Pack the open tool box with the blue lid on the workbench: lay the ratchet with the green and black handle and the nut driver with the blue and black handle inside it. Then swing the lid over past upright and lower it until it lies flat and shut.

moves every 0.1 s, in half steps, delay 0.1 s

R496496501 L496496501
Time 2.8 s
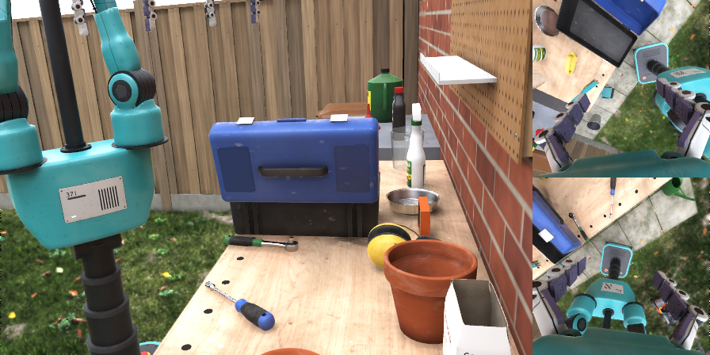C517 R432496501500600500416500446116e346450562 L482496601500600500416500446116e380449631

R496502501 L496502501
R496512501e501516498 L496512501e502514500
R496528501e501532498 L496528501e502532500
R496544501e501548498 L496544501e502546500
R496558501e500552500 L496558501e500552500
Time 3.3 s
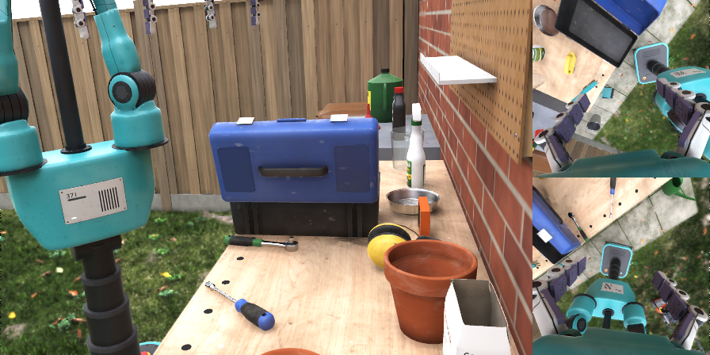C517 R432499501500600500416500446116e346452562 L482498601500600500416500446116e380450631

R496560501e500552500 L496560501e500552500
R496556501e500552500 L496556501e500552500
R496550501e501552498 L496548501e502552500
R496548501e501554498 L496546501e502552500
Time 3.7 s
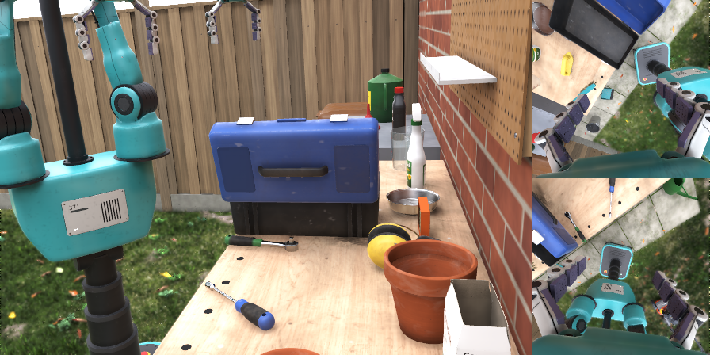C517 R432509501500600500416500446116e345461562 L482508601500600500416500446116e380459631

R496548501e501554498 L496548501e502552500
R496548501e501554498 L496548501e502552500
R496548501e501554498 L496548501e502552500
R496548501e501554498 L496548501e502552500
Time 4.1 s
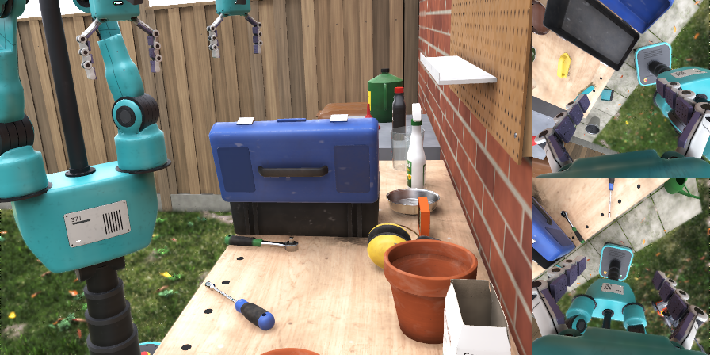C517 R432518501500600500416500446116e345470562 L482517601500600500416500446116e380468631

R498542500e503554497 L496542501e504552499
R498530500e505548497 L496530501e504546499
hold
hold
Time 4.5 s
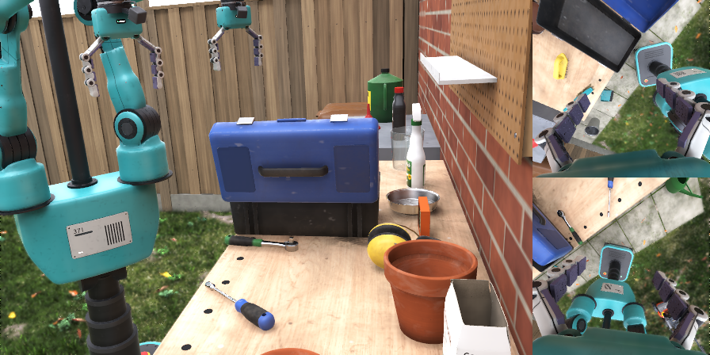C517 R432526501500600500416500446116e346479562 L482525601500600500416500446116e380477631

hold
hold
hold
R486498493 L497502488
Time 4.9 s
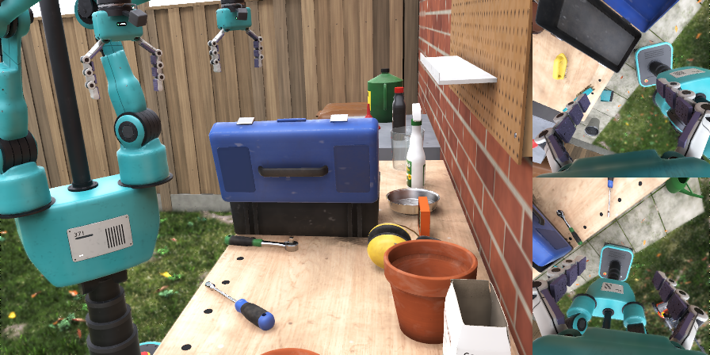C517 R432526501500600500416500446116e346481562 L482525601500600500416500446116e380479631

R475498483 L495508472500500500493
R452496464500506500500 L487520446
R431498447500510500500 L475534422500500498486
R414498433500516500500 L459550409499496496500
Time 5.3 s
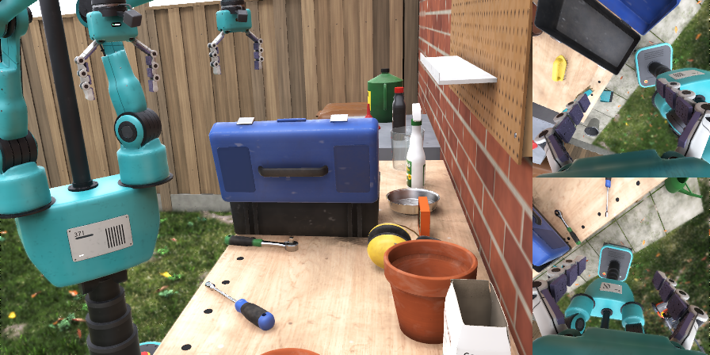C517 R429526498500600500415500447116e345480562 L481527597500600500416500446115e381478631

R406498428500518500500 L446562404498490492491
R412496435500516500500 L436568408499482486500
R427496444 L434574413499476480493
R447498459498504500500 L433576418498470476500
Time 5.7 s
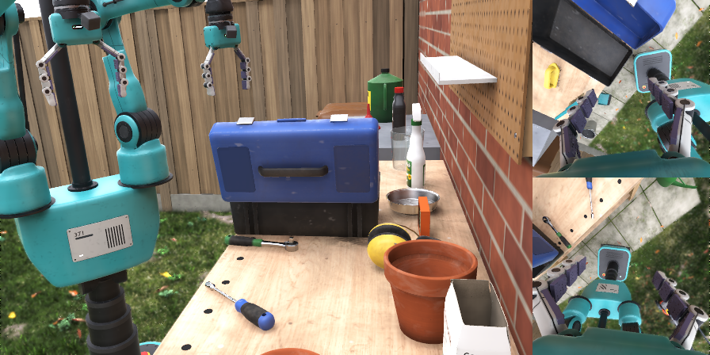C517 R414526486500600501411500455116e340479561 L474537581504600501418504442094e380479637

R465498474 L433578422498466474494
R481498488 L434578425496464474500
L437578429496464474494
L440578430498464474500
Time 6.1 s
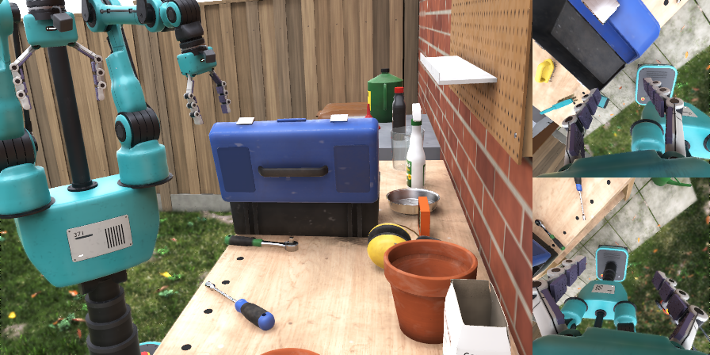C517 R407526481500600500410500457116e338479561 L463551567519598503432515428080e381481646

L444576431497464472494
R498498500 L448576432497464472500
L452578431497464472494
L461580431498464474500
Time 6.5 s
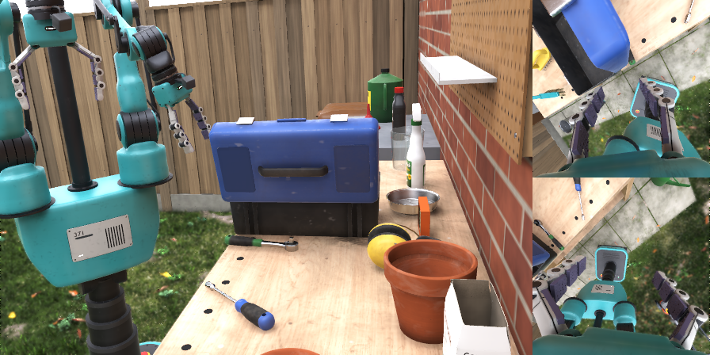C517 R407526481500600500410500457116e338479561 L454565555534594508452525416068e391479644

L468582429498464474494
L484586428498464474500
L503590427498464474500
L531590435498464474500
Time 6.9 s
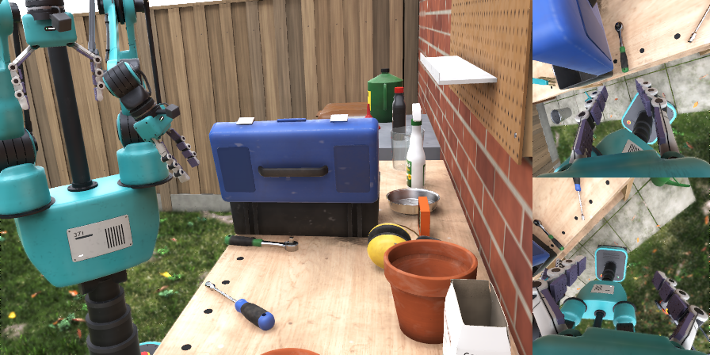C517 R407526480500600500410500457116e338479561 L448579542547587516476530408055e400476622

L558588443498464476500
L583580461499466478500
L599574476499470478500
L608568494500480484500
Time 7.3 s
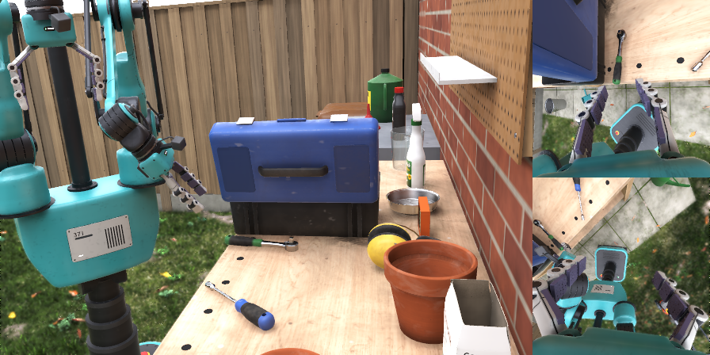C517 R407526480500600500410500457116e338479561 L457595532555579527501532405055e406483593

L607566507500488490500
L593560518
L576552523
L552540520
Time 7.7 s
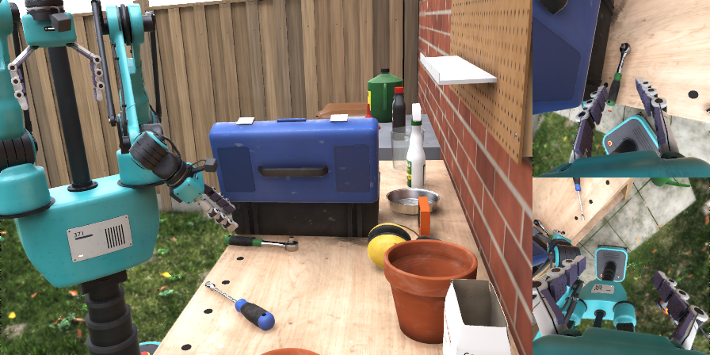C517 R407526480500600500410500457116e338479561 L474607532558575533513531406055e415491579

L532526515
L515512509
hold
hold
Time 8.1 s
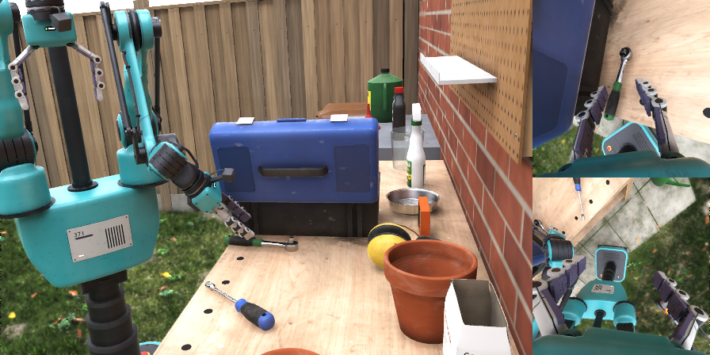C517 R407526480500600500410500457116e338479561 L482613534558575533513531406055e419494576

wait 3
R497494503
R497494505 L499494502
hold
hold
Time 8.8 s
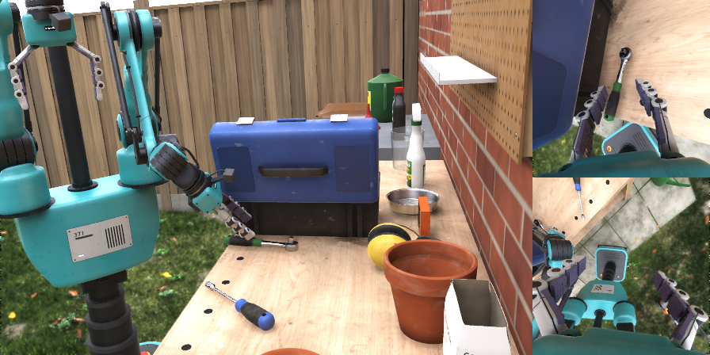C517 R407526480500600500410500457116e338479561 L482613534558575532513531406055e419494576

hold
L498498500
hold
L503502503
L511512510
L523528517
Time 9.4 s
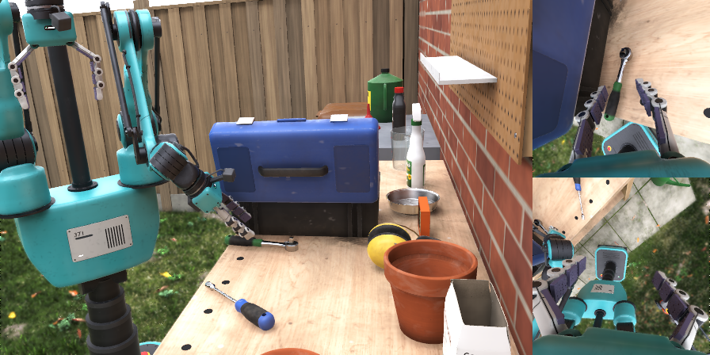C517 R407526481500600500410500457116e338479561 L482613534558575532513531406055e419494576

L537548526
L543556531500498500500
L542554529
L532542523
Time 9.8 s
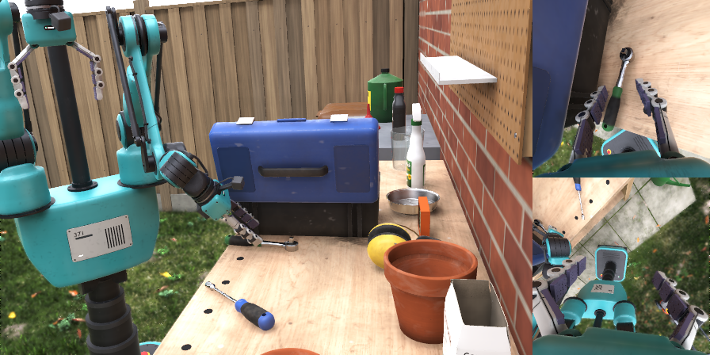C517 R407526481500600500410500457116e338479561 L487620538558575533513531406055e424498572

L522528515
L513514509
hold
hold
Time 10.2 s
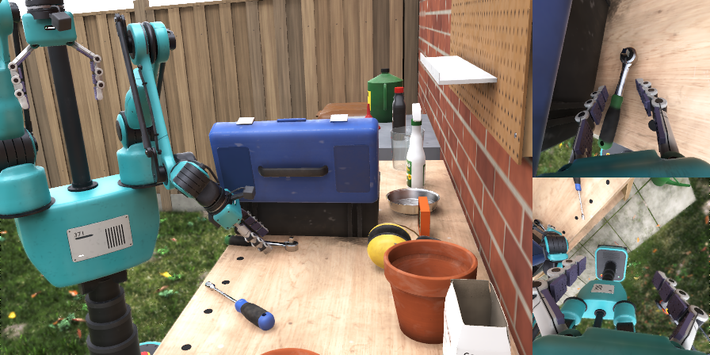C517 R407526481500600500410500457116e338479561 L492626541558575533513531406055e428502570

hold
L503502503500500500460
L503502505500500500460
L501502506502500500460
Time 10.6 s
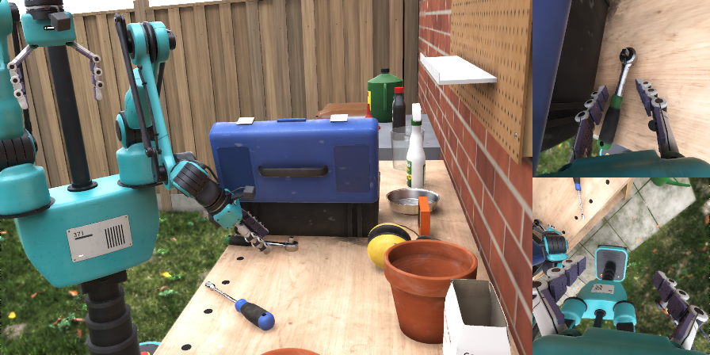C517 R406526481500600500410500457116e338479561 L492626540558575532513530406054e429502570

L501500504502500500461
hold
hold
L493496498
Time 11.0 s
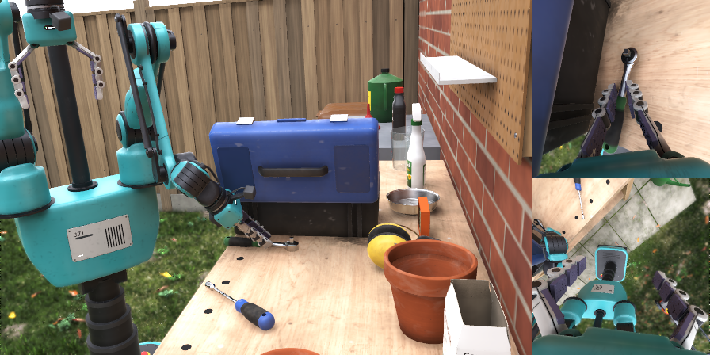C517 R407526481500600500410500457116e338479561 L492626541559574532512531406017e429503570

L486486493
L471470484
L460452479
L458446481
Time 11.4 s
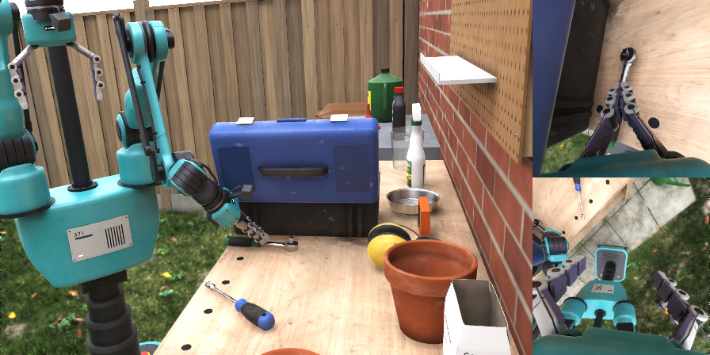C517 R407526481500600500410500457116e338479561 L491625540558574533513531406000e427501570

hold
L489484497
hold
hold
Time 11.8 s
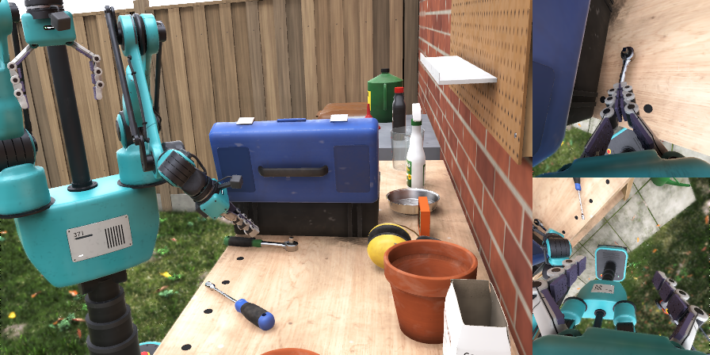C517 R406526481500600500410500457116e338479561 L485618537558575533513531406000e423497573

hold
hold
L499496502500500500540
L499498502500500500540
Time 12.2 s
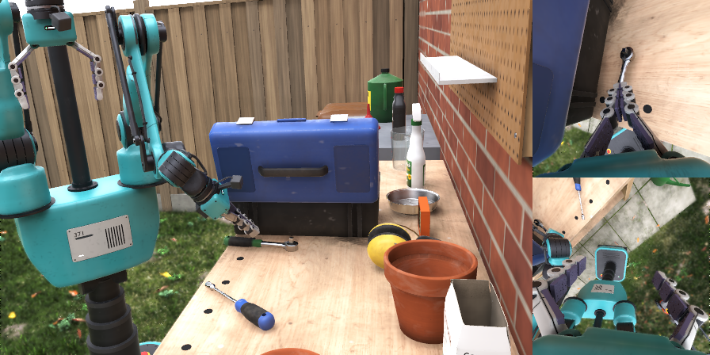C517 R407526481500600500410500457116e338479561 L485618537558575533513531406000e423497573

L500498500500500500540
L498498500500500500540
L498496500500500500527
L499496502
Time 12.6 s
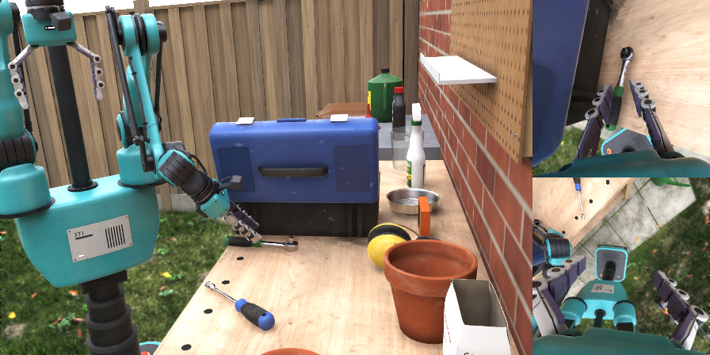C517 R407526481500600500410500457116e338479561 L486618537558575533513531406042e423497573

hold
hold
L500498502498500499500
L501500504496498499500
L503504505489496497500
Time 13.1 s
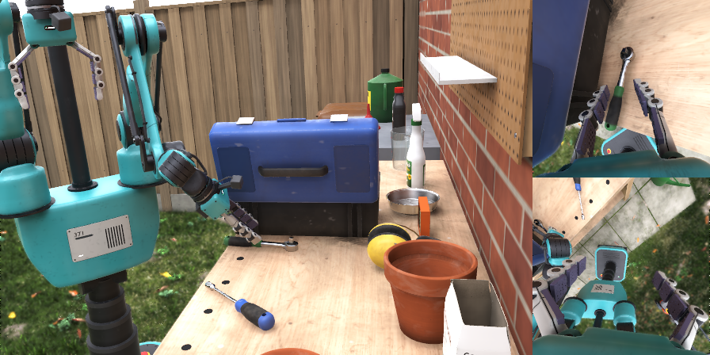C517 R407526481500600500410500457116e338479561 L486618537558575532513531406047e423497573

L506508509482492494500
L511514512477490491500
L518520516475488492500
L525528517478490493500
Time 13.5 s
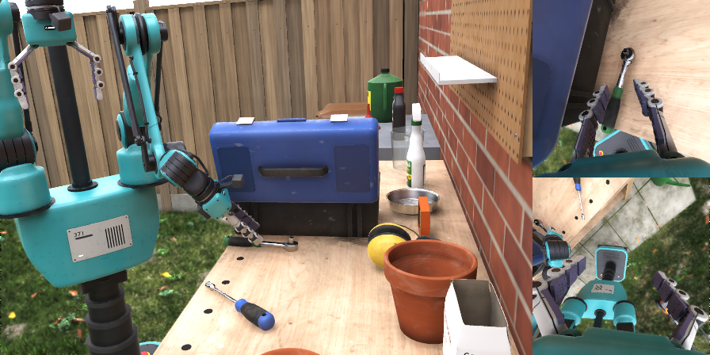C517 R407526481500600500410500457116e338479561 L487620538559575528517522404047e423497574

L529534516
L528534514
L521526511
L515516509
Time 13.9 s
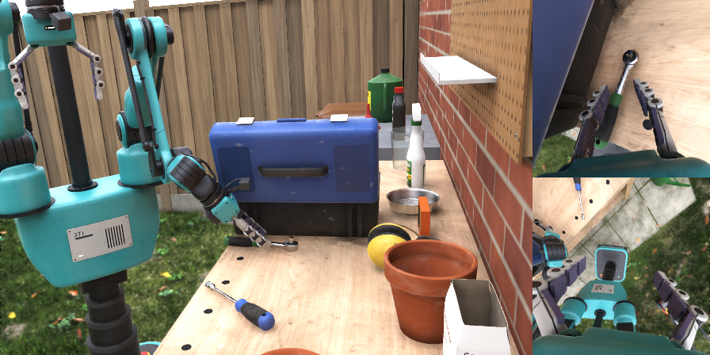C517 R407526481500600500410500457116e338479561 L491626541560576524522512403047e428500572

L508506506
L503502503500500500460
L503502503500500500460
L503502503500500500460
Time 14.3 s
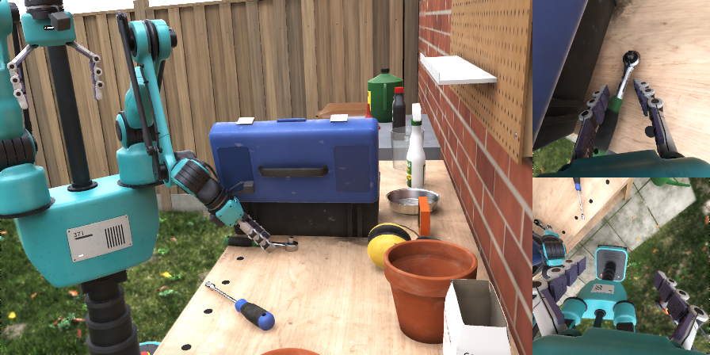C517 R406526481500600500410500457116e338479561 L493628541561576523522512403048e429501572

L503502503502500500460
L502502500502500500471
hold
L500506500
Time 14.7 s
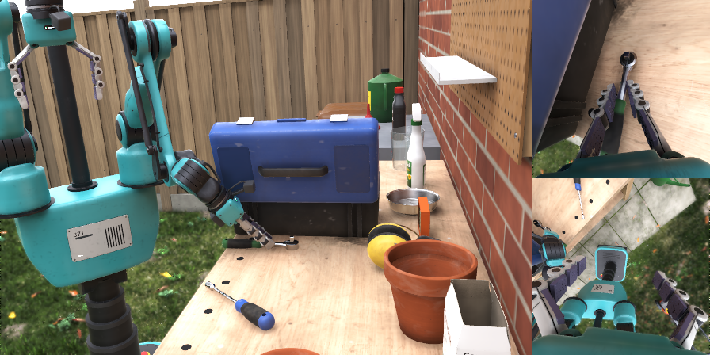C517 R406526481500600500410500457116e338479561 L493627542561576523521512403020e429501572

L491496498
L482484494
L466466488
L453446485
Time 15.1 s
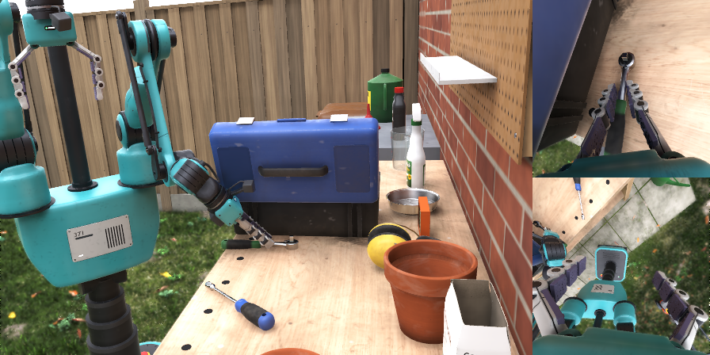C517 R407526481500600500410500457116e338479561 L493626541562575523521513403017e428500572

L453440485
L460448489
L478468495
L489484498
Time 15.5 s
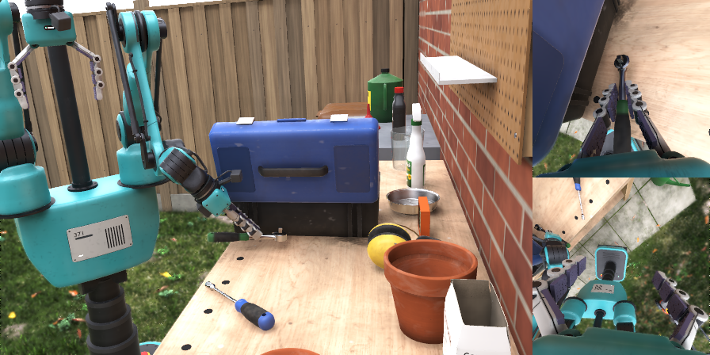C517 R406526481500600500410500457116e338479561 L485618539561576524522512403015e422495576

hold
hold
hold
L489484498
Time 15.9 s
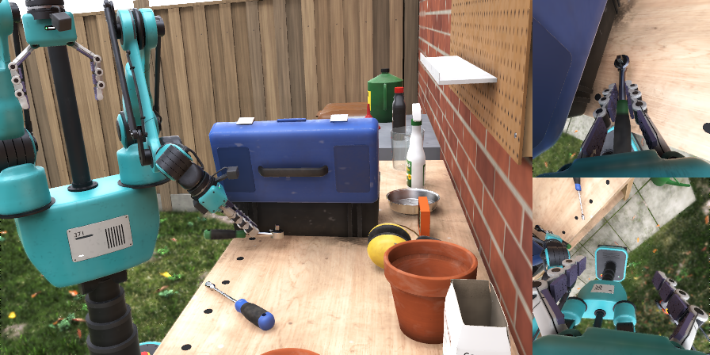C517 R407526481500600500410500457116e338479561 L484617538561576524522512403015e421494577

L478470493498502500500
L459444483498504499500
L440420475496508499500
L427400470496510499500
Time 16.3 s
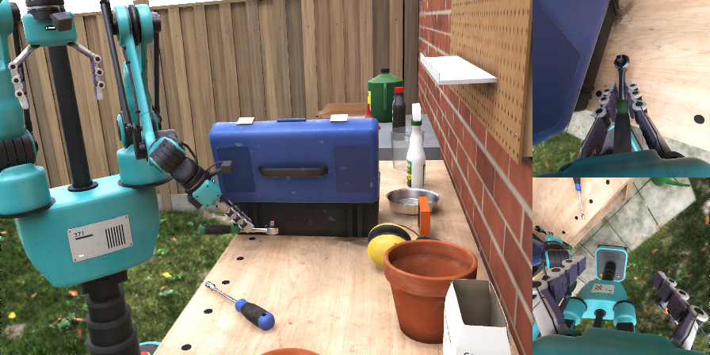C517 R407526481500600500410500457116e338479561 L480612536561576522521512403015e418491580

L422388468496512499500
L425382465494514499500
L431378463493514498500
L439374461493514498500
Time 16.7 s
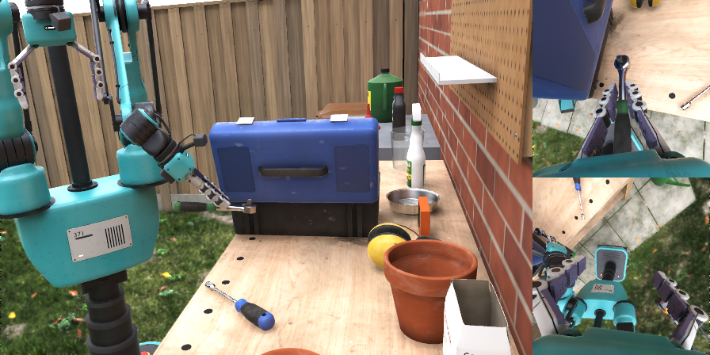C517 R407526481500600500410500457116e338479561 L468593530562577516514509401015e408482594

L452370462493514498500
L471366466493516498500
L495362472493516498500
L523364486493514498500
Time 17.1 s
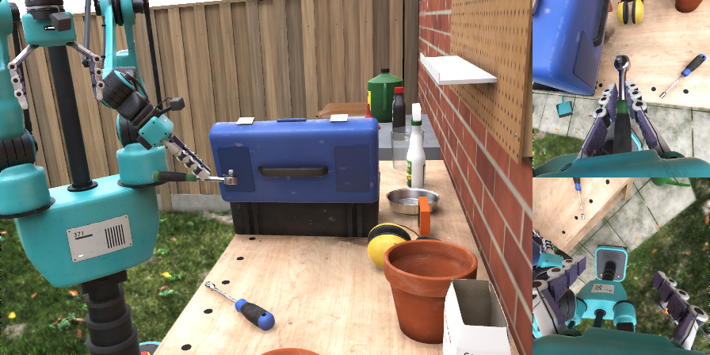C517 R407526481500600500410500457116e338479561 L460571524563577508506505400015e402478610

L550368502493514498500
L569378522493514498500
L580386540495512497500
L582398558497510497500
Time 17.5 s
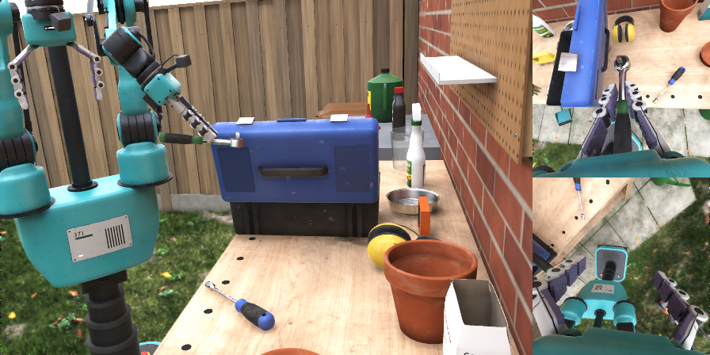C517 R407526481500600500410500457116e338479561 L468550524563577499497501400015e400476623

L584408574497506497500
L585428588
L586446598
L587480604
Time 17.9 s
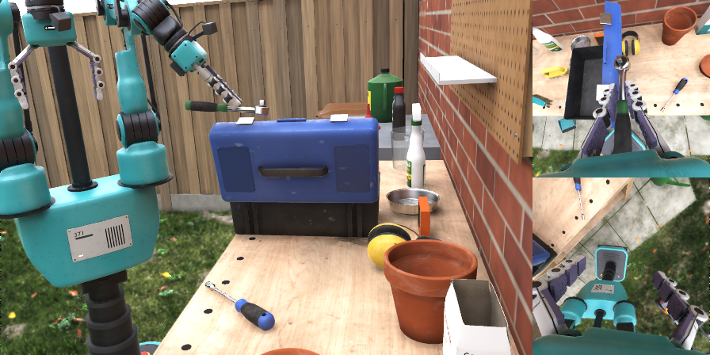C517 R407526481500600500410500457116e338479561 L483536537563577496493500400015e395477634

L587508604
L586540598
L583564589
L579584580
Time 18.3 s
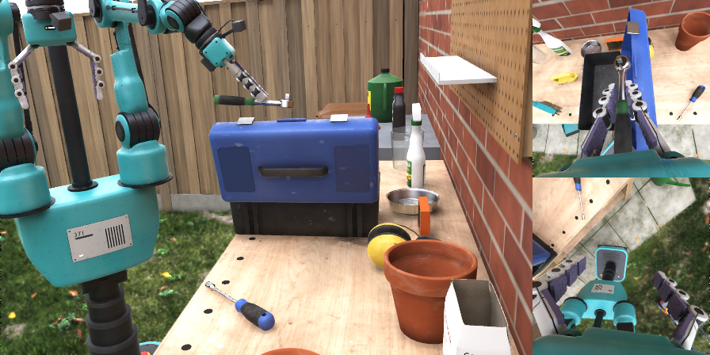C517 R407526481500600500410500457116e338479561 L498538554564577495493499400015e389478638

L577594570
L573602562
L571606557
L568612551
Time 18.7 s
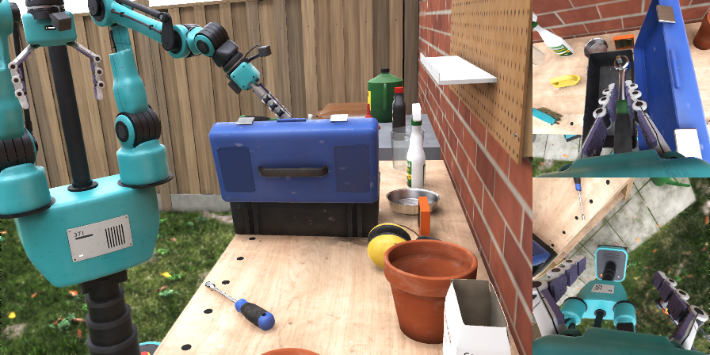C517 R407526481500600500410500457116e338479561 L512555565564576495493500400015e390477633

L567614547
L566616542
L563618538
L562620534
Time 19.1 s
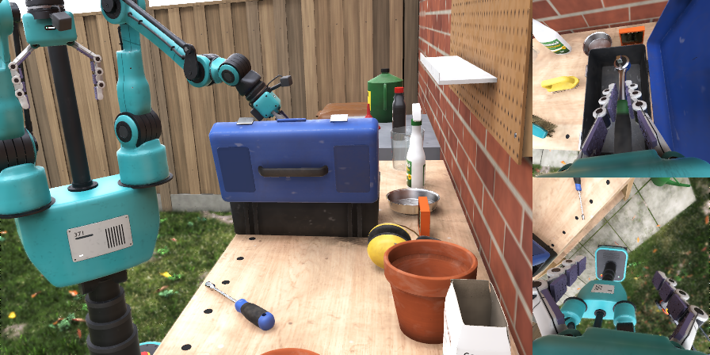C517 R407526481500600500410500457116e338479561 L524574573565576496493500400015e402476623

L559622533
L559622531
L557622529
L554620526
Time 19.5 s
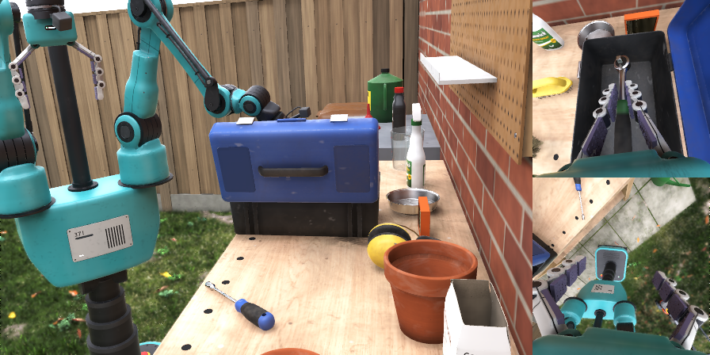C517 R407526481500600500410500457116e338479561 L535596578565576496494500400015e423480614

L551618523
L542608519500500502500
L532592515
L521568509
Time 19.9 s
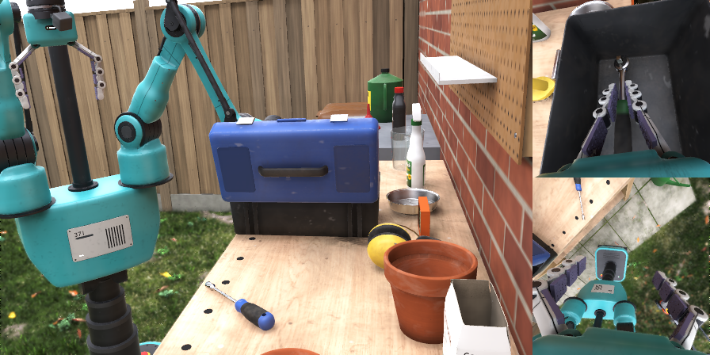C517 R407526481500600500410500457116e338479561 L544617582565576496494500400015e445492607

L512546505
L505530503
L501522504500500500520
L500516502
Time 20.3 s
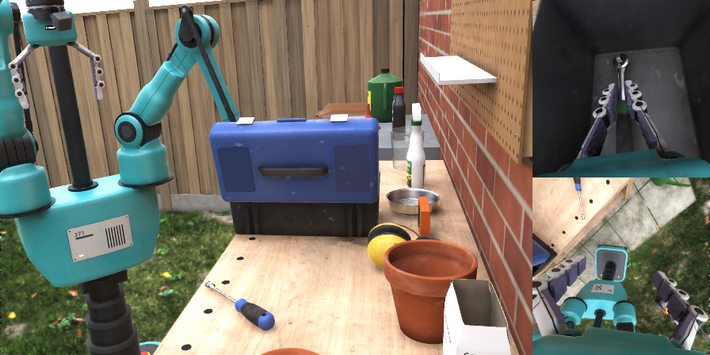C517 R407526481500600500410500457116e338479561 L546625583565576495493500400015e455499605

hold
hold
hold
hold
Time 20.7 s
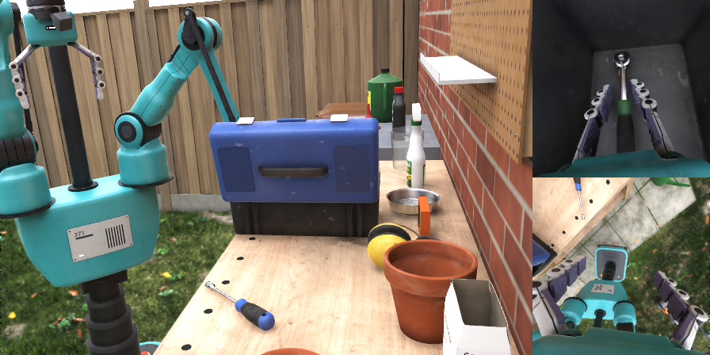C517 R407526481500600500410500457116e338479561 L547627583564576496493500400035e457501604

hold
L498482500500502502500
L498462500503506505500
L496426499505512511500
L493396498508520515500
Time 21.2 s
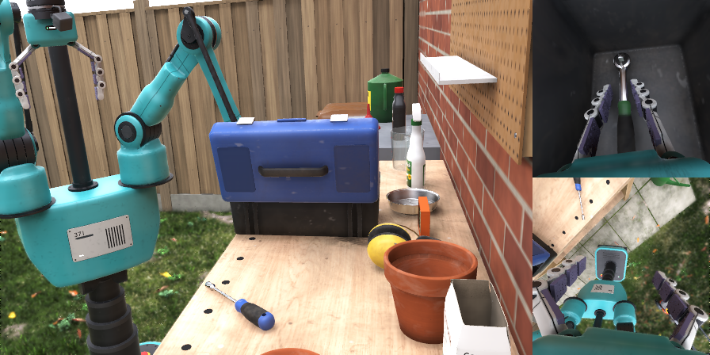C517 R407526481500600500410500457116e338479561 L547626583563577495492500400035e455499605

L490372494511526520500
L490362492512532522500
L488356486514534525500
L486356483514536525500
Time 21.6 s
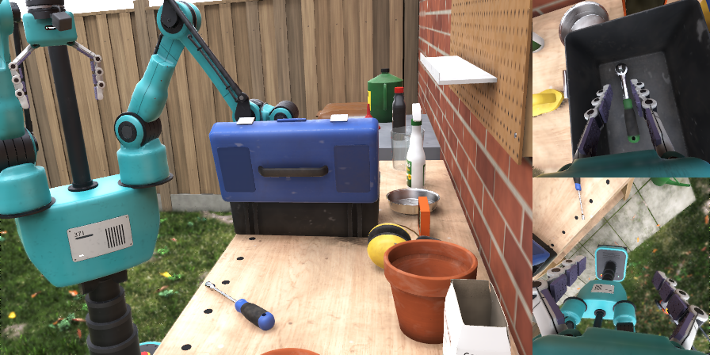C517 R407526481500600500410500457116e338479561 L546607582553584492479505402035e441488611

L482358478515536527500
L481362474515536527500
L478364468515538527500
L474366463513538528504
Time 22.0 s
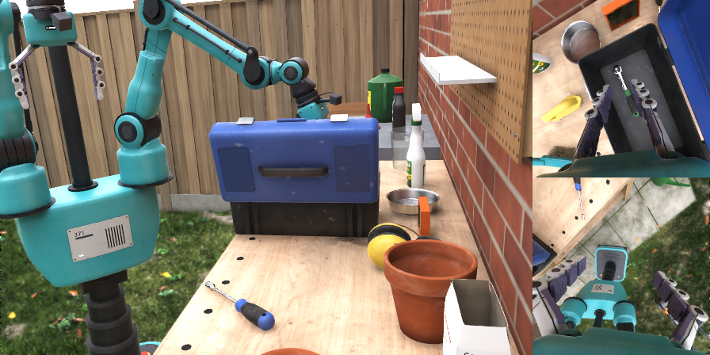C517 R407526481500600500410500457116e338479561 L544584579537593491458508410035e429482615

L471368456513538528500
L464370447515536527506
L459376434515536527500
L455384425514534525503
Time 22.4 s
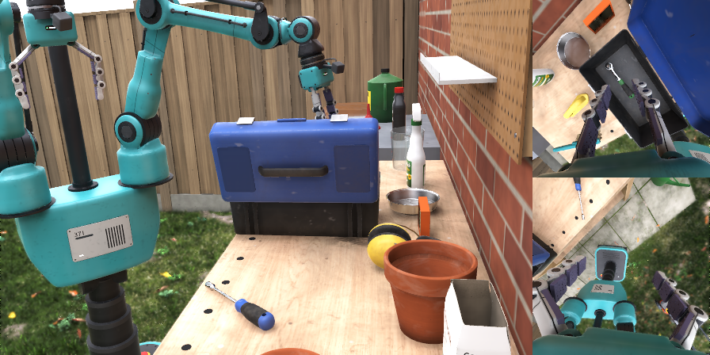C517 R407526481500600500410500457116e338479561 L540562572519598493438506422041e429482614

L450396411512532524500
L443410401512528522500
L438428390508518515500
L436446382504510507505
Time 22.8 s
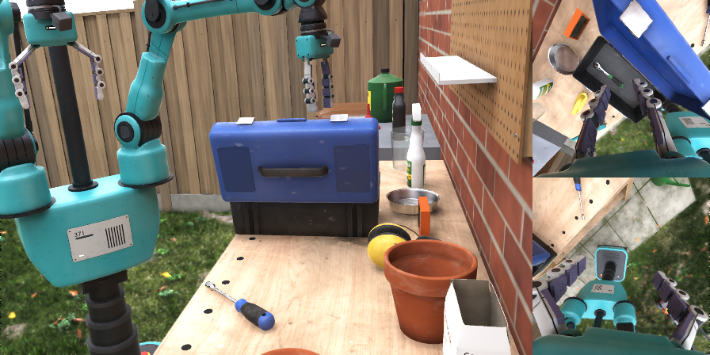C517 R407526481500600500410500457116e338479561 L532544558503600499424502435044e434486607

L434468374
L434488372
L436510372498500500503
L439528375498500500505
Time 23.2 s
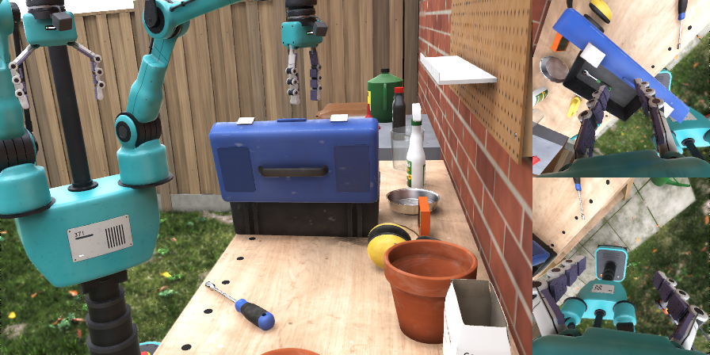C517 R407526481500600500410500457116e338479561 L522537537500600501421501438049e436489599

L441544378
L445558384498500500503
L448570389
L452578394
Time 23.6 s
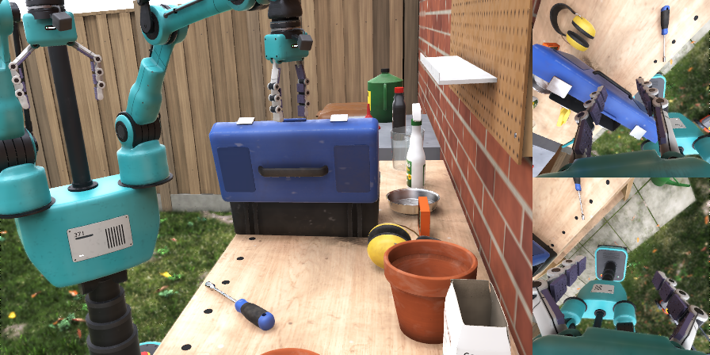C517 R407526481500600500410500457116e338479561 L512544516500600501421500438057e436492590

L455586400
L456592404
L457596408
L457598410
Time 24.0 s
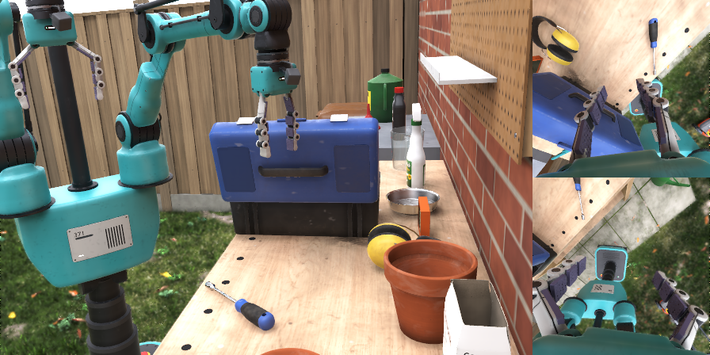C517 R407526481500600500410500457116e338479561 L505559498500600500421500438057e436498581

L456600412
L456602414
L457604416
L458604420
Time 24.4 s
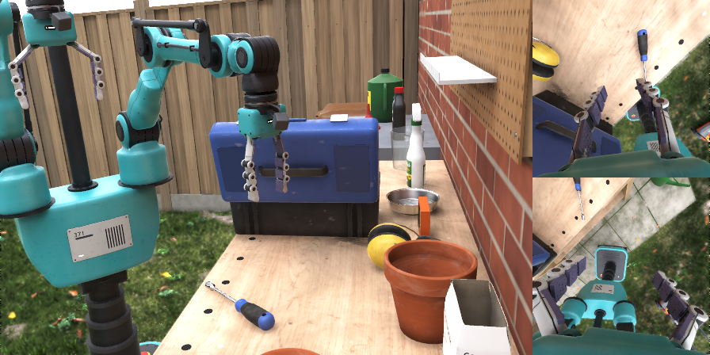C517 R407526481500600500410500457116e338479561 L498577482500600500421500438057e437506571

L459606424
L460608428
L465602441
L472590453
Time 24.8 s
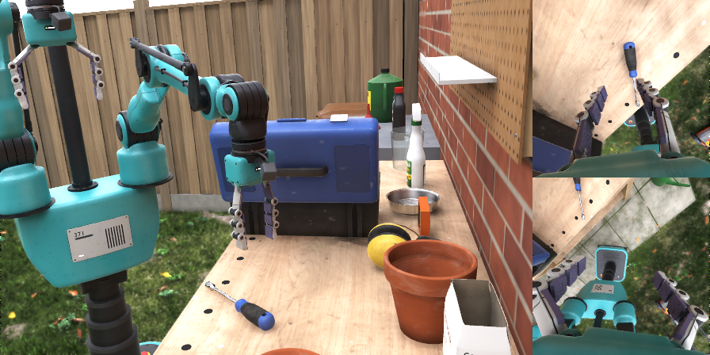C517 R407526481500600500410500457116e338479561 L491595469500600500421500438057e437518560

L483566473
L490544486
L495522497
L498508500
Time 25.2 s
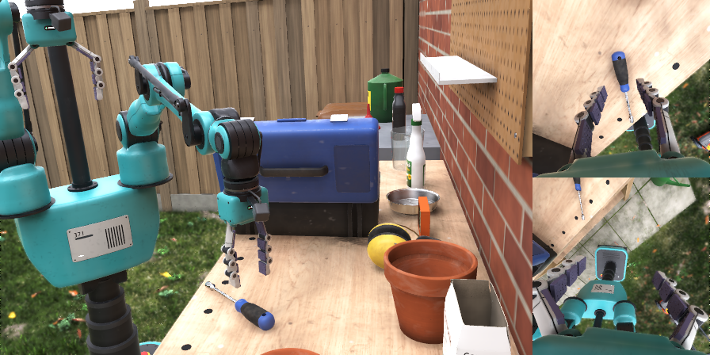C517 R407526481500600500410500457116e338479562 L488609462500600500421500438057e437527555

hold
hold
hold
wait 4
L499508504
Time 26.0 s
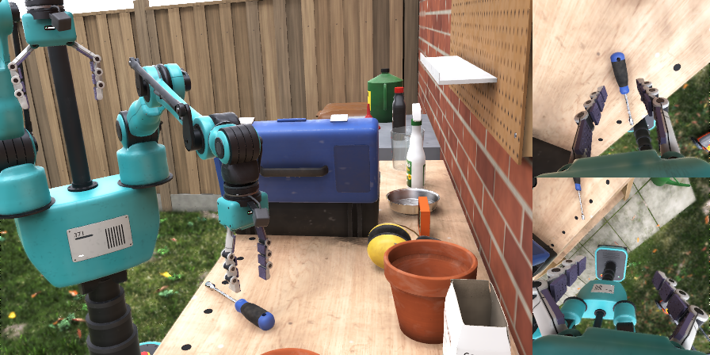C517 R407526481500600500410500457116e338479561 L487610462500600500421500438057e437527555

L497526505500502500500
L498552507500504500500
L495572505
L497576505
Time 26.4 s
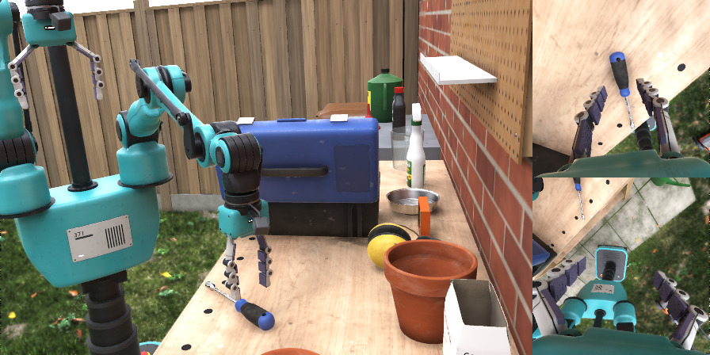C517 R407526481500600500410500457116e338479561 L487616462500600500421500439057e438528554

L497566503
L499546502
L499530502
L499514502
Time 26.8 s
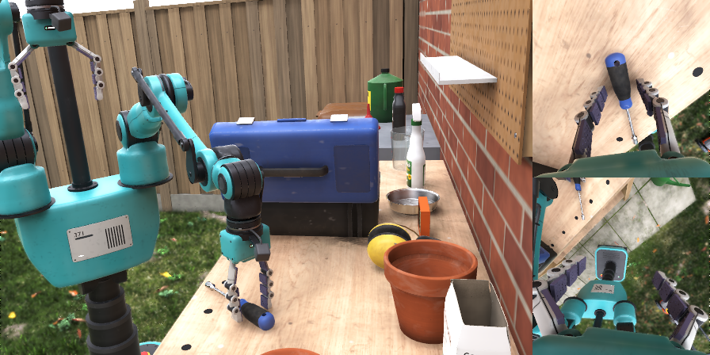C517 R407526481500600500410500457116e338479561 L487628463500600500420500440057e438533553

hold
hold
L499496502500502500460
L499496502500502500460
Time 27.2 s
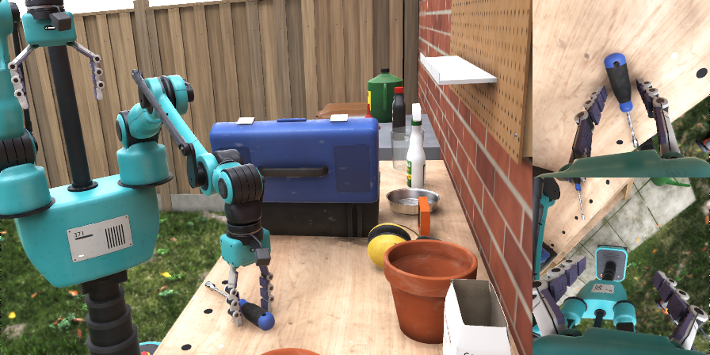C517 R407526481500600500410500457116e338479561 L487629463500600500420500440057e439534552

L499496502500500500460
hold
L498496500500500500460
L498498500500500500490
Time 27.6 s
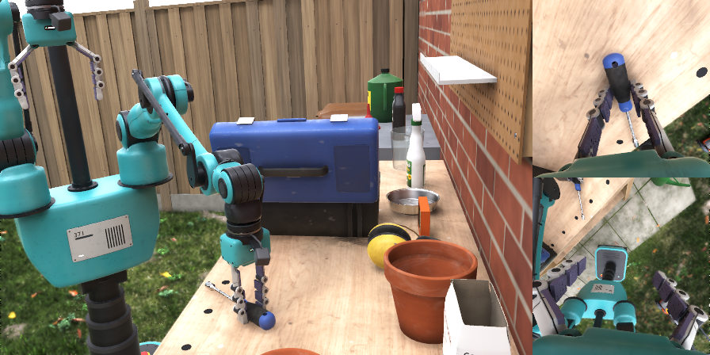C517 R407526481500600500410500457116e338479561 L487629463500600500420500440031e439534552

L498494500500500500490
L498482500500500500490
L499464502
L499438502
L499420502
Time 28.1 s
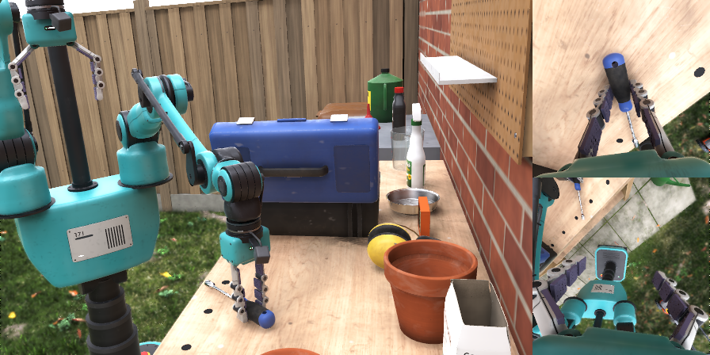C517 R407526481500600500410500457116e338479561 L487627463500600500420500440031e438533553

L499424502
L499442502
L500468502
L500484502
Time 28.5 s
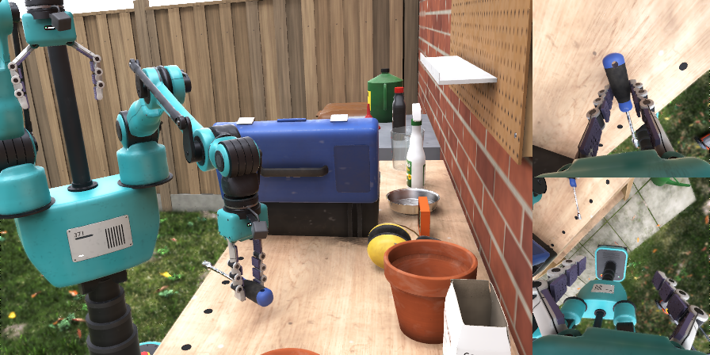C517 R407526481500600500410500457116e338479561 L487616463500600500420500440031e437528554

hold
hold
hold
L499482504500498500500
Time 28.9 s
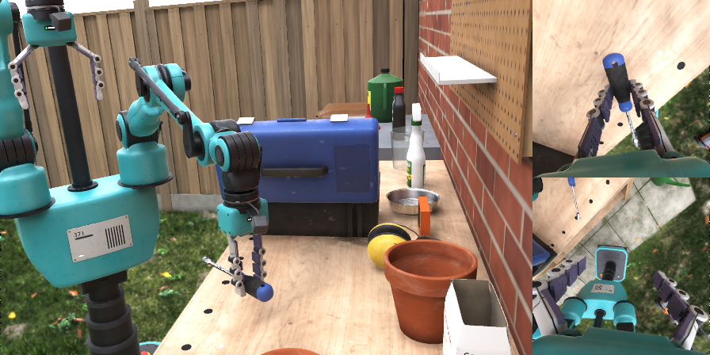C517 R407526481500600500410500457116e338479561 L487614463500600500420500440031e437527555

L502464510500496500500
L510434522500492500500
L517410537500486500500
L523390552500482500500
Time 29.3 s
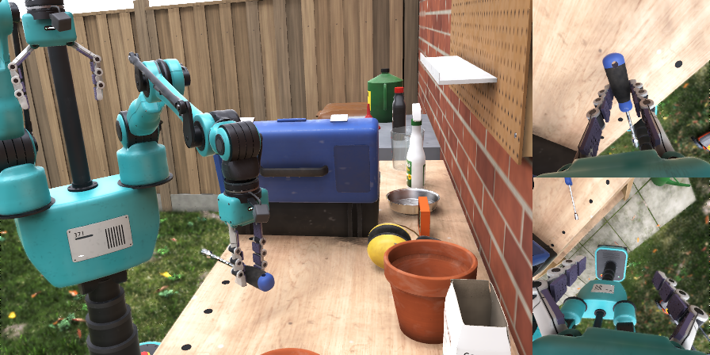C517 R407526481500600500410500457116e338479561 L488608465500600500422500438031e437524556

L525380562500478500500
L529378567500478500500
L530380573500476500500
L531382577502474500500
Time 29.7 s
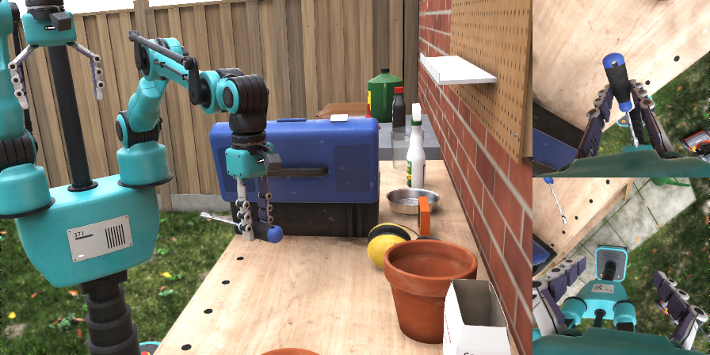C517 R407526481500600500410500457116e338479561 L493588475500600499430500428031e436512564

L530386581502472500500
L531390585502472500500
L532394591500474500500
L533396595500474500500
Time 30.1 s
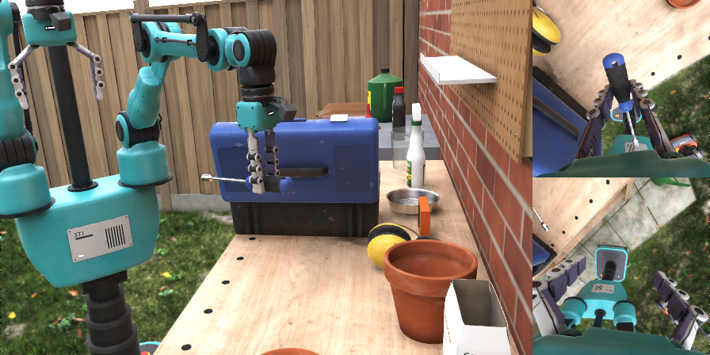C517 R407526481500600500410500457116e338479561 L498569488500600500443500418031e435502574

L532400599500472500500
L533406601500472500500
L534412605502474500500
L537418608502474500500
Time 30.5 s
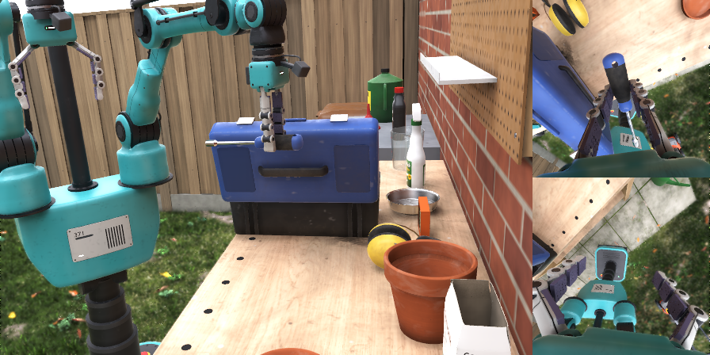C517 R407526481500600500410500457116e338479561 L504553505500600499457499410031e433494585

L538424614502476500500
L540434620500476500500
L541444624500478500500
L543460627500482500500
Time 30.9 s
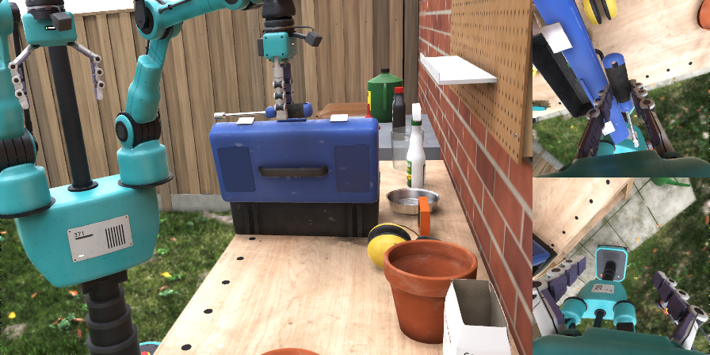C517 R407526481500600500410500457116e338479561 L511541524500600499470500405031e432488595

L544476629502486501500
L546498629
L547520624
L546550612502498500500
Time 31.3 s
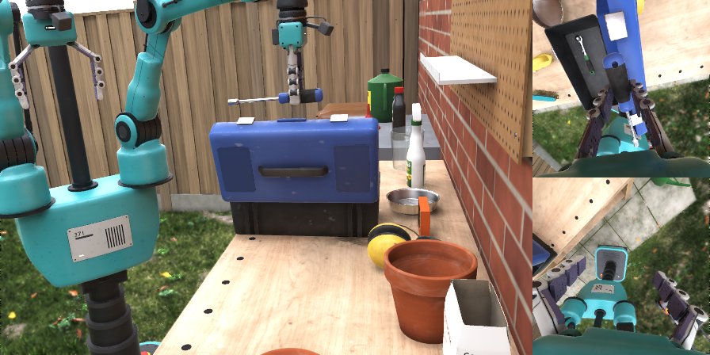C517 R407526481500600500410500457116e338479561 L519538546500600500477500403031e430485604

L545574598
L540596581
L534610564
L528620549
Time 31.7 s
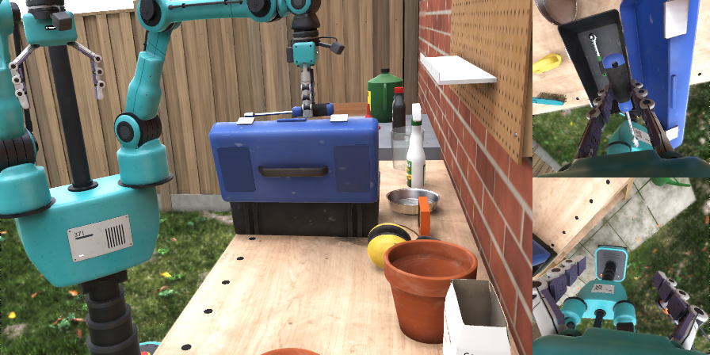C517 R407526481500600500410500457116e338479561 L527552562500600500478500402031e430484609

L523626536
L519628526
L515630519
L512632514
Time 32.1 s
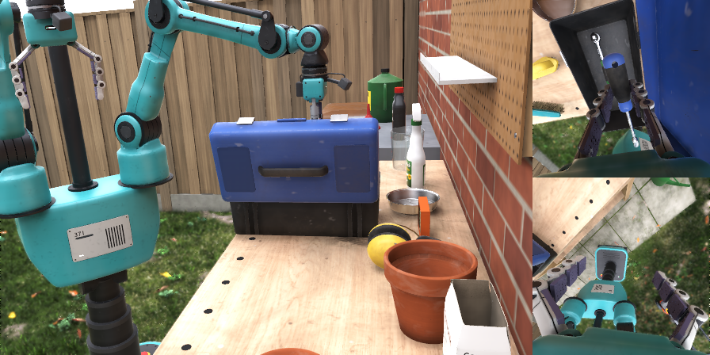C517 R407526481500600500410500457116e338479561 L532574569500600500478500402031e435486610

L509634510
L508634506
L505632505
L503630503
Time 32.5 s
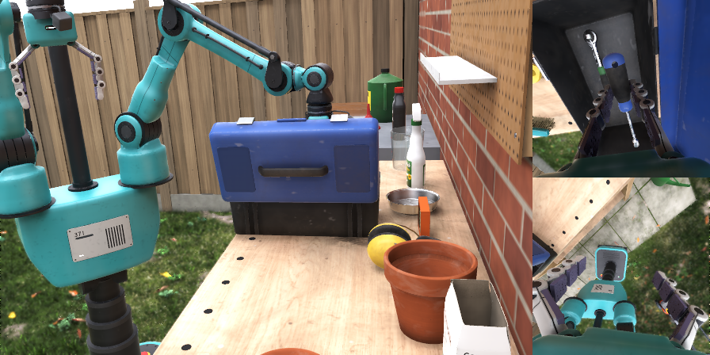C517 R407526481500600500410500457116e338479561 L534598570500600500478500402031e444491607

L500624502
L500606502
L498584500
L498558500
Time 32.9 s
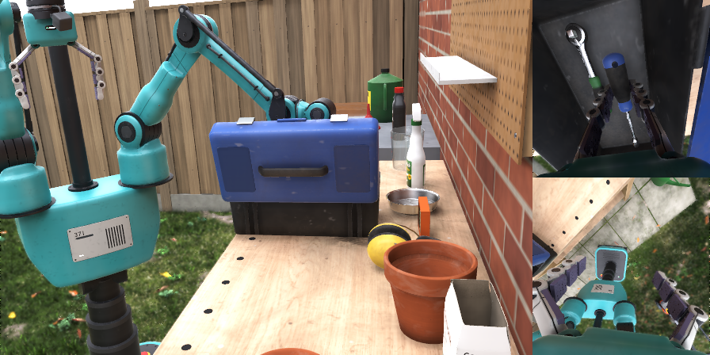C517 R407526481500600500410500457116e338479561 L535619570500600500478500402031e454499603

L496540501
L498526500
L498518500500500500516
L498508500
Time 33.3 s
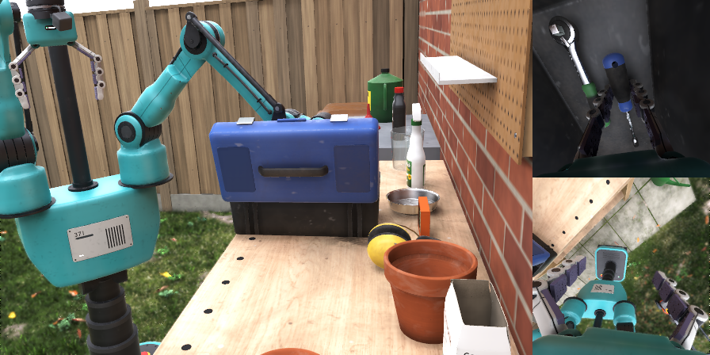C517 R407526481500600500410500457116e338479561 L535627570500600500478500402031e458503601

hold
hold
hold
hold
L498484500
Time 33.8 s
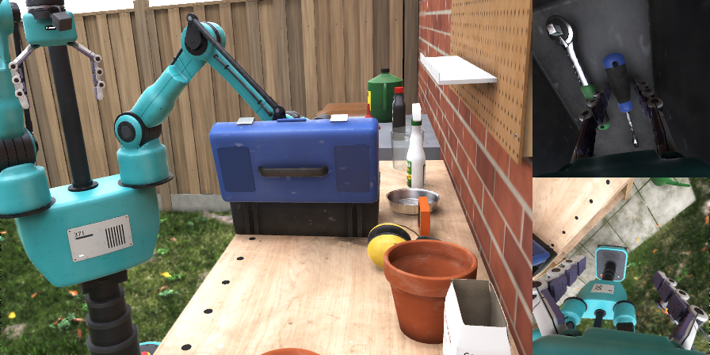C517 R407526481500600500410500457116e338479561 L535628570500600500478500402047e459504601

L498466500
L498434500
L496404501
L494378501501502498500
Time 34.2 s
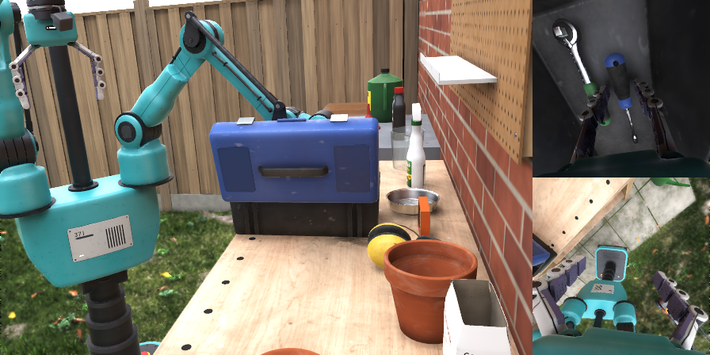C517 R407526481500600500410500457116e338479561 L535624570500600500478500402047e457502602

L494366501505504497500
L494360501514506490500
L495360503523508486500
L492360502531512482500
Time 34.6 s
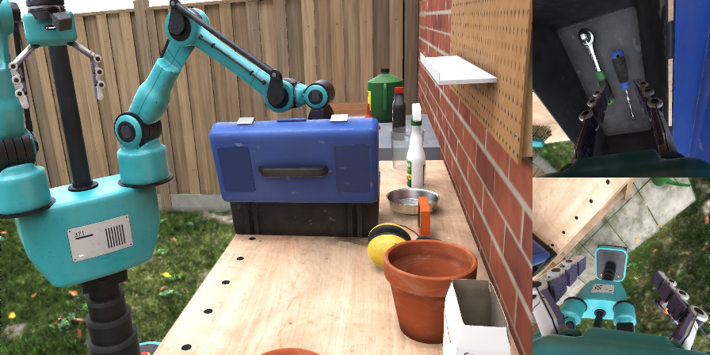C517 R407526481500600500410500457116e338479561 L534603571502600503476504403047e447493605

L492358500535514481500
L489358497536514479500
L488358495538514478503
L485360491540516478500
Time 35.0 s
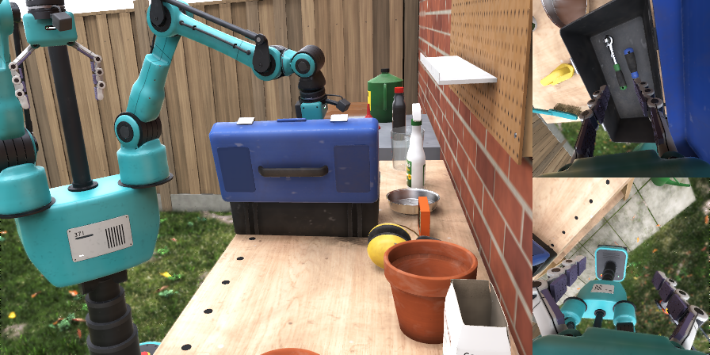C517 R407526481500600500410500457116e338479561 L534580570512597521471524407047e436487605

L482364486540516478500
L478370477540516478500
L474376467539516476500
L470384454539516476500
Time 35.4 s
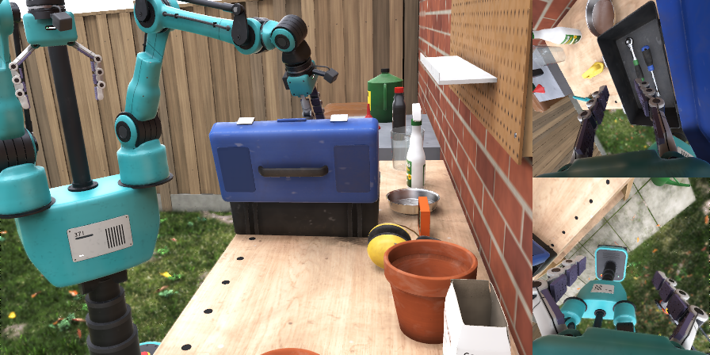C517 R407526481500600500410500457116e338479561 L531557568526588540467547418050e428484604

L465394443540516478500
L462408427540516478500
L459424415540516478503
L458442403540516478500
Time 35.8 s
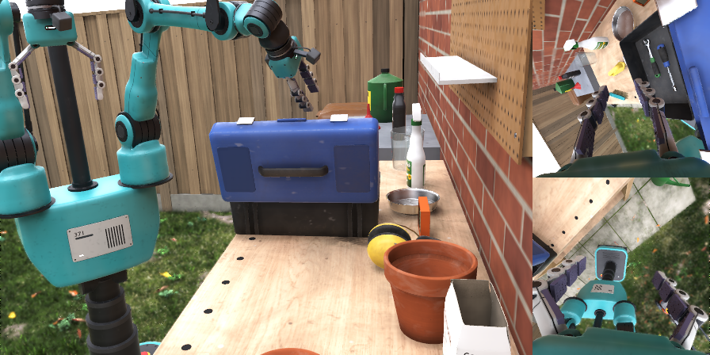C517 R407526481500600500410500457116e338479561 L526539559541572556468568435050e424484600

L456460395540516478500
L455480392540516478500
L455496390539516476500
L455516392539516476500
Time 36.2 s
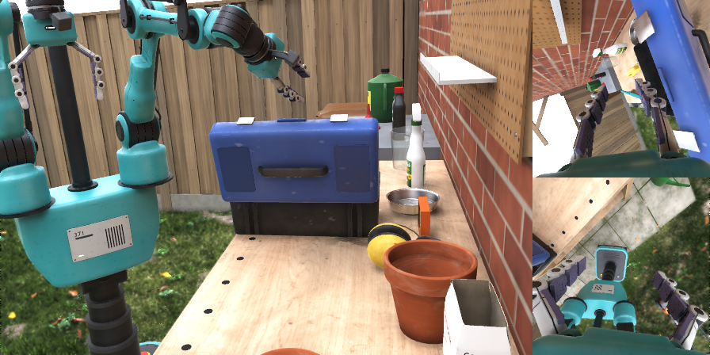C517 R407526481500600500410500457116e338479561 L519532542554552565472585455053e424488589

L455532394540516478500
L458554403540514478500
L461574415538514478500
L465594432538514478500
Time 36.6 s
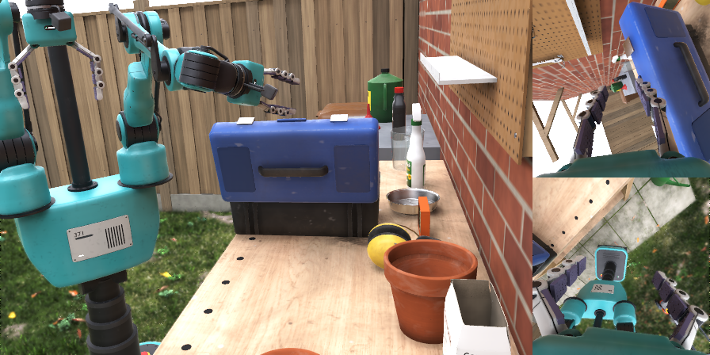C517 R407526481500600500410500457116e338479561 L512537524566528569481596479053e424497574

L471610449536516481500
L476620471536516481500
L481626488535514481500
L484628504533512482500
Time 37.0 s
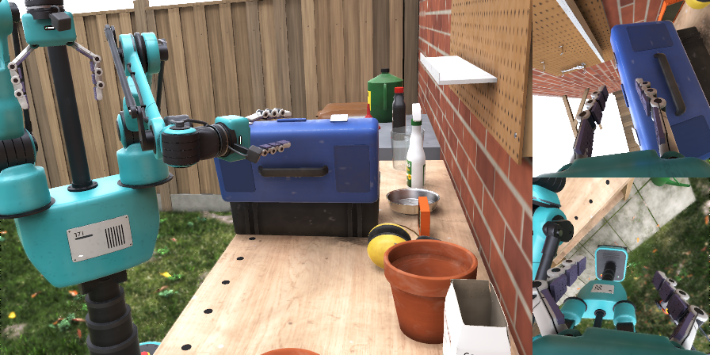C517 R407526481500600500410500457116e338479561 L507555513575504567492600503053e425510561

L487626514529512485500
L490612517524510488500
L492594518517506492500
L494568516
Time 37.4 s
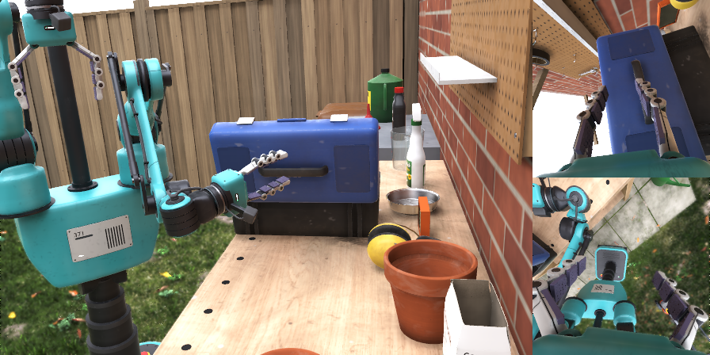C517 R407526481500600500410500457116e338479561 L505577514579484560504598522053e427525551

L497544513
L498522509
L499508504
hold
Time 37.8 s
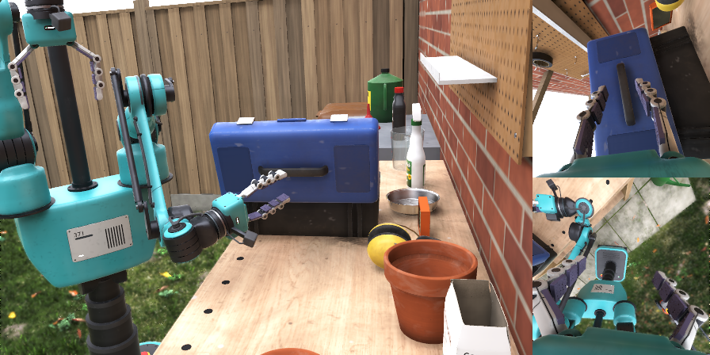C517 R407526481500600500410500457116e338479561 L504586516579480558506596526053e428532548

hold
hold
L505494511
L510490522
L520484540
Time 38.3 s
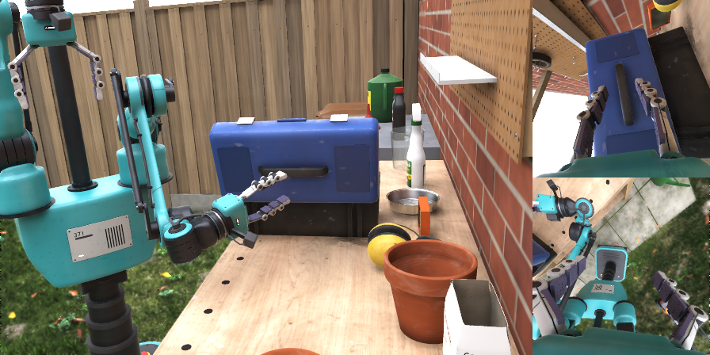C517 R407526481500600500410500457116e338479561 L504587517579480558505597525053e428532548

L527480553
L530480556
L526482549
L519486535
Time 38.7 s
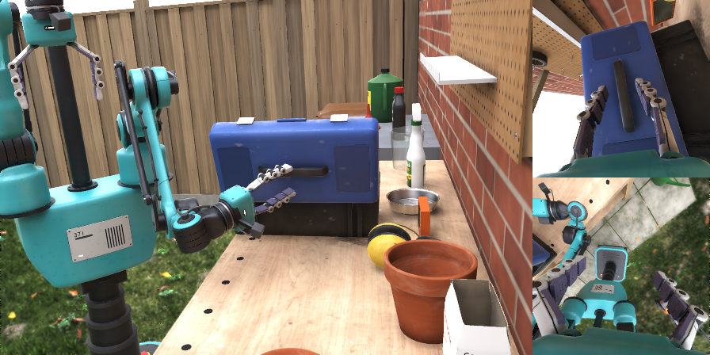C517 R407526481500600500410500457116e338479561 L509584524579480558505597525053e431528551

L512490524
L505492513
hold
hold
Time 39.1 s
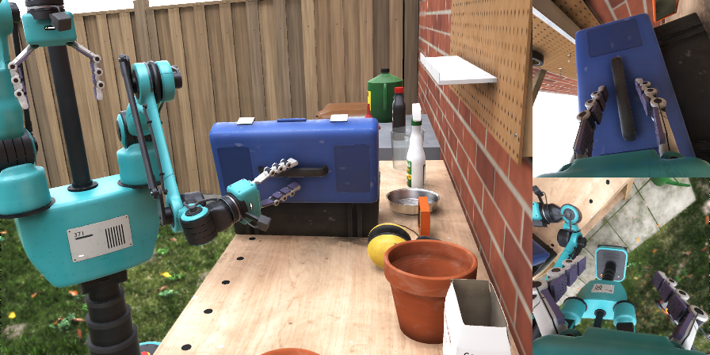C517 R407526481500600500410500457116e338479561 L511583529579480558505597525053e432525554

L499496502500498500460
L499498502500498500460
L499498502500500500460
hold
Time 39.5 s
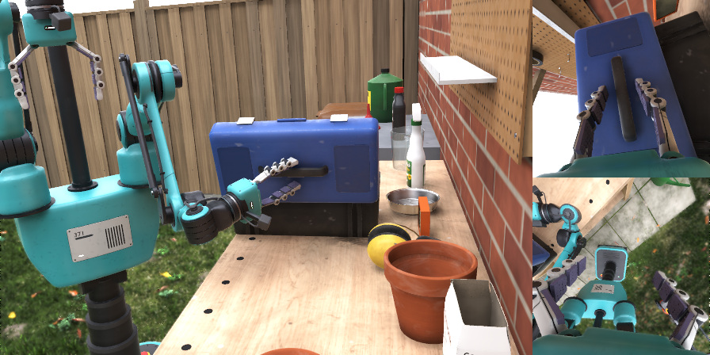C517 R407526481500600500410500457116e338479561 L512583529579480559505597525052e432525554

L499496502500500500462
hold
hold
hold
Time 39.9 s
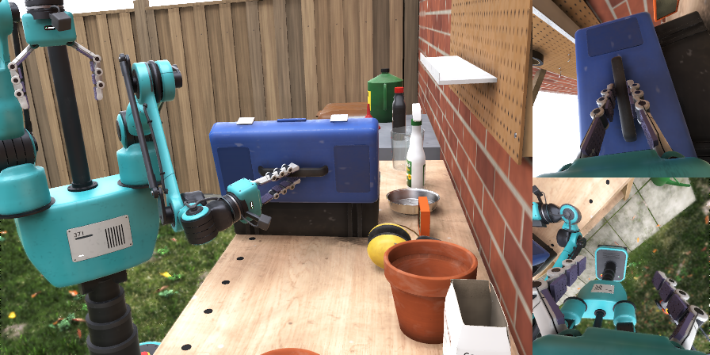C517 R407526481500600500410500457116e338479561 L512583529579480558505597525021e432525554

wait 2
L499492506492500502500
L501486512486500503500
L503476522475500506500
L505468530465500507500
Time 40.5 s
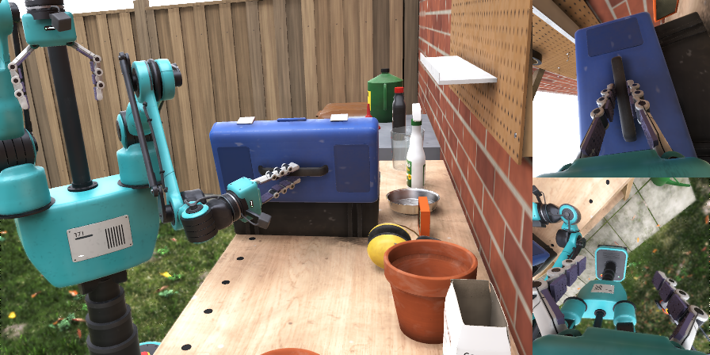C517 R407526481500600500410500457116e338479561 L512582529579482559505597523021e432523554

L507464537459500508500
L508464543455500509500
L509466547455500511500
L510470551455500511500
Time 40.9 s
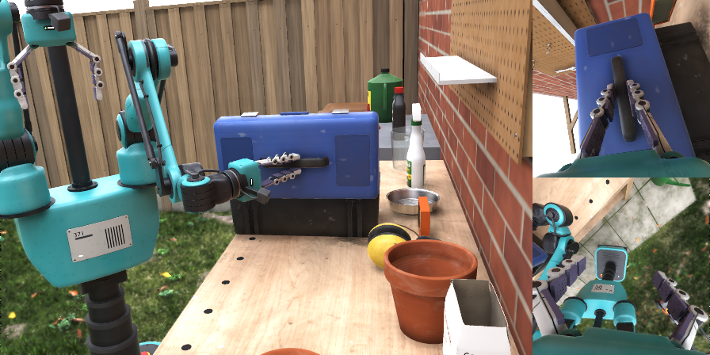C517 R407526481500600500410500457116e338479561 L513577534579500561500600500021e430510562

L511474553455498511500
L511476555455498511500
L512482557455498509500
L512486557455498509500
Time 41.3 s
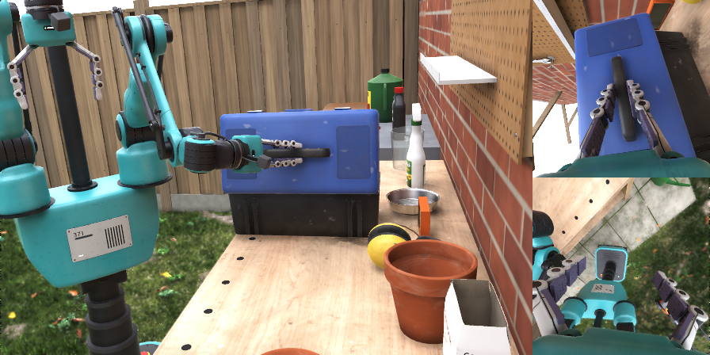C517 R406526481500600500410500457116e338479561 L514572542579521558494596473021e426497576

L512490557455500509500
L512494557453500511500
L512498557453500511500
L512504557453498511500
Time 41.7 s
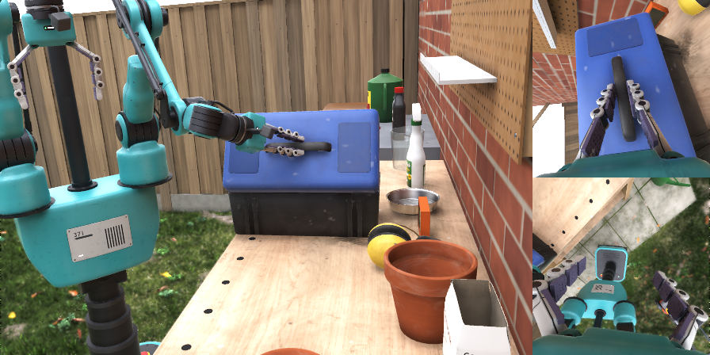C517 R406526481500600500410500457116e338479561 L516570552577541549488584448021e421486591

L511508555455498511500
L511512553455498511500
L510516551455500511500
L510518549455500511500
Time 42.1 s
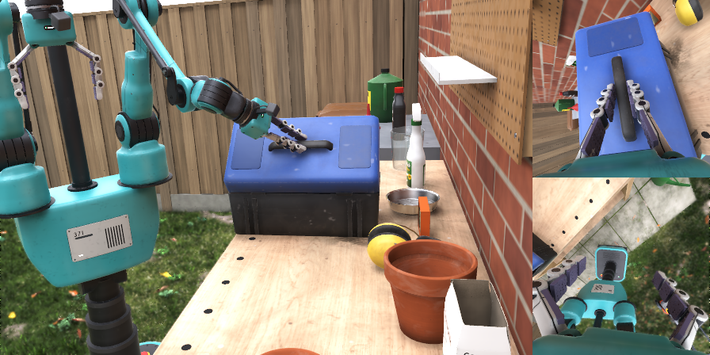C517 R406526481500600500410500457116e338479561 L519570562574557535484566427021e415480606

L509522547453500511500
R500498500 L509524545455500511500
L507528544455500511500
L506530542457498508500
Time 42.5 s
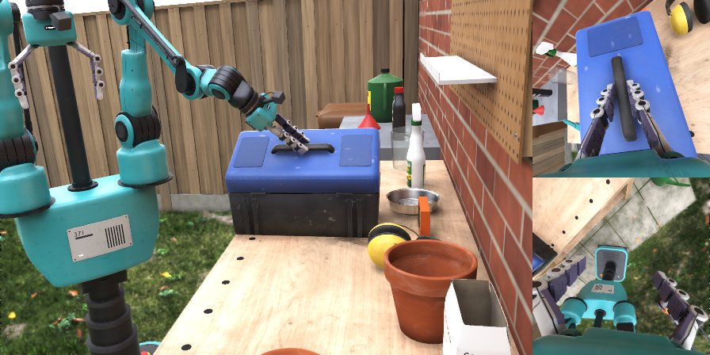C517 R407526481500600500410500457116e338479561 L521574570569570517480542411021e409477617

L505528538459498508500
L504526532463498507500
L502522526470498505500
L501516520476498504500
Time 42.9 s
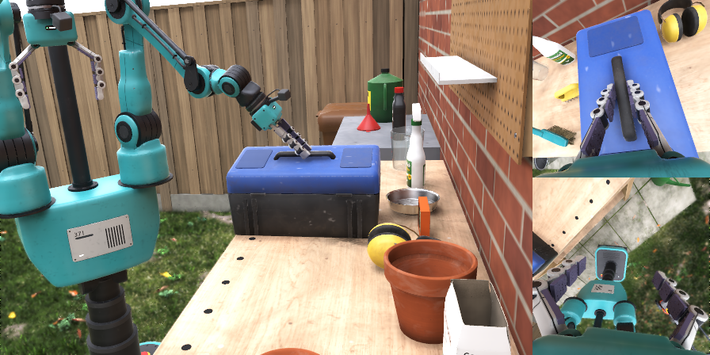C517 R407526481500600500410500457116e338479561 L522580577565576497478516404021e405477622

L500512516482498502500
L499512515484498504500
L499516515
L499520513495498503500
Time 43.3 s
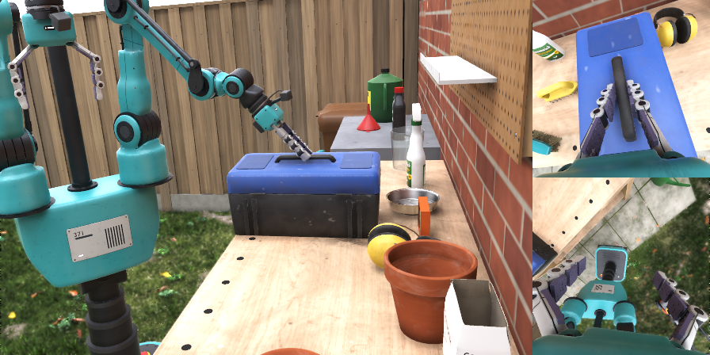C517 R407526480500600500410500457116e338479561 L523582579564576488478503402021e405477622

L498526511
L498528509
R500498502
L500526508
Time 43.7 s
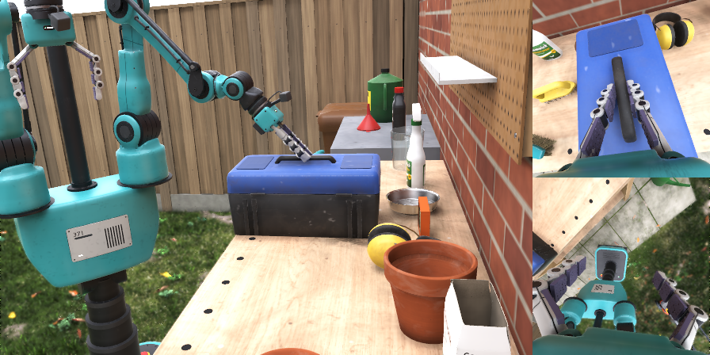C517 R406526481500600500410500457116e338479561 L523583579565574485478499402022e406477622

hold
hold
hold
L502508508
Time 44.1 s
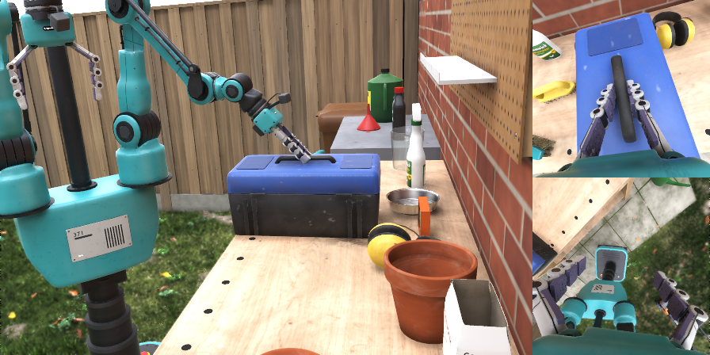C517 R406526481500600500410500457116e338479561 L522584580565574485478499402021e407477622

L502498508504498507529
L500496508
hold
hold
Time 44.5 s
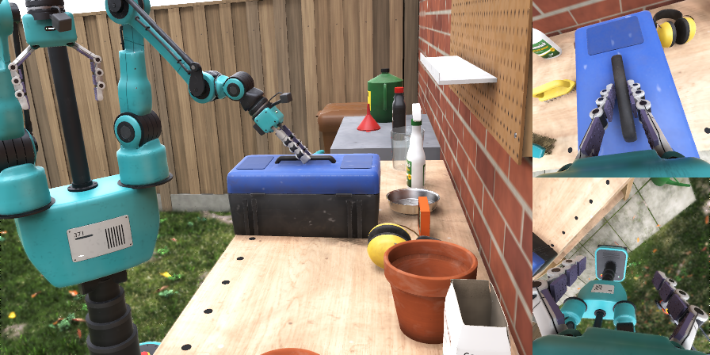C517 R407526481500600500410500457116e338479561 L523584580564576486478500402031e406477622

hold
L500496500
L498494500500500500503
L496482501
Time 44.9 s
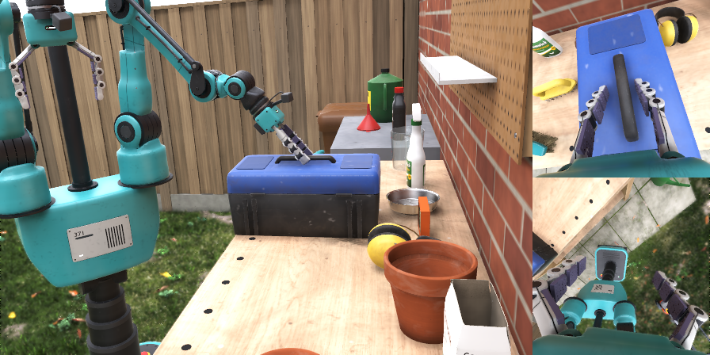C517 R407526481500600500410500457116e338479561 L523584581563577486479500402053e406477622

L492464502500500500510
L490436502
L486410503500500500509
L484398504
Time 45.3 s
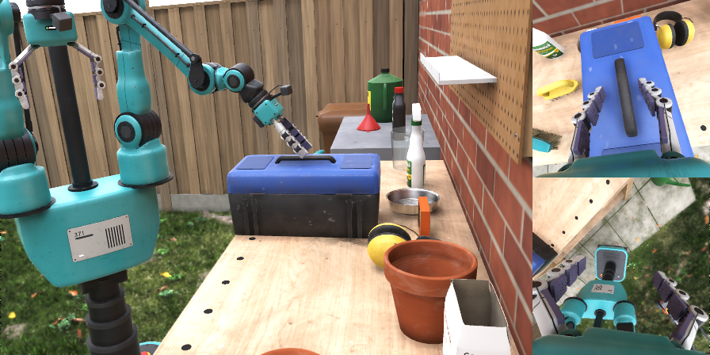C517 R407526481500600500410500457116e338479561 L522577581563577487479500402067e402476624

L484402504
L486424503
L493446504
L497470503
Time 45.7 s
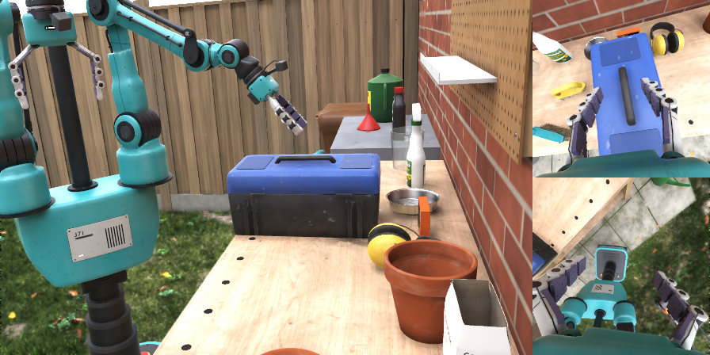C517 R407526481500600500410500457116e338479561 L520562581562577487479500402072e390477629

L499484502500500498503
hold
hold
hold
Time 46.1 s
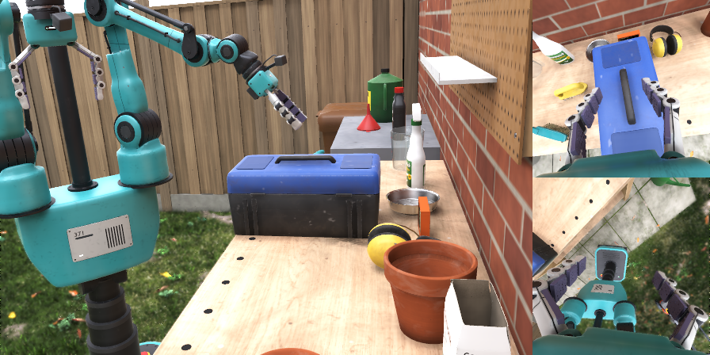C517 R407526481500600500410500457116e338479561 L520560581563577486479500402075e388477630

hold
hold
hold
L496498501
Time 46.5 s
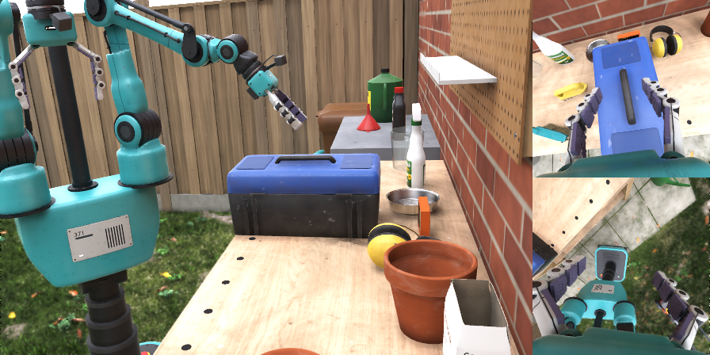C517 R407526481500600500410500457116e338479561 L520560581563577486479500402075e388477630

hold
hold
hold
hold
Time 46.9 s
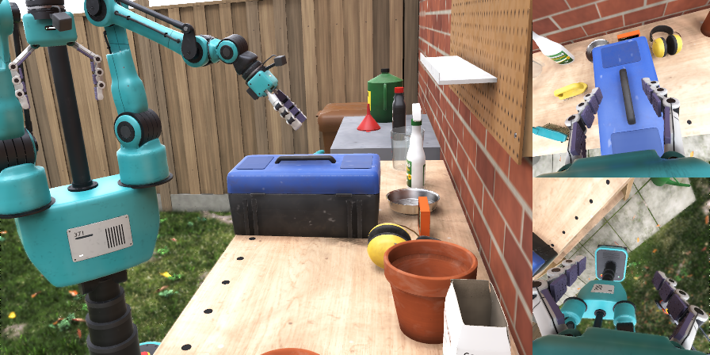C517 R407526481500600500410500457116e338479561 L520560581563577486479500402075e388477630

done
